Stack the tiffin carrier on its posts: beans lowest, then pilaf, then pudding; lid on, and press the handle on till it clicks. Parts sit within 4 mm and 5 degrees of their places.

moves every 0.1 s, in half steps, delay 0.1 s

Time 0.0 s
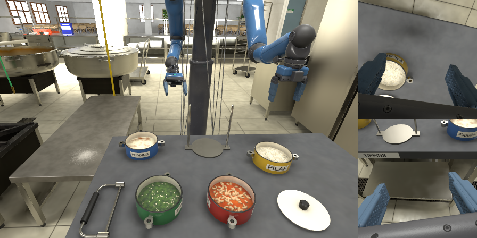C528 R500589489514553417403491478094e500530612 L606570425500600500600500506094e603536501

hold
B502500497
B507501488
B514503477
L500502496 B521504466
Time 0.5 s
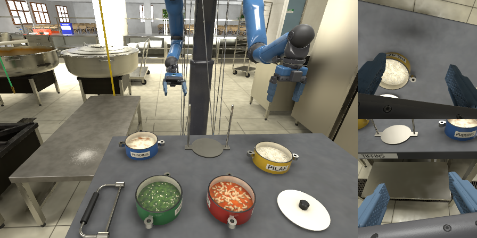C528 R498588489512553416402491481094e501530612 L602570422500600500600500503094e602536499

B528505456
B532505449
B535506444
B536506441
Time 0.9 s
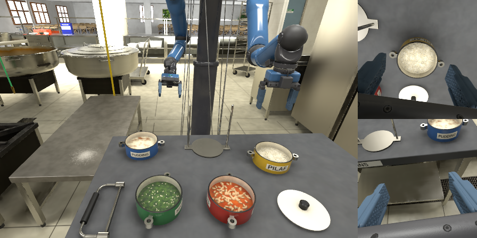C528 R489589483500553415401491494094e509530606 L584570403500600500599500489094e594536481

B537506440
B535505442
B532505446
B528505453
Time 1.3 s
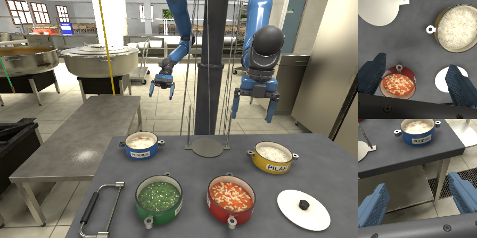C528 R477589478485553417401491512094e518530596 L555570383500600500596500472094e580536458

B524504461
B518503471
B511502482
hold
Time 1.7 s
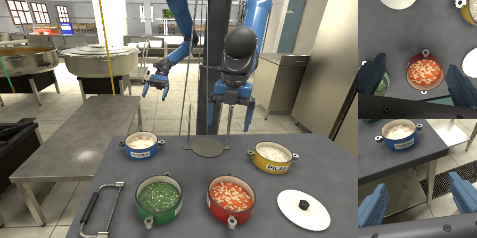C528 R469589477476554419403491523094e523530588 L536571373500600500592500462094e568536444

hold
L504496502500500500460 B500500500
L506500491498496501460
L510506475497486502460
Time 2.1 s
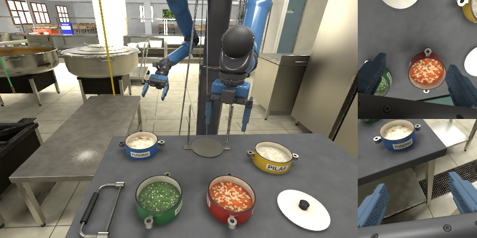C528 R469588478475553419403491524094e524530588 L536570373500600500592500461094e567536442

L516510461496464505500
L519510455491442508500
L519510459489428512460
L518508465488420515460
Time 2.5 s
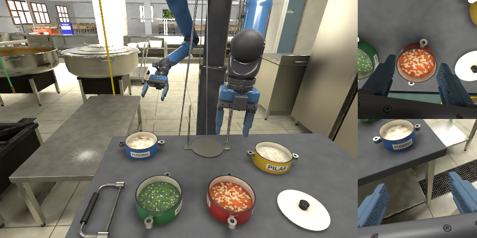C528 R468589477475554419403491524094e524530588 L539572364496600495600503493058e568535440

L516508466489418516500
L516510466491418520500
L513512465492418521500
L512512464493420523500
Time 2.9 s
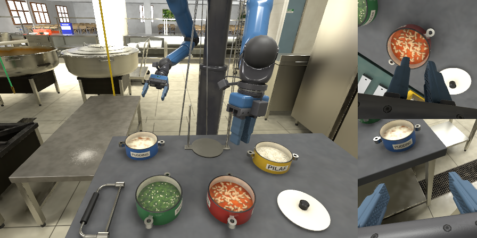C528 R469588477475553419403491524094e524530588 L543574357490598483584518551026e572536440

L513514465494420525500
L513516468494420528500
L514516470496420531500
L514518470497422533500
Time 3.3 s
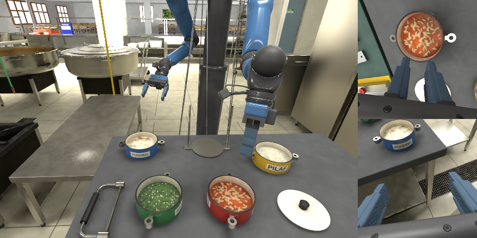C528 R469589477475553419403491524094e524530588 L546578349485595471535532588026e575538442

L512520471498422534500
L512522471499424536500
L511524472499426539500
L508526476500426540500
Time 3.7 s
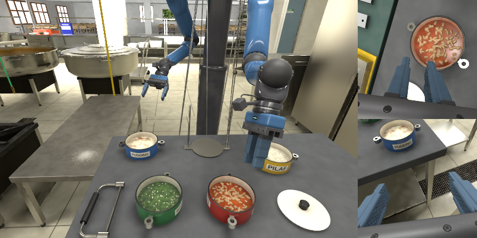C528 R469589477475553419403491524094e524530588 L548583343480590460472534590026e577539443

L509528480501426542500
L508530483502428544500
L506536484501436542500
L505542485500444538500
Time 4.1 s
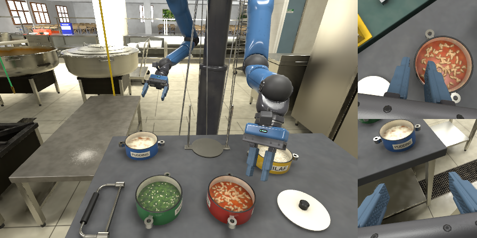C528 R469589477475553419403491524094e524530588 L550589338477583449421515560026e579542446

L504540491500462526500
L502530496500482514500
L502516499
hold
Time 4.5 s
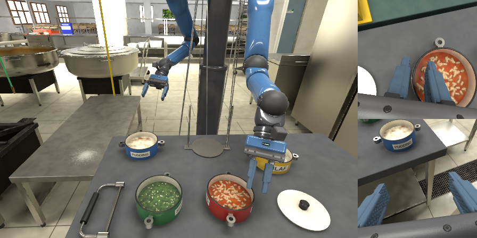C528 R469589477475553419403491524094e524530588 L551597336476579444408500539026e580543448

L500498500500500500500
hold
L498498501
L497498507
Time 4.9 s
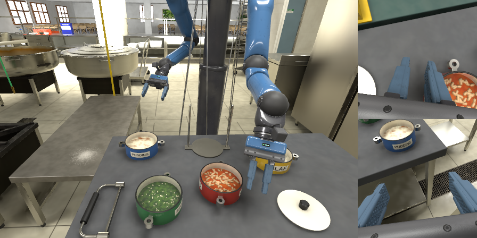C528 R469589477475553419403491524094e524530588 L551597336476579444408500539026e580543448

L496500517
L490502533500504500500
L487504546500506500500
L485508547498506501500
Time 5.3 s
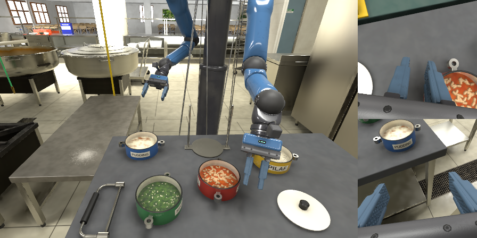C528 R469589477475553419403491524094e524530588 L549597341475579444409500541026e580545451

L485516540498506501500
L492526524500504500500
L498532511
L499534503
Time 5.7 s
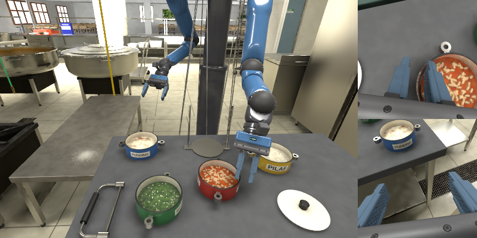C528 R469589477475553419403491524094e524530588 L547602349473579444410500544026e581548459

L500532500
L501524502
L503518501
L502510499
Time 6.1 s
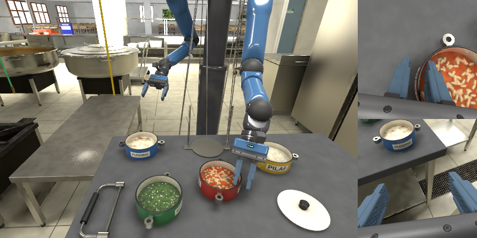C528 R469589477475553419403491524094e524530588 L547608349473579445410500544026e581548458

hold
hold
L499500498500500500474
hold
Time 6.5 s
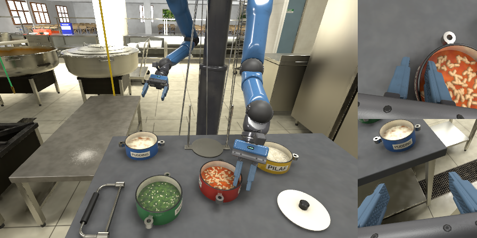C528 R469589477475553419403491524094e524530588 L547609349473579445410500544026e581548458

hold
hold
hold
hold
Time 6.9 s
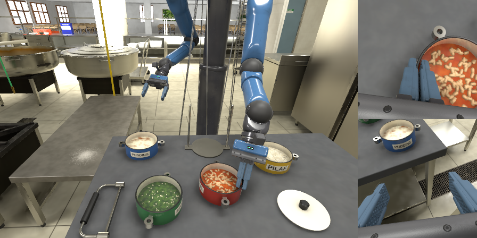C528 R469589477475553419403491524094e524530588 L547609349473579445410500544006e581548458

hold
hold
L500490500
L500476500
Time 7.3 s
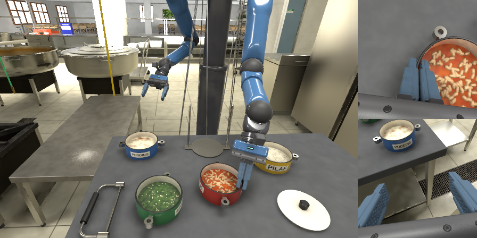C528 R469589477475553419403491524094e524530588 L547609349473579445410500544006e581548458

L500452500
L499434503499502503500
L495412508499506503500
L492398514501510502500
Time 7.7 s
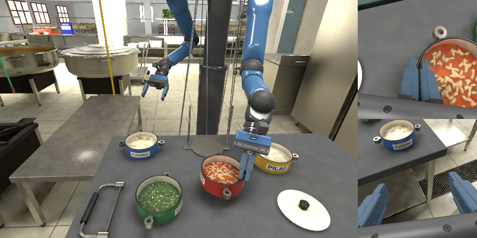C528 R469589477475554419403491524094e524530588 L547598349472579445411500546006e581548459

L489392519500516500500
L486396526498520501500
L479400535499524503500
L476406544501526502500
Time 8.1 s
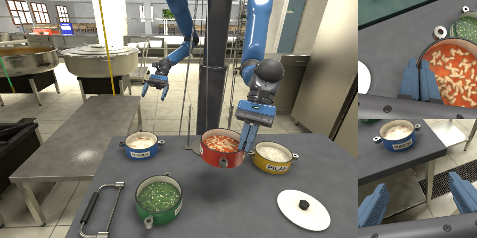C528 R469589477475553419403491524094e524530588 L544576354466579449418501557006e581549460

L471414554501528502500
L467424564499530503500
L462434571499532503500
L460446578501532502500
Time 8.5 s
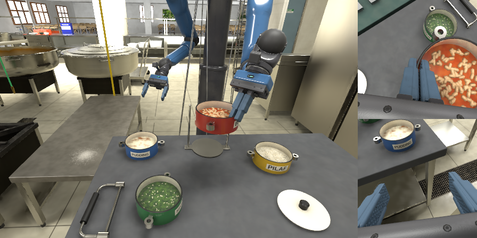C528 R469589477475553419403491524094e524530588 L538558367455579458432501573006e581549460

L457458582501532502500
L457468582501534502500
L458476583501536502500
L458484583501534502500
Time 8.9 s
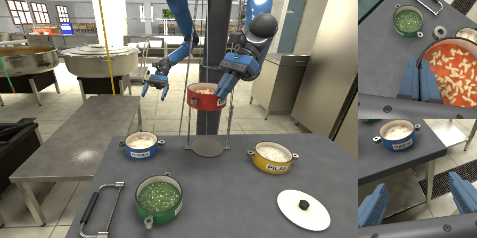C528 R469589477475553419403491524094e524530588 L529550384447579470452501588006e580550464

L459490585503534501500
L459496585504536502500
L462498581502536503500
L463502580501536502500
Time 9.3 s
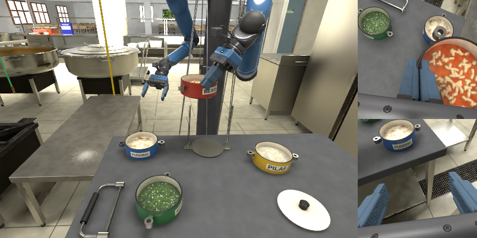C528 R469589477475553419403491524094e524530588 L520549402440579485476501597006e579551468

L463506580503536501500
L462510581503536501500
L463512583503536501500
L464512582503534501500
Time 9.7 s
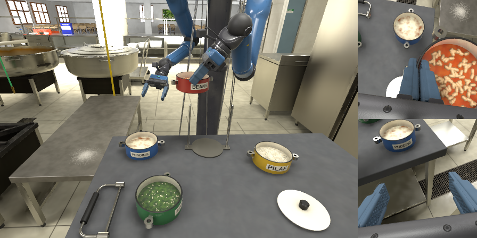C528 R469589477475553419403491524094e524530588 L512551419439579501503501600006e579552474

L468512573503528501500
L475512561503520501500
L482508542503514501500
L490504525503508501500
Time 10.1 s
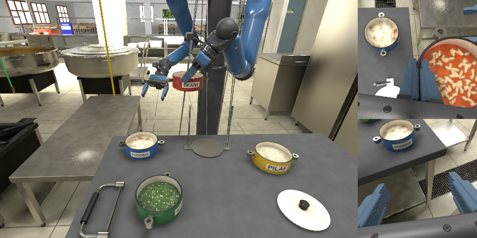C528 R469589477475553419403491524094e524530588 L505554434440579513522501598006e579553479

L496500512
hold
hold
hold
B500503500
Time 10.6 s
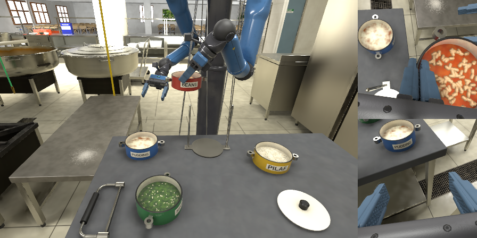C528 R469589477475553419403491524094e524530588 L504555436440579515524500597006e579554480

B500511500
L502498499503502501500 B499523500
L508498497 B498534500
B498541500
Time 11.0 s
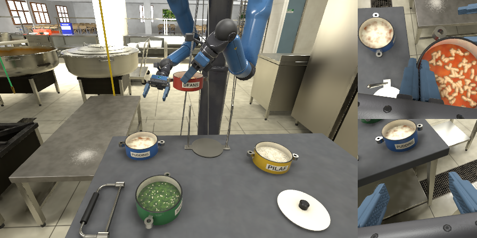C528 R472589476476553419403492523094e528530586 L507555435441579515525500597006e584554478

B498546501
B498547501
B498545500
B499538500
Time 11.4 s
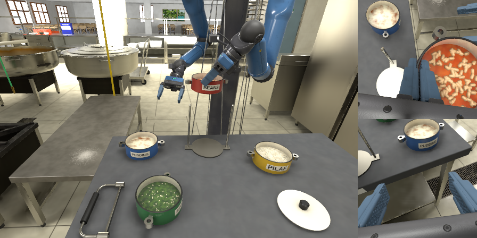C528 R492588468475553419403491523094e546530579 L528555427440578516525500597006e602554471

B499529500
B499518500
hold
hold
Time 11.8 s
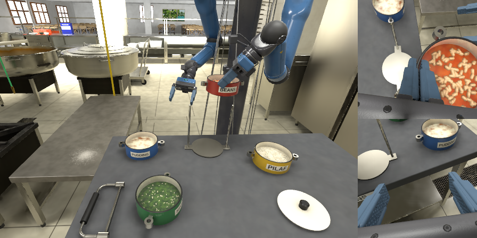C528 R505588463475554419403490523094e559530574 L541555422440578516525500597006e615554467

hold
hold
hold
hold
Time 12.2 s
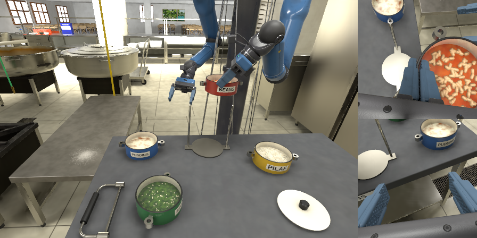C528 R503589464476553419403491523094e559530574 L539555423440579515525500597006e615554467

hold
hold
hold
hold
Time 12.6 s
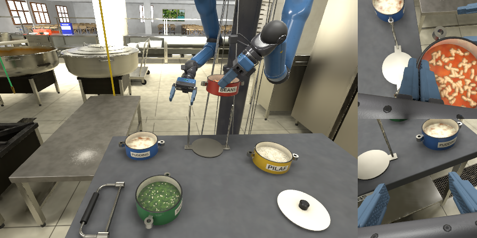C528 R505588463475553419403491523094e559530574 L541555423440578516525500597006e615554467

L494498494
L492498484
L484496467
L476496451
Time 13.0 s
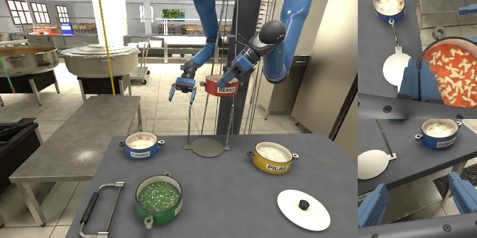C528 R504589464475553419403491523094e559530574 L539555421440579515525500597006e614553465

L465498437502500499500
L459498431
L461502435
L469506444
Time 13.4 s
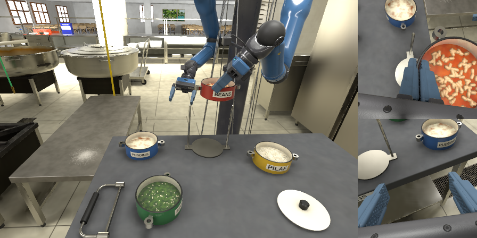C528 R504589464475553419403491523094e559530574 L532555409440579516526500597006e607550455

L480514461
L488522474500498500500
L495530489
L499532498502500499500
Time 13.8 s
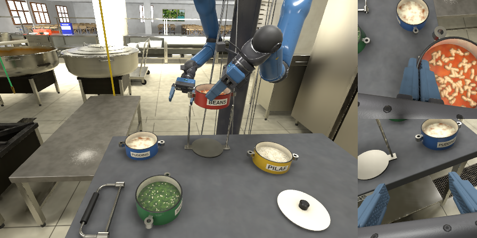C528 R504589464475554419403491523094e559530574 L526559399440579515525500597006e603547449

L501528502
L501524502
L500522500
L501524502
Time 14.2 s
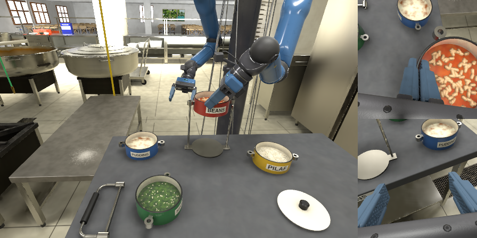C528 R504589464475553419403491523094e559530574 L526566398441579515525500597006e604548450

L503538501
L501548502
L499556503
L501560502
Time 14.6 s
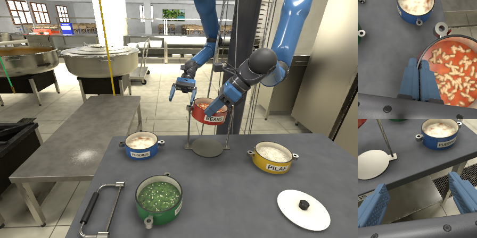C528 R504589464475553419403491523094e559530574 L526574398441579515525500597006e605549452

L501562502
L503562501
L503562501
L501562502
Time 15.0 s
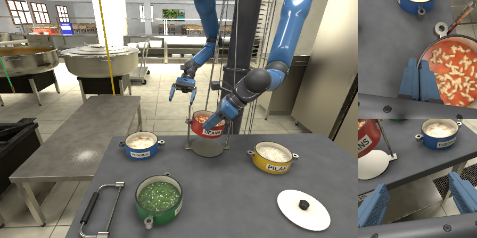C528 R504589464475553419403491523094e559530574 L526588398441579515525500597006e607550454

L501560502
L501552502
L502538499
L502526499
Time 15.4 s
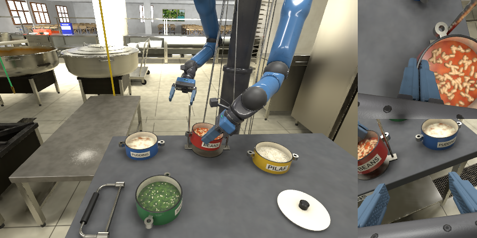C528 R504589464475553419403491523094e559530574 L526602398441579515525500597006e607550455

L501518502
L502518503500500500520
L502514503
hold
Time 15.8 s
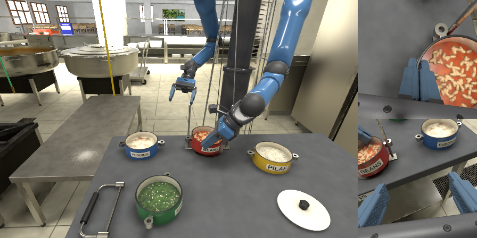C528 R504589464475553419403491523094e559530574 L525606398441579515525500597006e606549454

hold
hold
hold
hold
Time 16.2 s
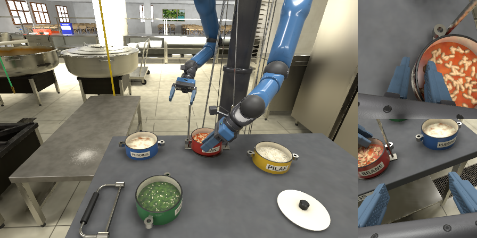C528 R504589464475553419403491523094e559530574 L526608398441579515525500597026e606549454

hold
L500500500500500500474
hold
hold
hold
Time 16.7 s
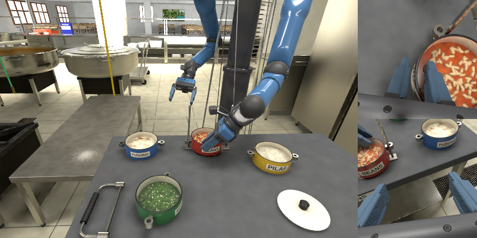C528 R504589464475553419403491523094e559530574 L526608398441579515525500597026e606549454

hold
hold
hold
hold
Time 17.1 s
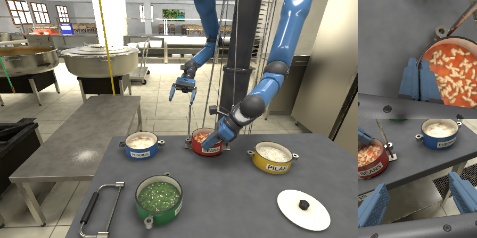C528 R504589464475553419403491523094e559530574 L526607398441579515524500597006e606549454

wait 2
L503496501500498500500
L506492501500496500500
L507486500500494500500
L506480498502494499500
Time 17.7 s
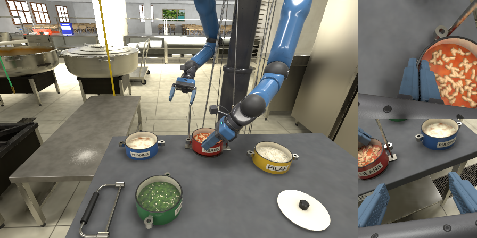C528 R504589464475553419403491523094e559530574 L526607398440579513523501597006e607550455

L504472500503496501500
L503456501
L503440501
L500426500
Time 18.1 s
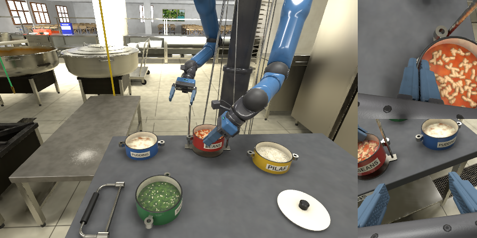C528 R504589464475553419403491523094e559530574 L527601398440579512520501598006e608551457

L500418500
L498414501
L500412500
L500412500
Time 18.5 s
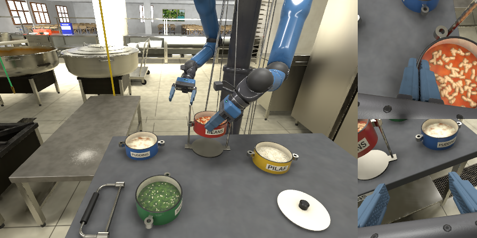C528 R504589464475553419403491523094e559530574 L527584398440579512520501598006e608550456

L500414500
L498414501
L498424504500504500500
L495436508500510500500
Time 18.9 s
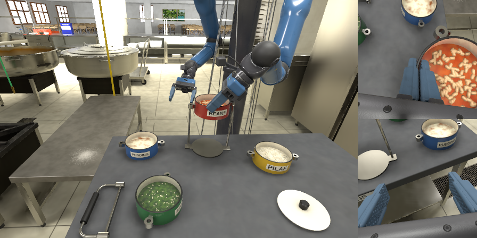C528 R504589464475553419403491523094e559530574 L527566398440579512520501598006e605549452

L494452516503516501500
L490464521503520501500
L490478521503520501500
L493486519502518499500
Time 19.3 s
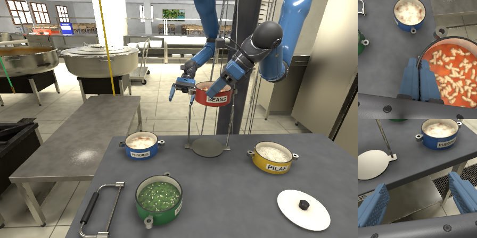C528 R504589464475553419403491523094e559530574 L526555401442579518531501595006e601546448

L495492515502512499500
L496496509503508501500
hold
hold
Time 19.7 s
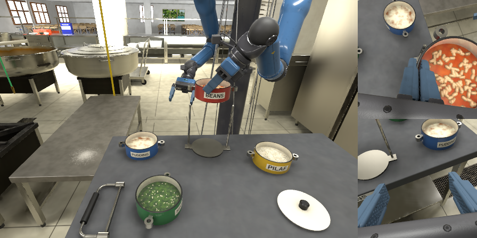C528 R504589464475553419403491523094e559530574 L524554404444579524540501592006e599545446

hold
hold
L501498494
L501502487
L500512481
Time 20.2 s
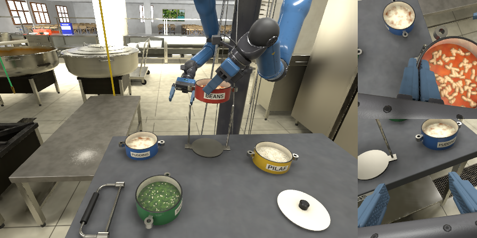C528 R504589464475553419403491523094e559530574 L524554403444579524540500591006e599545446

L500524481
L501530487
L501532494
L502530499
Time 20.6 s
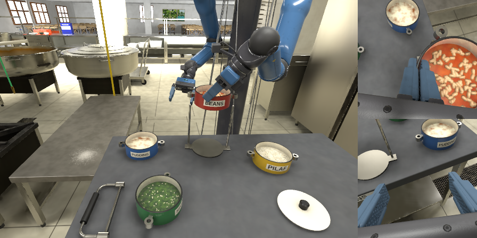C528 R504589464475554419403491523094e559530574 L524560400444579525541500591006e600544445

L501528502
L501524502
L501520502
L501522502
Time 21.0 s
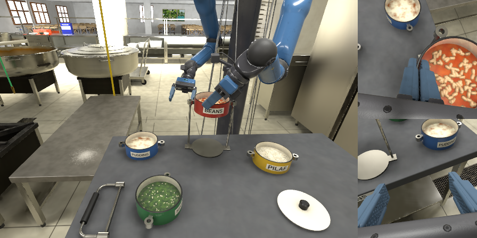C528 R504589464475553419403491523094e559530574 L524566400444579524540501591006e601546447

L501528502
L501538502
L501548502
L501556502
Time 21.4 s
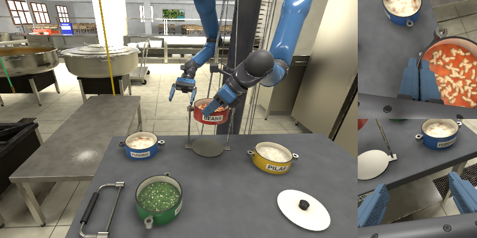C528 R504589464475553419403491523094e559530574 L524574400444579525541500591006e602546448

L503560501
L503560501
L503560501
L501560502
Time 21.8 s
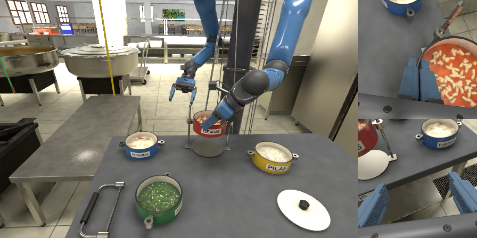C528 R504589464475553419403491523094e559530574 L524588400444579525541501591006e603547450

L501558502
L501552502
L502546499
L502536499
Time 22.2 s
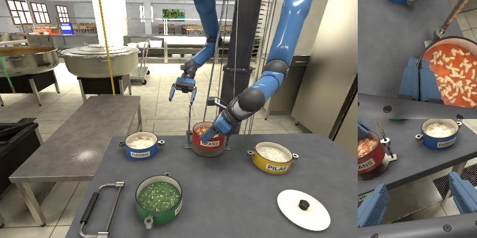C528 R504589464475553419403491523094e559530574 L524601400444579524541501591006e604548450

L503524501
L501516502
L501512502500500500520
L501506502
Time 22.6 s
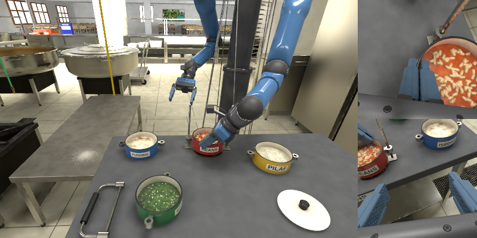C528 R504589464475553419403491523094e559530574 L524607399444579524540501591006e603547449

hold
hold
hold
hold
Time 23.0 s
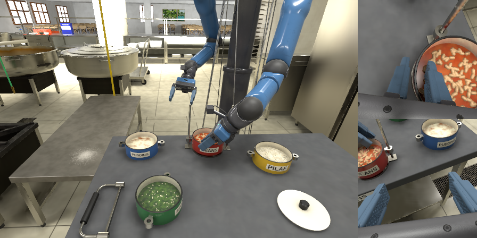C528 R504589464475553419403491523094e559530574 L524608400444579524540501591026e603547449

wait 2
L500486500
L500470500
L503452501
L508438497
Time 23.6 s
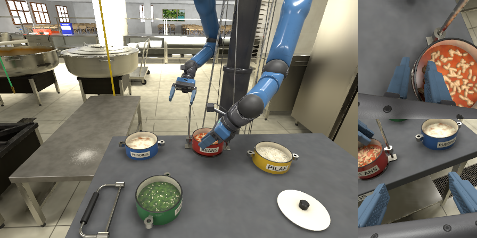C528 R504589464475553419403491523094e559530574 L524605400444579524540500591026e603547450

L527436487499494498500
L550446478501490497500
L563462476501486497500
L573478480500482496500
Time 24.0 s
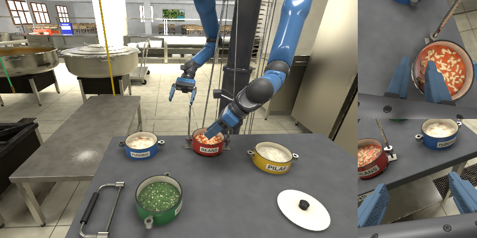C528 R504589464475553419403491523094e559530574 L530592397444580522537500593026e606549451

L588494494500478496500
L600506508500474496500
L605514516498472494500
L606518521498472494500
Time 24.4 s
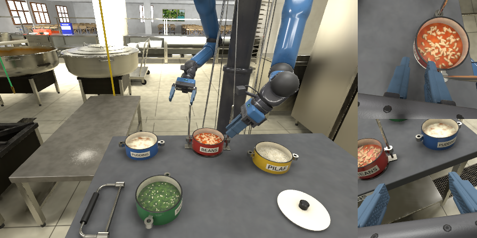C528 R504589464476553419403491523094e559530574 L549590395443582512521500598026e615552460

L603522524500474496500
L602524525501474494500
L594524525501478494500
L584524525500484496500
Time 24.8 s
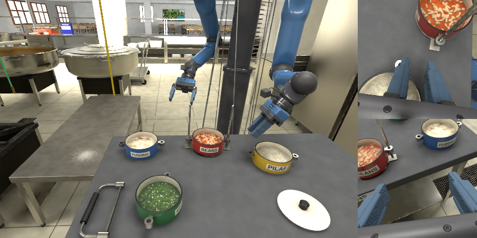C528 R504589464475553419403491523094e559530574 L572594400445584500500500600026e624555477

L562518520
L538512511499498498500
L518506505
hold
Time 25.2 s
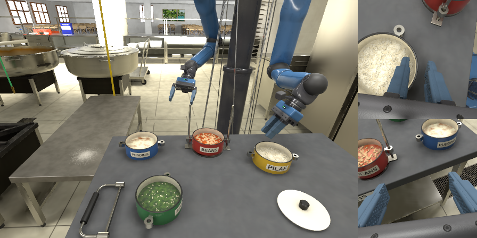C528 R504589464475553419403491523094e559530574 L586597404447584496493500600026e625555486

L500500500502500499500
hold
L497500499
L496502500500498500500
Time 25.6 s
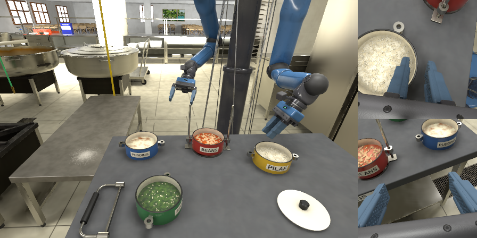C528 R504589464475553419403491523094e559530574 L587598405447585496493500600026e625555486

L493506500500496500500
L493514500500494500500
L493522500500492500500
L496528500500494500500
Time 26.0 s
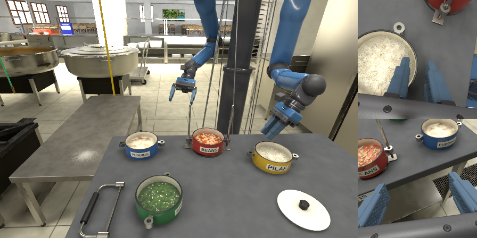C528 R504589464475553419403491523094e559530574 L585599404447585495490500599026e625555487

L499528498
L500528500
L500526500
L500522500
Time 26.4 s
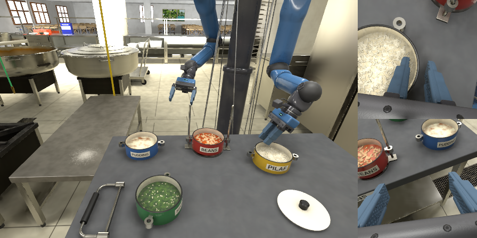C528 R504589464475553419403491523094e559530574 L585606404447585493487500599026e625555487

L500516500
hold
hold
L500500500500498500474
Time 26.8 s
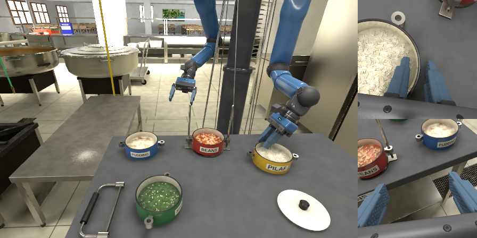C528 R504589464475553419403491523094e559530574 L585609404447585493487500599026e625555487

hold
L500500500500500500500
hold
hold
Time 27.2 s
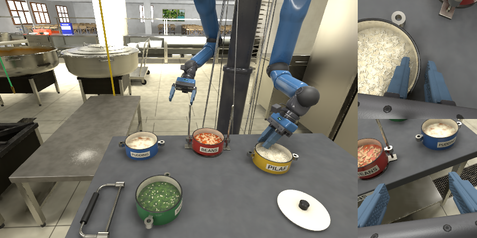C528 R504589464475553419403491523094e559530574 L585609404447585493487500599021e625555488

hold
hold
hold
L502488499
L500476500
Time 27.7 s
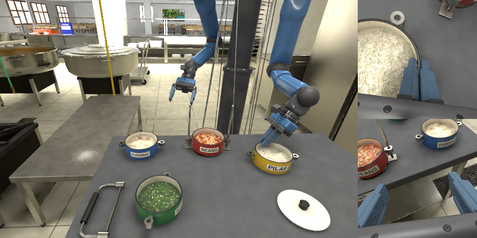C528 R504589464475553419403491523094e559530574 L585609404447585493487500599006e625555487

L499452498
L497430499
L493410500
L483398499498498501500
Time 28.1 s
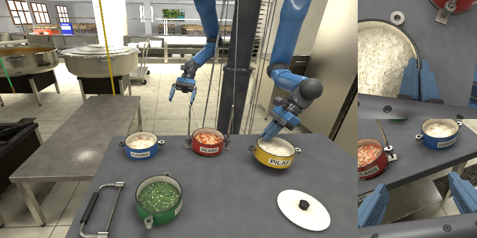C528 R504589464475553419403491523094e559530574 L585600404448585494486499599006e625555487

L473394498
L462396496498498501500
L447402496498496501500
L436410496
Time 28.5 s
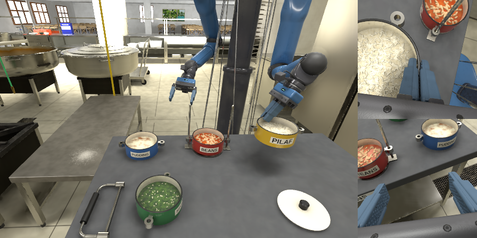C528 R504589464475553419403491523094e559530574 L579578404448585493485499599006e625555482

L423422495498498501500
L413434494
L404448495496498500500
L402460496
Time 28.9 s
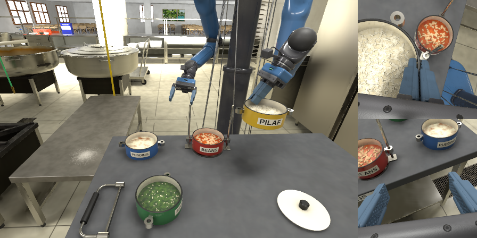C528 R504589464475553419403491523094e559530574 L563562403448585492483498598006e620554470

L412472497498498501500
L429482496
L453490497
L473492498
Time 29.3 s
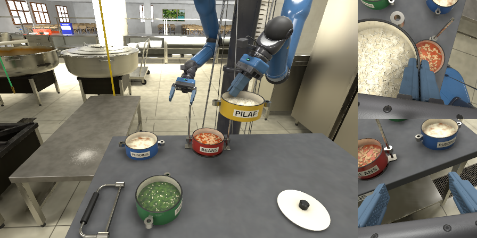C528 R504589464475553419403491523094e559530574 L544556402448585491481499598006e611552461

L488496500
hold
hold
L503496501496500500500
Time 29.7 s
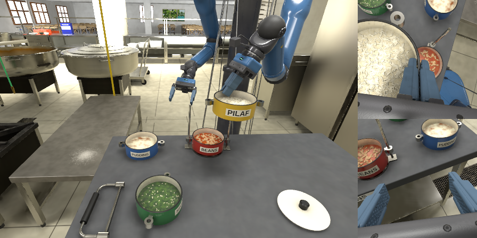C528 R504589464475553419403491523094e559530574 L540555402448585491481499598006e609551459

hold
hold
L497496507
L492496517
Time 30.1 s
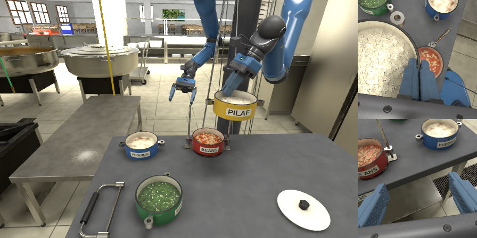C528 R504589464475553419403491523094e559530574 L540555402448585490481500598006e610552460

L484498531
L480498546
L473496562
L467496571
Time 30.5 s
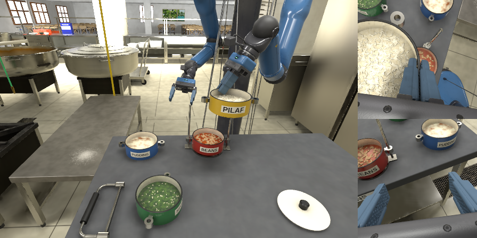C528 R504589464475554419403491523094e559530574 L537555408448585490481500598006e610552463

L468500568
L472504560
L479512544
L484520531
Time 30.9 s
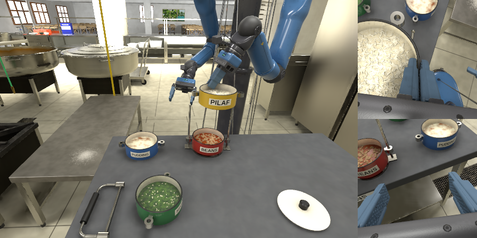C528 R504589464475553419403491523094e559530574 L530556423448585490481500598006e611553469

L492528517
L498532508
L500528504
L501524502
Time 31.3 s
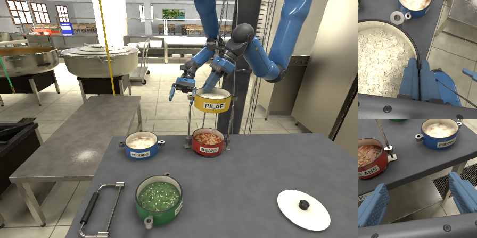C528 R504589464475553419403491523094e559530574 L527562427448585490481500598006e614554472

L501522502
L501522502
L502524499
L502530499
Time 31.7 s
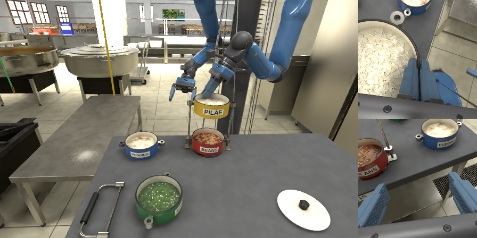C528 R504589464475553419403491523094e559530574 L527568428448585490481500598006e616554474

L502540499
L501552502
L501558502
L503560501
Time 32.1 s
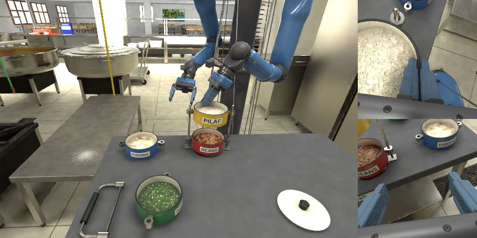C528 R504589464475553419403491523094e559530574 L527578427448585490481500598006e620555476

L502554499
L503546501
L501534502
L501522502
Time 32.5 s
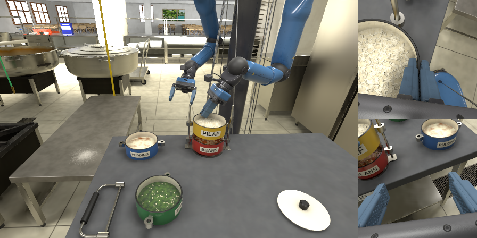C528 R504589464475553419403491523094e559530574 L527590428448585490481500598006e622555478

L500514500
L500514500500500500520
L500508500
hold
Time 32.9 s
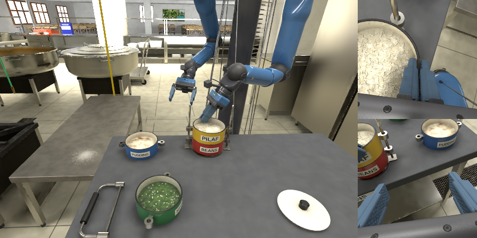C528 R504589464475553419403491523094e559530574 L527595428448585491481499598006e623555478

hold
hold
hold
R494500490500500500460 L502488499
R489502479500498500460 L503474501
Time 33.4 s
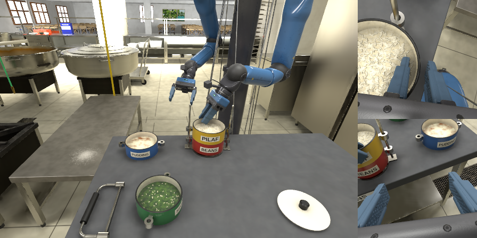C528 R504589464475553419403491523094e559530574 L527595428448585490481500598026e623555478

R489504479502496499460 L500450500
R495502489502498499460 L499436498500498500500
R499500498500498500460 L500454500
R501498502500500500466
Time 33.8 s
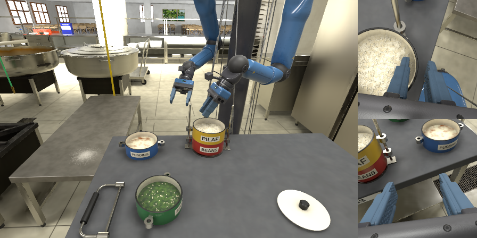C528 R502589460477554419403491522060e558533571 L527586427448585490481500598026e622555478

hold
L500500500
hold
hold
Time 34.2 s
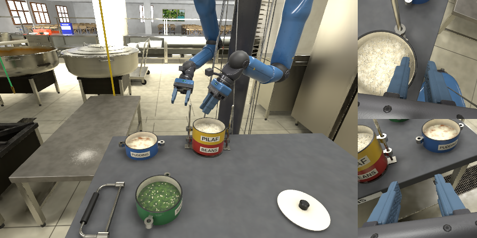C528 R502589460477554419403491522054e558533571 L527584428448585490480500598026e621555477

hold
R500500500
hold
hold
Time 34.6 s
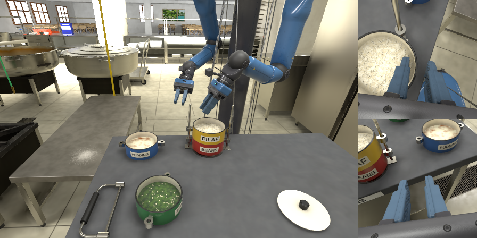C528 R502589460477554419403491522026e558533571 L527584427448585490480500598026e621555477

R494502490 L514500503
R486504474 L529500505
R473506451 L556500507500496500500
R463508434500498500500 L583500507500492500500
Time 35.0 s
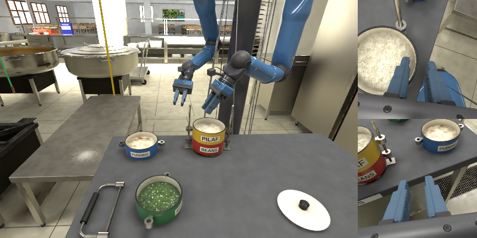C528 R501590458477554419403491522026e556535569 L530584428448585490480500598026e624555479

R459510429502494499500 L601500502501488502500
R464510433506490498500 L606498492499484503500
R473510443510482496500 L603500472498482501500
R481510455513474494500 L593500453500480500500
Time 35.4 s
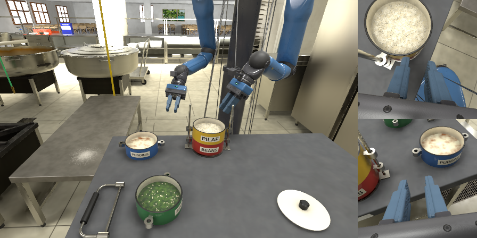C528 R493592443481556419402492518026e548545555 L551584428448584485472499596026e637553492

R482508461516468495500 L572500430500482500500
R484508463517466496500 L552500410499482498500
R484508463517466496500 L531502392499482498500
R484508463517466496500 L512500385500482500500
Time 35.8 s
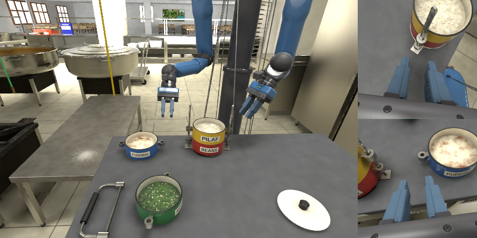C528 R489594434500564424400494495026e540552539 L568583414450584478459499591026e633553496

R484508463516466499500 L499500391498484501500
R483510466517468501500 L492498406497488499500
R482508469518468503500 L490498433
R481506467517466504500 L493498459
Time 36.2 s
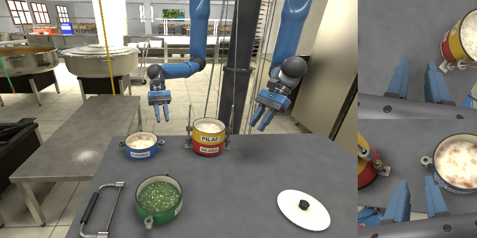C528 R485596426519573435405498469026e527555523 L568584391453584472449500586026e625555480

R480508465515470505500 L495498482500498500500
R480508465512474504500
R482506469508482502500
R487502475504492502500
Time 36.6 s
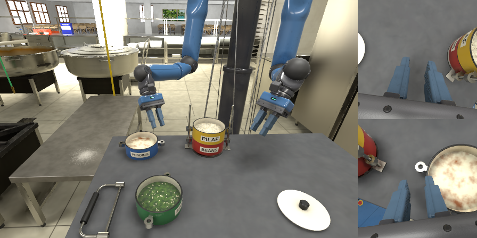C528 R481598418530581449415500448026e514553509 L567584386453584472448500585026e623555475

R494500487501498502500
hold
R500500500
hold
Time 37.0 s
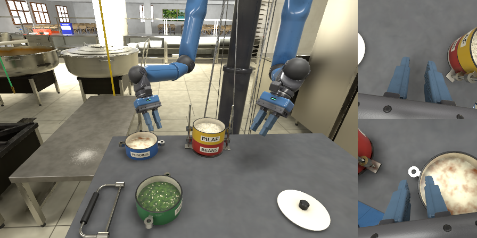C528 R479599414532582452417500445026e511552504 L567584386453584471448500585026e623555475

hold
R497500502500498500500
R496502505500496500500
R494504506500492500500
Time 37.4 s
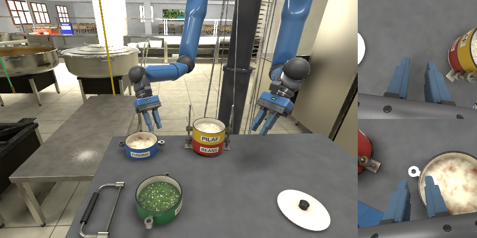C528 R478599415532582452417500444026e511552504 L567584386453584471448500585026e623555475

R495508508500488500500
R497510507500488500500
R499512503500490500500
R500516500
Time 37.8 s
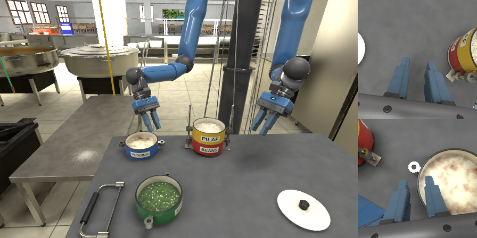C528 R478600416536582455421500438026e509552503 L567584386453584471448500585026e623555475

R500524500500498500500
R500526500
R498526501
R499522503
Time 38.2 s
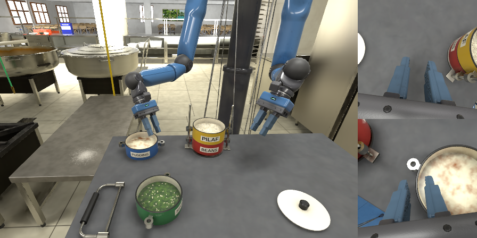C528 R477605416537582456423500436026e508551502 L567584386453584471448500585026e623555475

R501516502
hold
hold
R500500500500500500474
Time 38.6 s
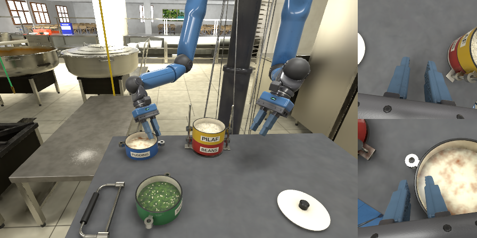C528 R477609416537582456423500436026e508551502 L567584386453584471448500585026e623555475

R500500500
hold
hold
hold
hold
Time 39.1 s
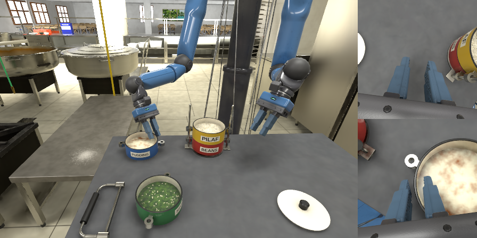C528 R477609416537582456423500436015e508551502 L567584386453584471448500585026e623555475

hold
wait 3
R500490500
R500478500
R499458498
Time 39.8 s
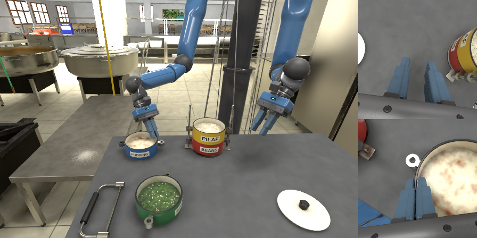C528 R478609416537582456423501436006e508551502 L567584386453584471448500585026e623555475

R500438500
R503416501
R507402500
R511398498498502501500
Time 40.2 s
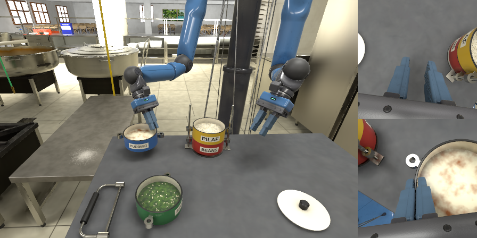C528 R477596416537582456423501436006e508551502 L567584386453584472448500585026e623555475

R515396498498504501500
R521396496
R528398496498502501500
R539404494498502501500
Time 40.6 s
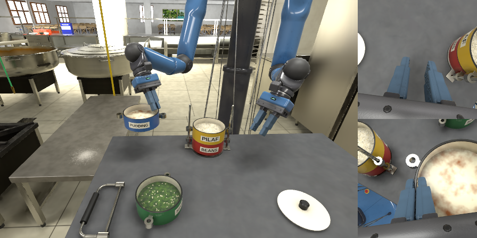C528 R481574416536582456421501438006e508551500 L567584386453584471448500585026e623555475

R550410492498502501500
R561424492497502499500
R572438490497502499500
R583456490498502501500
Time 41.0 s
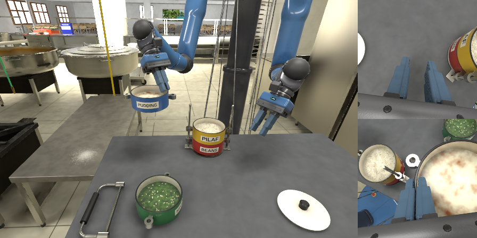C528 R491556414535582455420501440006e509550497 L567584386453584471448500585026e623555475

R590468488498502501500
R586482490497502499500
R576496492497502499500
R555510493
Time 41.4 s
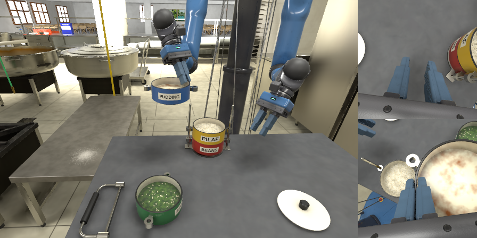C528 R510549412534582454419501442006e514551496 L567584386453584471448500585026e623555475

R536520496
R518522498498500501500
R506518501
R501510502
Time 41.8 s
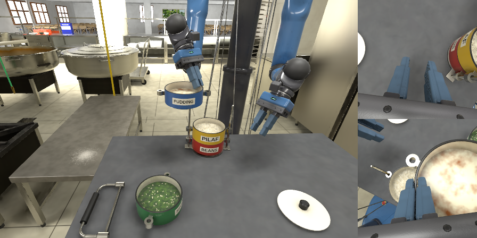C528 R519553410534582454418501442006e518552499 L567584386453584471448500585026e623555475

hold
hold
R498496501498500504500
hold
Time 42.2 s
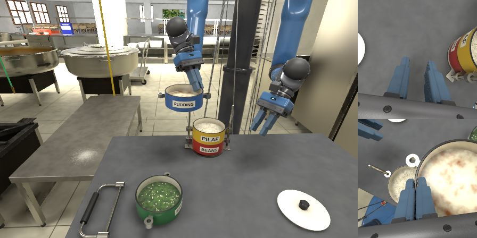C528 R519555410534582454418501442006e519552500 L567584386453584471448500585026e623555475

hold
R508496505
R519496507
R535496513
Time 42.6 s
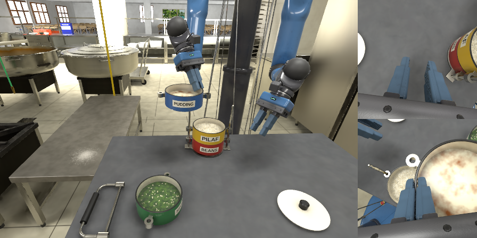C528 R519555411533582454418500442006e519552501 L567584386453584472448500585026e623555475

R548496519
R564496526497500499500
R574498531
R571502530
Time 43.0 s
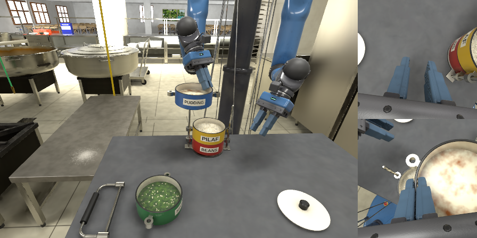C528 R529555414533582453418500442006e522554505 L567584386453584472448500585026e623555475

R561504525
R545512519
R531520511
R517528508
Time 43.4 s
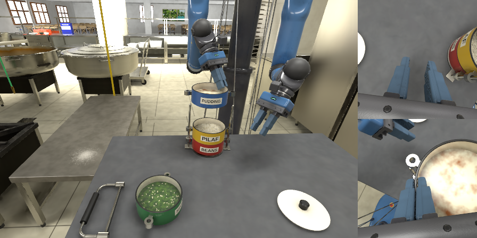C528 R543557420533582453418500442006e525555513 L567584386453584471448500585026e623555475

R508532505
R502530503
R499524503
R498520501
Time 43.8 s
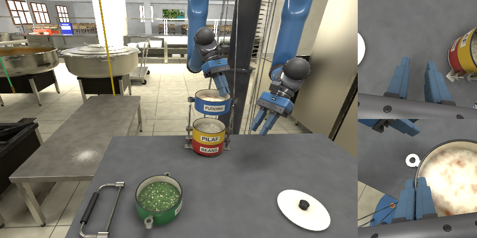C528 R545564420534582453418500442006e525555518 L567584386453584471448500585026e623555475

R500522500
R500526500
R498532501
R499540503
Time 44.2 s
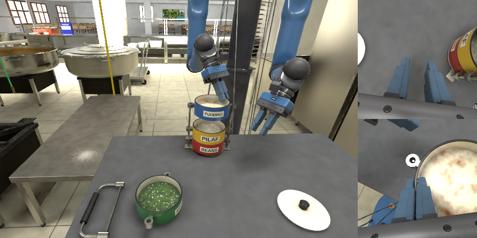C528 R545570420534582453418500442006e525555521 L567584386453584471448500585026e623555475

R499544503
R499536503
R499526503
R500518500
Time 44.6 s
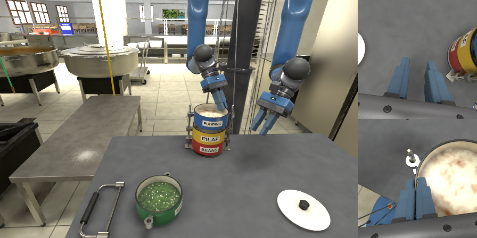C528 R545579420534581453418500442006e525555524 L567584386453584471448500585026e623555475

R500514500500500500520
R500508500
hold
hold
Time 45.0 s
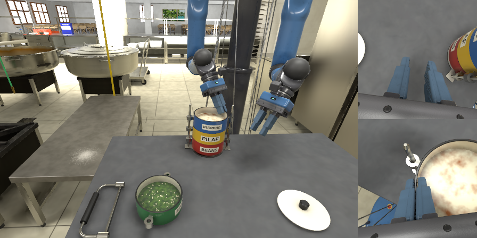C528 R545582420534582453418500442008e525555525 L567584386453584471448500585026e623555475

hold
hold
hold
hold
R501486502 L507498488
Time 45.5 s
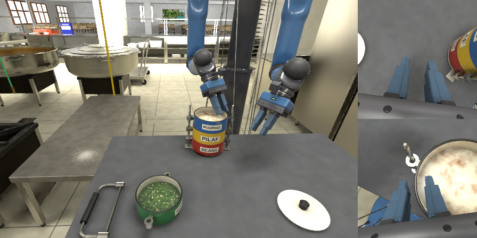C528 R545583420534582453418500442026e525555525 L567584386453584471448500585026e623555475

R501470502 L513498473500498500500
R497452499 L522500448500494500500
R492438498500502500500 L531502426498486501500
R474438500502506499500 L539502409498480501500
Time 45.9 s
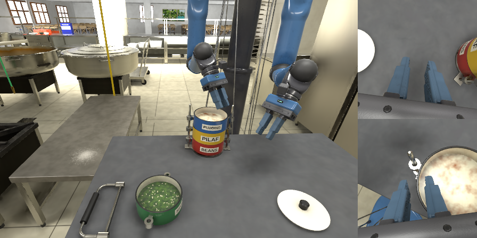C528 R545574421534581453418500442026e525555524 L571583378454583470445500583026e621554470

R451446501502508499500 L545506403498474501519
R423458502501516502500 L545512403498472501500
R402468503501522502500 L544522405498472501500
R393478504501526502500 L542534409497472499500
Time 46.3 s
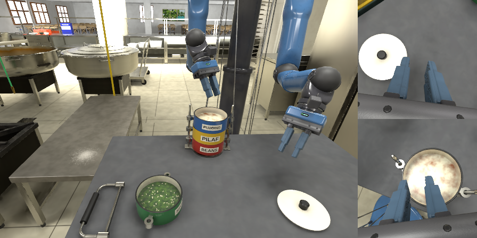C528 R532564421529582450413500450026e525555519 L580586356459583461430499572026e620552458

R391488503503528501500 L537548417497474499500
R391498503503528501500 L530560436498478501500
R391504503501528502500 L523566457498482501500
R392514505502528503500 L510554479
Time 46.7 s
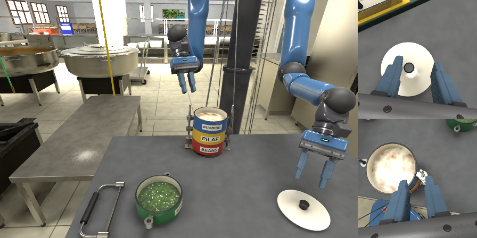C528 R508561422518582447405501469026e523555516 L588597340466582454419499558045e619549447

R394524506504528502500 L503534493
R402542506503526501500 L501518502499498498500
R415556504501524502500 L499506503
R437570502501520502500
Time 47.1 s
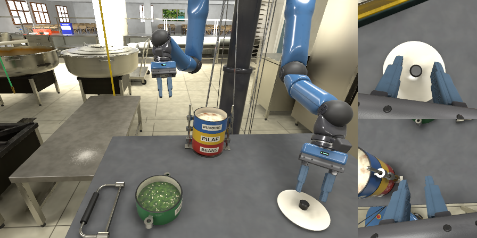C528 R486568423507584446401501488026e521555515 L589604338468582452417500555045e619548445

R462574500501514502500
R482560502501508502500
R494540502
R500520500
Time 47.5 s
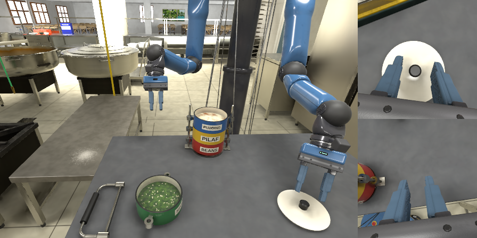C528 R479582423502584446400501497026e522555517 L589604338469582452417501555045e619548445

hold
hold
hold
L498502497
L496508493
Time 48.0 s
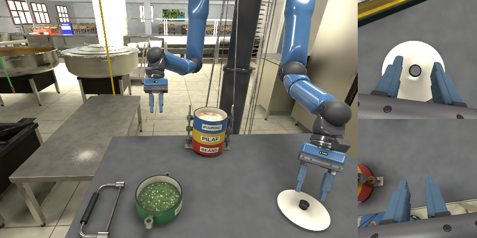C528 R479583423502584446400500497026e522555518 L589604338469582452417501555045e619548445

L496518493501498502500
L497528495
L499530498
L498530501
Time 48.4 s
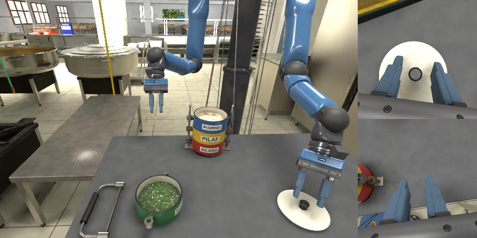C528 R479583423502584446400500497026e522555518 L588609337468582452416500555045e619547443

L501524502
L500516500
L500508500
L500502500
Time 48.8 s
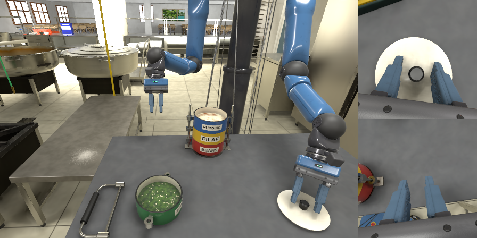C528 R479583423502584446400500497026e522555518 L588614337468582452416500555045e618547442

hold
L501500502500498500460
L501500502500498500460
L500500500500500500460
hold
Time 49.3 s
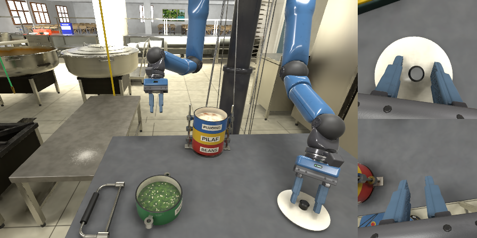C528 R479583423502584446400500497026e522555518 L588614337469582452416500554045e618547442

L500498500500500500460
L500498500500500500472
hold
hold
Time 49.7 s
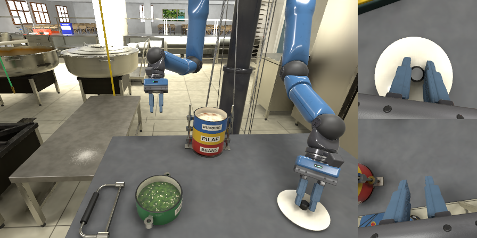C528 R479583423502584446400500497026e522555518 L588614337469582452416500554023e618547442

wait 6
L501498502
hold
hold
hold
L500488500
L500474500
L499452503500502500500
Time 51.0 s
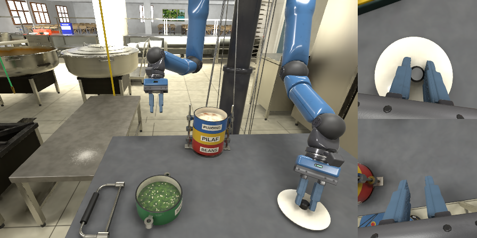C528 R479583423502584446400500497026e522555518 L588613337469582452416500554023e618547442

L496432505500506500500
L490412511500512500500
L483400518500520500500
L473398529500526500500
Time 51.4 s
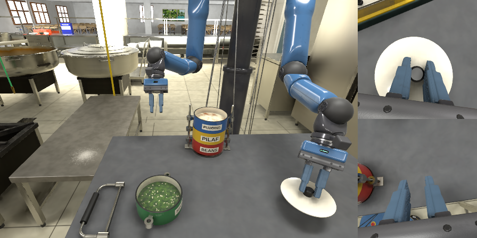C528 R479583423502584446400500497026e522555518 L587599338467582453419500558023e619548445

L465404539500528500500
L455414548500530500500
L447422558501532502500
L440432566501532502500
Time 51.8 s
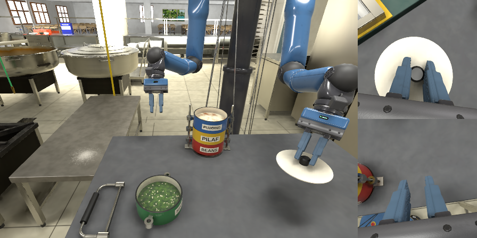C528 R479583423502584446400500497026e522555518 L580578346458582461432500573023e618548446

L436442571500530500500
L431454577500530500500
L427462579501532502500
L427472582501530502500
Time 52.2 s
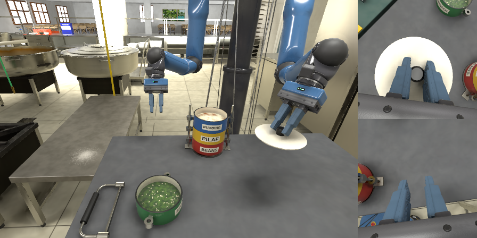C528 R479583423502584446400500497026e522555518 L566565361451582471450501586023e616549449

L428478581501528502500
L437484573500520500500
L446490560500512500500
L463496543
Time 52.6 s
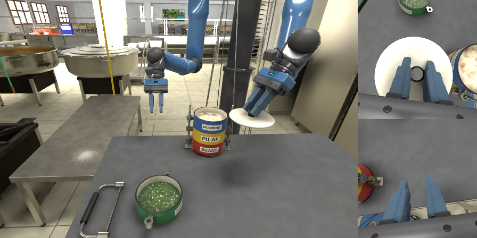C528 R479583423502584446400500497026e522555518 L551560378446582481467500594023e612550453

L478496526501502502500
L490496511
hold
hold
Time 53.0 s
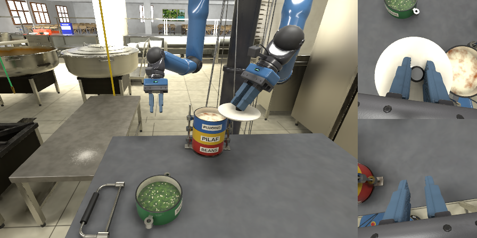C528 R479583423502584446400500497026e522555518 L546559385445582482470500595023e611551456

hold
hold
L495500508
L491500515
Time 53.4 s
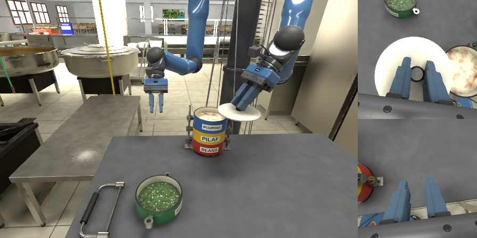C528 R479583423502584446400500497026e522555518 L546559384445582483470500595023e612551456

L483498530
L476498544
L467498556
L461498565
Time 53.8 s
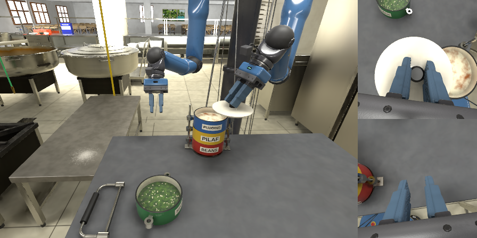C528 R479583423502584446400500497026e522555518 L541560392445582482469500595023e612552459

L459500569
L462502567500502500500
L469508555
L476516541
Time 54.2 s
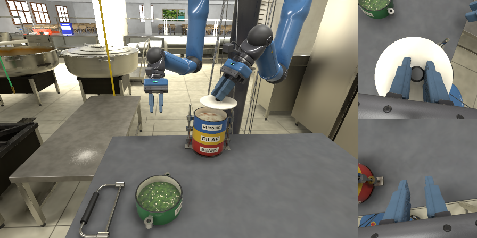C528 R479583423502584446400500497026e522555518 L533560406445582482470500595023e612553466

L485524529
L492530517
L495534508
L498534504
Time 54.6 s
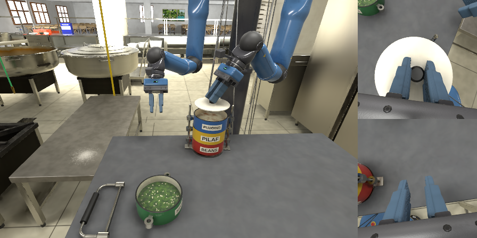C528 R479583423502584446400500497026e522555518 L530566412445582483470500595023e614554470

L500530500
L500526500
L501520502
L501514502
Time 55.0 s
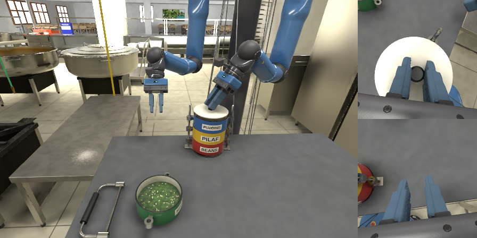C528 R479583423502584446400500497026e522555518 L529573412445582483470500595023e616554472

L500512500
L500510500
hold
hold
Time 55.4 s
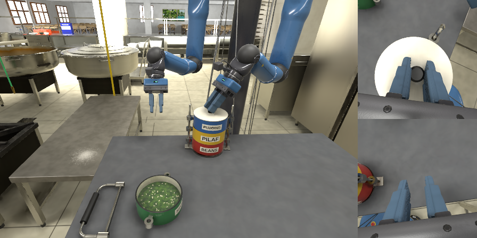C528 R479583423502584446400500497026e522555518 L529575412445582483470500595023e617554473

L500502500500500500523
hold
hold
hold
hold
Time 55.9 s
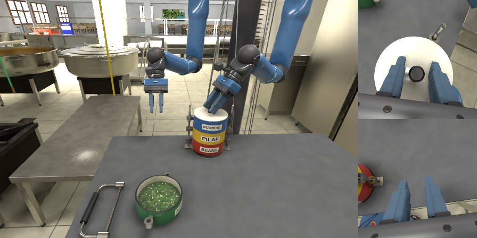C528 R479583423502584446400500497026e522555518 L529575412445582483470500595045e617554473

hold
R498498501 L501496502
R489498498500502500500 L501484502
R475498490 L502470499
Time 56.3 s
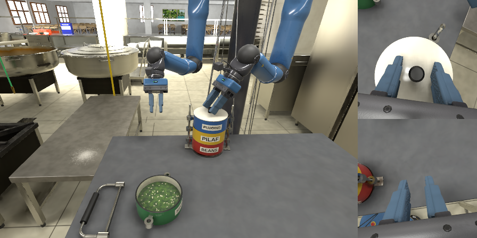C528 R478583423502584446400500497026e522555518 L529575412445582483470500595046e617554473

R451500479497506499500 L502456496
R430502471497512499500 L506446494502498499500
R414502465496520500500 L523452483501496497500
R405504463494526502500 L543466468499492498500
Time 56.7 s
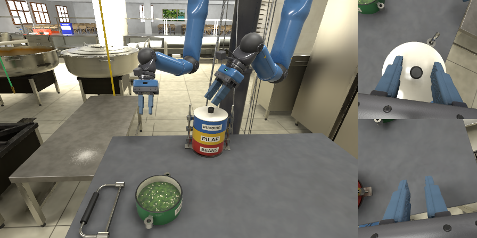C528 R466583418499583444400501504026e517554512 L531565411445582483469500595046e615554470

R405508463494530502500 L569486451501486497500
R405510463497530502514 L588502441501482497500
R408516464495530503500 L595512437501480497500
R408524464495530503500 L592520436501480497500
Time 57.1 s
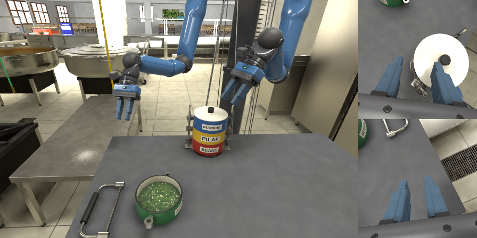C528 R445586410486581443403500525026e508551502 L547563400449583477459500591046e617554469

R410536467495530503500 L584524442501482497500
R418546472495528503500 L574524448501486497500
R438558478495522503500 L555518463499492498500
R458562486497516502500 L535510477
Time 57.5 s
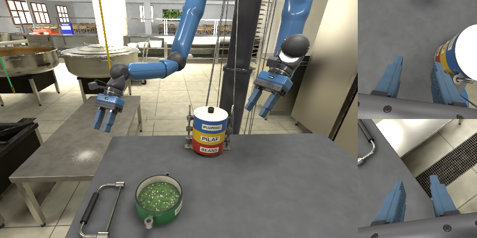C528 R427594403473578444410500544040e499547494 L564567388453584472449500586046e620554470

R480550494 L517504489
R493532500
R500516500
hold
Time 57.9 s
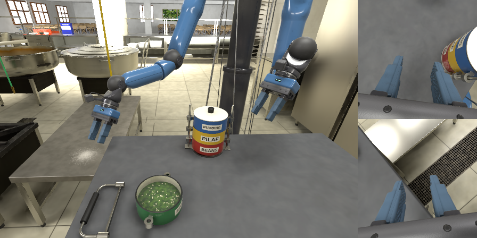C528 R423604401470578445413500549040e495544490 L567568386453584471448500586046e621554470

hold
hold
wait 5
B501497504
B503489515
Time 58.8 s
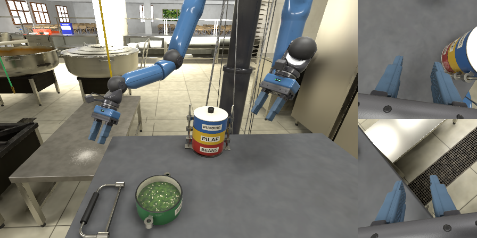C528 R423604401469578445413500549040e495544490 L567568386453584471448500586046e621554470

B506476530
R496502500500502500500 B509464545
B511455556
B514449564
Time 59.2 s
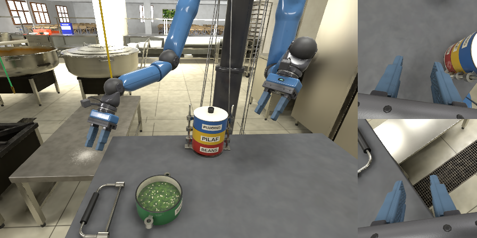C528 R425604386474577442408500540040e489544484 L571568387456583466439500580046e615554474

R494504499 B515445569
B515446570
B514449566
B513455559
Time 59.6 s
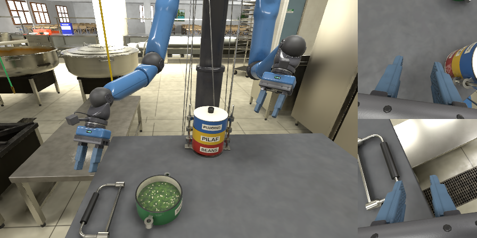C528 R430604359488578438402500520040e474544468 L572568389465584458424501565046e599554484

B511463548
B507474535
B503485520
hold
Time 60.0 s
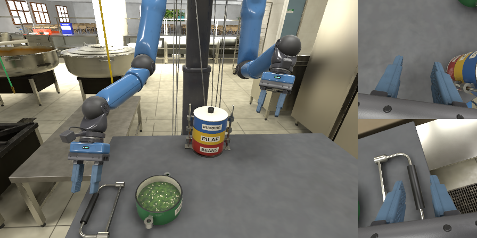C528 R437605341496578437400500507040e465544454 L574568390471584454416501555046e587554489

hold
hold
hold
hold
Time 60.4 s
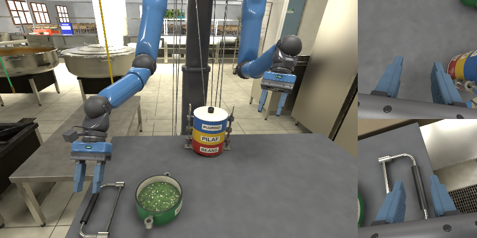C528 R439604342496577437400500507040e465544453 L576568391470584454416500554046e587554489

hold
hold
hold
hold
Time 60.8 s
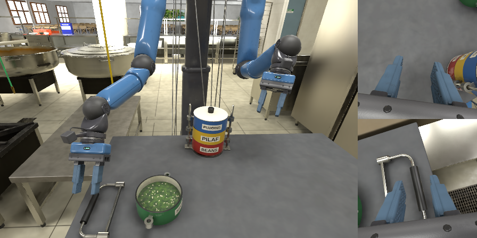C528 R438605341496578437400500507040e465544453 L574568390471584454416501554046e586554489

hold
R503500493500498500500
R501504487500496500500
R502514485500492500500
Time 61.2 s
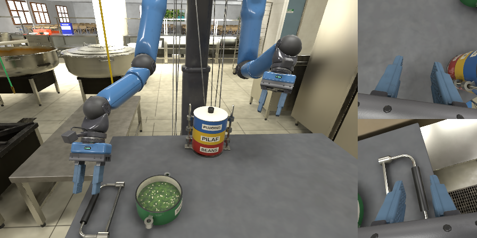C528 R439604340496577437400500506040e465544452 L575568391471584454416500554046e586554489

R503524486500490500500
R504528491500492500500
R503532498
R500532500500498500500
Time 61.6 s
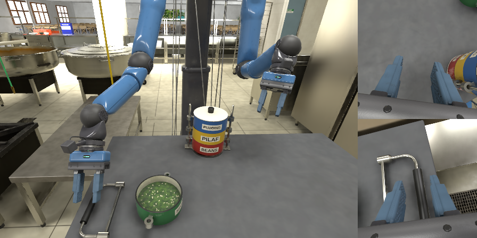C528 R439610338500578437400500500040e463541448 L575568391471584454416500554046e586554489

R501530502
R500522500
R500518500
R498510501
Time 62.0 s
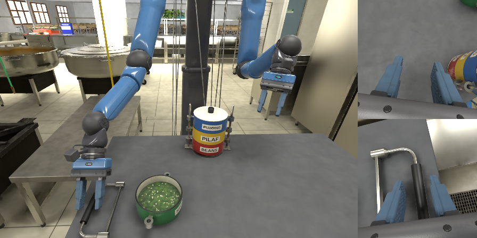C528 R440616338501578437400500499040e462539445 L575568391471584454416500554046e586554489

hold
hold
R501498502500500500460
hold
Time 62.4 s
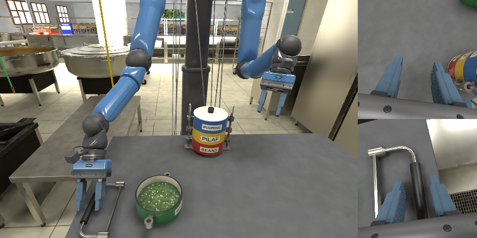C528 R439617338501578437400500499040e461538444 L575568391471584454416500554046e586554489

hold
hold
hold
hold
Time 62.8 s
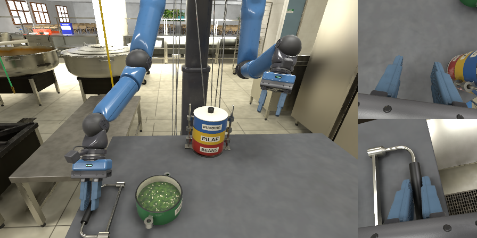C528 R439617338501578437400500499017e462538444 L575568391471584454416500554046e586554489

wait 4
R497498499
hold
hold
hold
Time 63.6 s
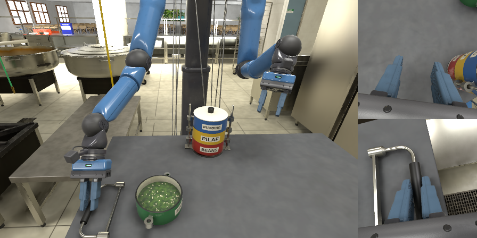C528 R439617338501578437400500499017e461538444 L575568391471584454416500554046e586554489

R500490500
R500476500
R501454502
R503434505498498501500
R508414509494494506500
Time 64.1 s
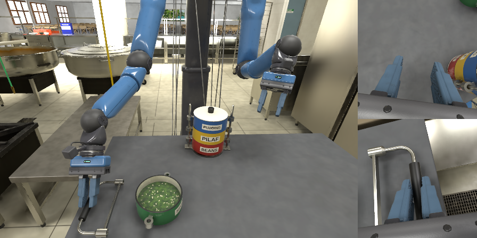C528 R439612338501578437400500499017e462540447 L575568391471584454416500554046e586554489

R513402513492488510500
R518396521488482515500
R524398530481478519500
R532404539479474523500
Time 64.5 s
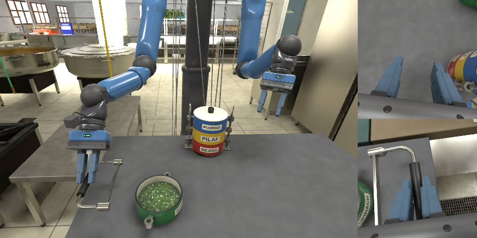C528 R442591341500574433401492491017e466546456 L575568391471584454416500554046e586554489

R537410547478472528500
R542418554476472529500
R549426561476472529500
R554434565476472529500
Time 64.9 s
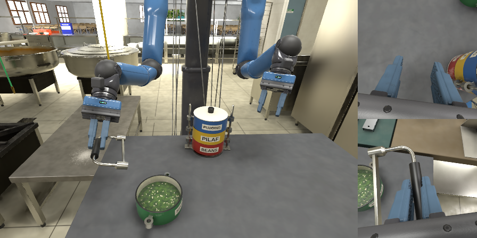C528 R449571351501562422408470475017e471552472 L575568391471584454416500554046e586554489

R556440569475472532500
R556448573475472532500
R558454577475472532500
R560460580474474533500
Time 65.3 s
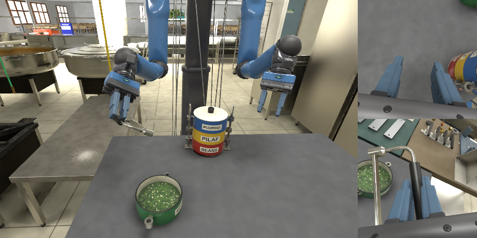C528 R461558366505549413424445465017e477555491 L575568391471584454416500554046e586554489

R563466581473474532500
R563470581473474532500
R562472582473474532500
R563474583471474533500
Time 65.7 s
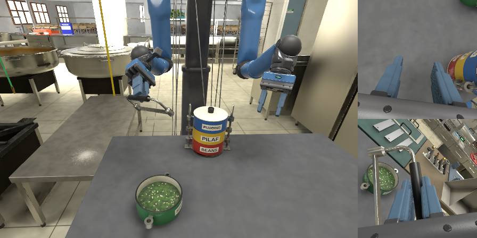C528 R474550384513533406448422465017e482553514 L575568391471584454416500554046e586554489

R564476582471474533500
R564478582470474531500
R564480582469474529500
R564482582469472527500
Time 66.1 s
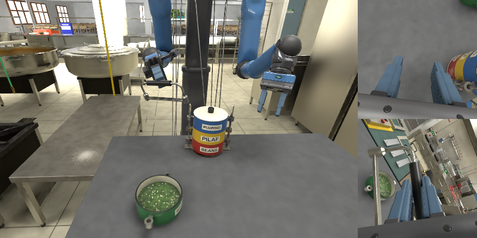C528 R488545402525517405476406477017e483544537 L575568391471584454416500554046e586554489

R564486582473472522500
R563492581477470517500
R563496581480468513500
R554504570485470507500
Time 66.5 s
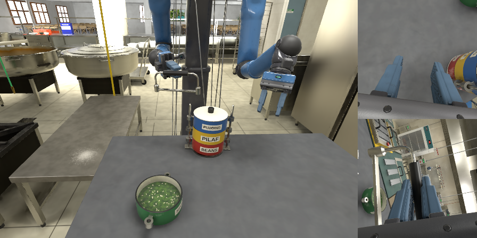C528 R502542421543504410496400493017e480533553 L575568391471584454416500554046e586554489

R544514555492474503500
R529520534497484502500
R515520516498492501500
R506514506
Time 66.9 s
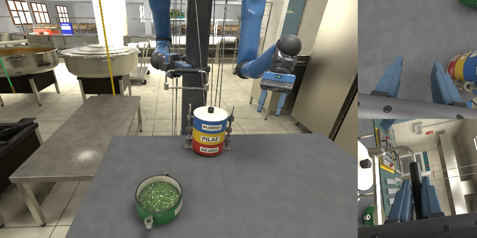C528 R511544433558500418500400500017e480528559 L575568391471584454416500554046e586554489

hold
hold
hold
B499502500
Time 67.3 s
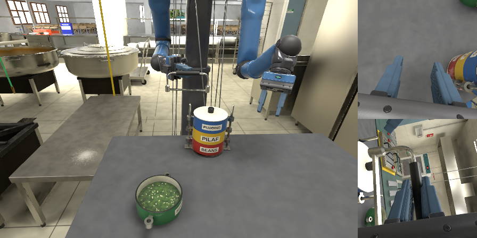C528 R512546434559500419500400500017e479528559 L575568391471584454416500554046e586554489

B494508500
B486516500
B479523500
B476528500
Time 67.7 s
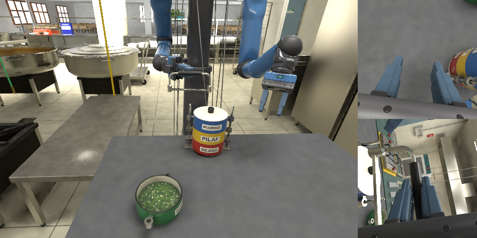C528 R515546436559500419500400500017e482528562 L578569394471584454416501554046e590554492

B476529500
B479525500
B485518500
B493509500
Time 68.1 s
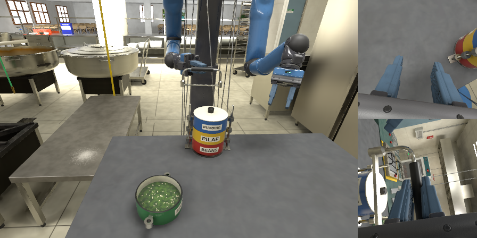C528 R529545450559500419501400501017e494528573 L592568407470583453416500554046e601554503

hold
hold
hold
hold
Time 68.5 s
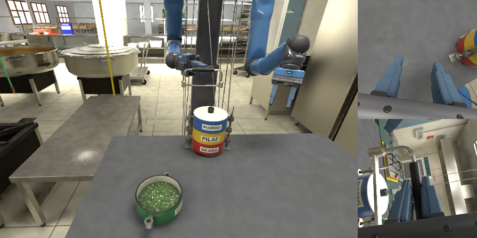C528 R528546449559500419500400500017e496528574 L591568406471584454416501554046e603554505

hold
hold
hold
hold
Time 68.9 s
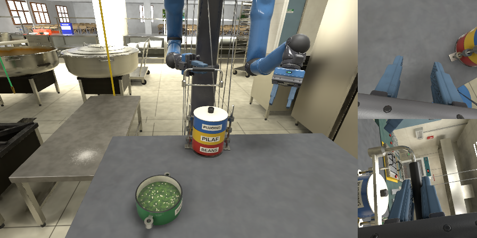C528 R529546450559500419500400500017e496528574 L592568407470584454416500554046e603554505

hold
hold
R501498494
R504498488
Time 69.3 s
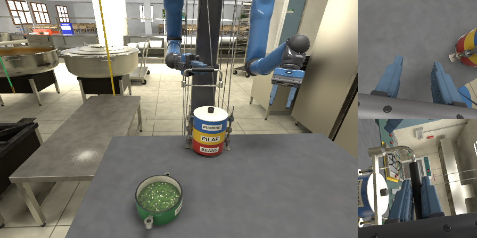C528 R529546449559500419500400500017e496528574 L591568406471584454416501554046e603554505

R504500473
R505500459
R506500442
R507498429
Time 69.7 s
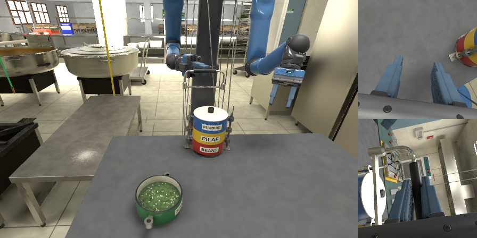C528 R530546442559500419500400500017e494533569 L592568407471584454416500554046e603554505

R509498421
R511500420500498500500
R509500425
R507500434
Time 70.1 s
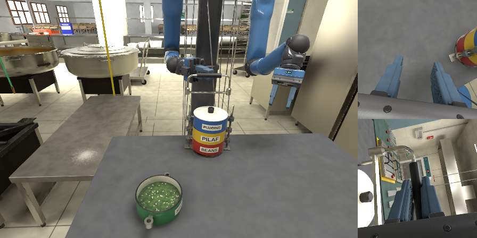C528 R532546424560499420500400501017e492544554 L592568406471584454416501554046e603554505

R507504448
R504512462
R500518478
R499518491
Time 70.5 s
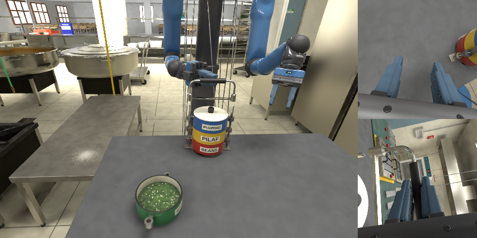C528 R533548414560500420500400500017e492549541 L592568406471584454416500554046e603554505

R500518500
R501516502
R500514500
R497514499
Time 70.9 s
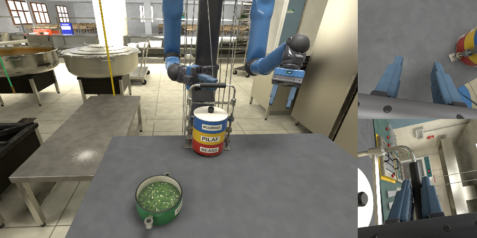C528 R533552413560500420500400501017e492550540 L592568407471584454416500554046e603554505

hold
hold
R497500499
hold
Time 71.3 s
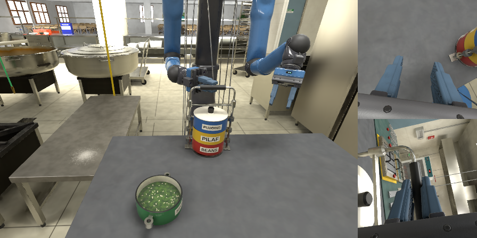C528 R533553413560500420499400500017e493550540 L592568406471584454416500554046e603554505

hold
R497504499
R497508499
R497512499
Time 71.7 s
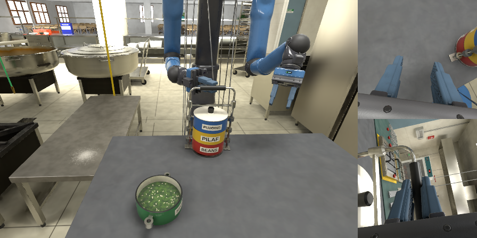C528 R533554413560499420499400500017e492550540 L592568406471584454416500554046e603554505

R497512499
R497514499
R496518500
R496522500
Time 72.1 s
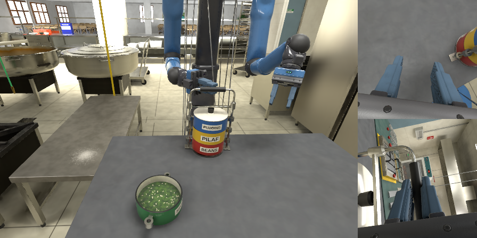C528 R534555413560499420500400502017e492550539 L592568407470584454416500554046e603554505

R494526499
R493524500507502500500
hold
hold
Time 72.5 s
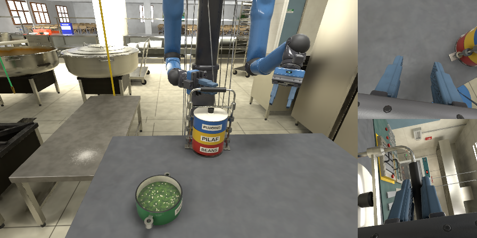C528 R534555413560497420500400503017e493550539 L592568407470583454416500554046e603554505

R493520500
R493516500
R493510500
R493504500
R493500500
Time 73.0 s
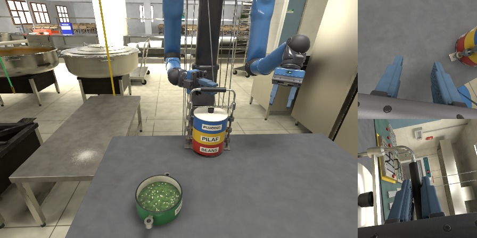C528 R534555413560498420500400502017e492550539 L592568407470584454416500554046e603554505

R493496500
hold
hold
hold
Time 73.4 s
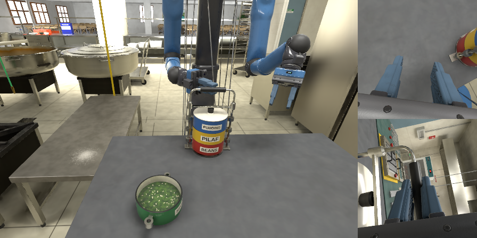C528 R534555413560500420500400500017e492550540 L592568406470584454416500554046e603554505

R496498500
R496502500500502500528
hold
hold
hold
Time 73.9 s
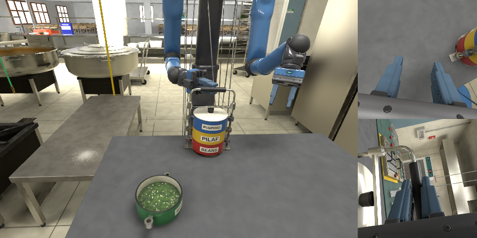C528 R534555413560500420501400500017e492550540 L592568407470584454416500554046e603554505

hold
hold
hold
hold
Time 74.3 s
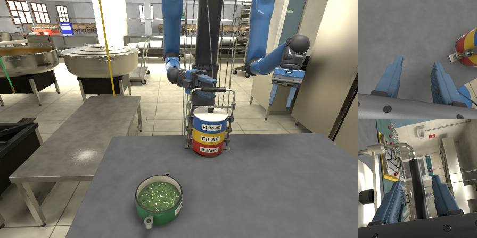C528 R533555413559500420500400500045e492550540 L591568406471584454416501554046e603554505

R501500502
R495500508
R488500515
R476498529
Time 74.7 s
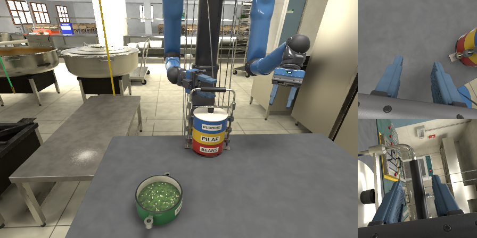C528 R532555414560500420501400500045e493550541 L592568406471584454416500554046e603554505

R467498542
R465498549
R468498546
R477500534
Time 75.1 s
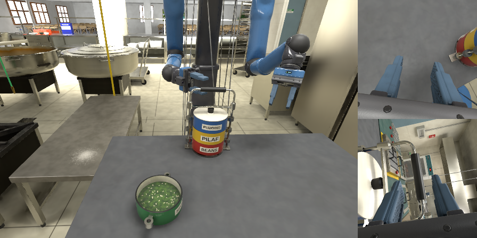C528 R525555423559501420501400500045e497546548 L592568406471584454416500554046e603554505

R486500519
R493500507
hold
hold
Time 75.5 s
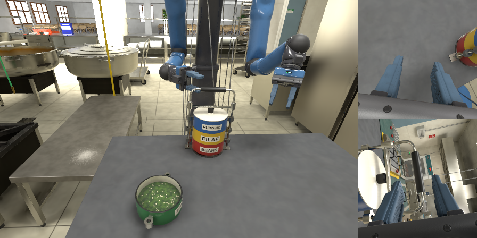C528 R523555427560501420500400500045e503544552 L592568406471584454416500554046e603554505

hold
B499500500
B490500500
B475500500
B460500500
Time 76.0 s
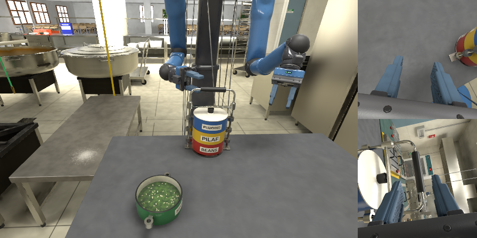C528 R523556428560501420500400499045e502544553 L592569407471584454416500554046e603554506

B453500501
R498492520497500499500 B454500501
B464500500
B481500500
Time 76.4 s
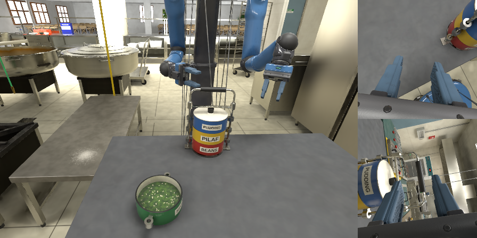C528 R522555448560500420500400500045e502544572 L591568427471584454416501554046e602554525

hold
hold
hold
hold
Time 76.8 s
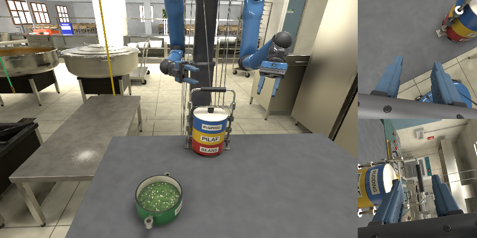C528 R522555452560500420500400500045e501544577 L591568432471584453416501554046e602554530

hold
hold
hold
hold
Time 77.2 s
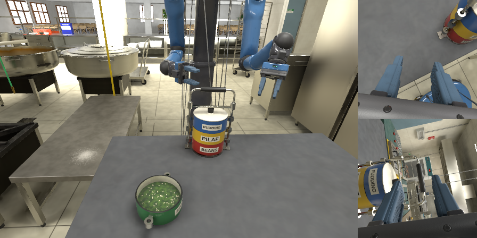C528 R522555452560500420500400500045e501544576 L591568431471584454416501554046e602554530

hold
B500500500
hold
hold
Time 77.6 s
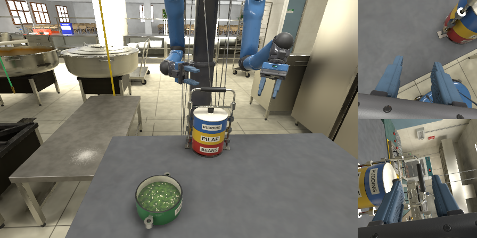C528 R522556451560500420500400500045e501544577 L591569431471584454416500554046e602554530

hold
hold
hold
hold
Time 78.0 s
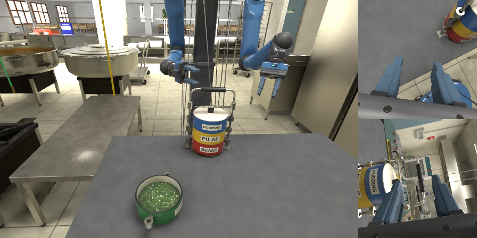C528 R522555453560500420500400500045e501544577 L591568432471584454416501554046e602554530

hold
hold
hold
hold
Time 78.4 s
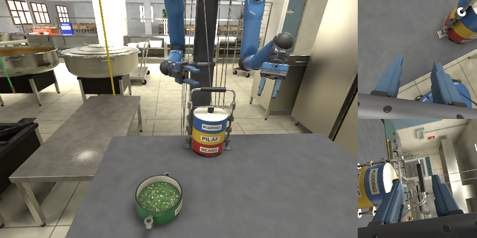C528 R522556452560500420500400500045e501544577 L591568431471584454416500554046e602554530

hold
hold
hold
hold
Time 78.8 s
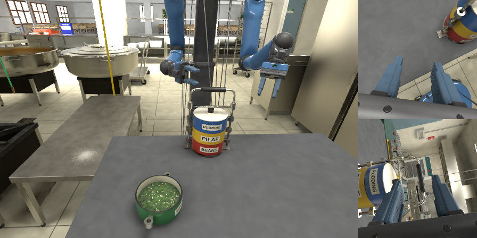C528 R522555452560500420500400500045e501544577 L591568431471584454416500554046e602554530

done
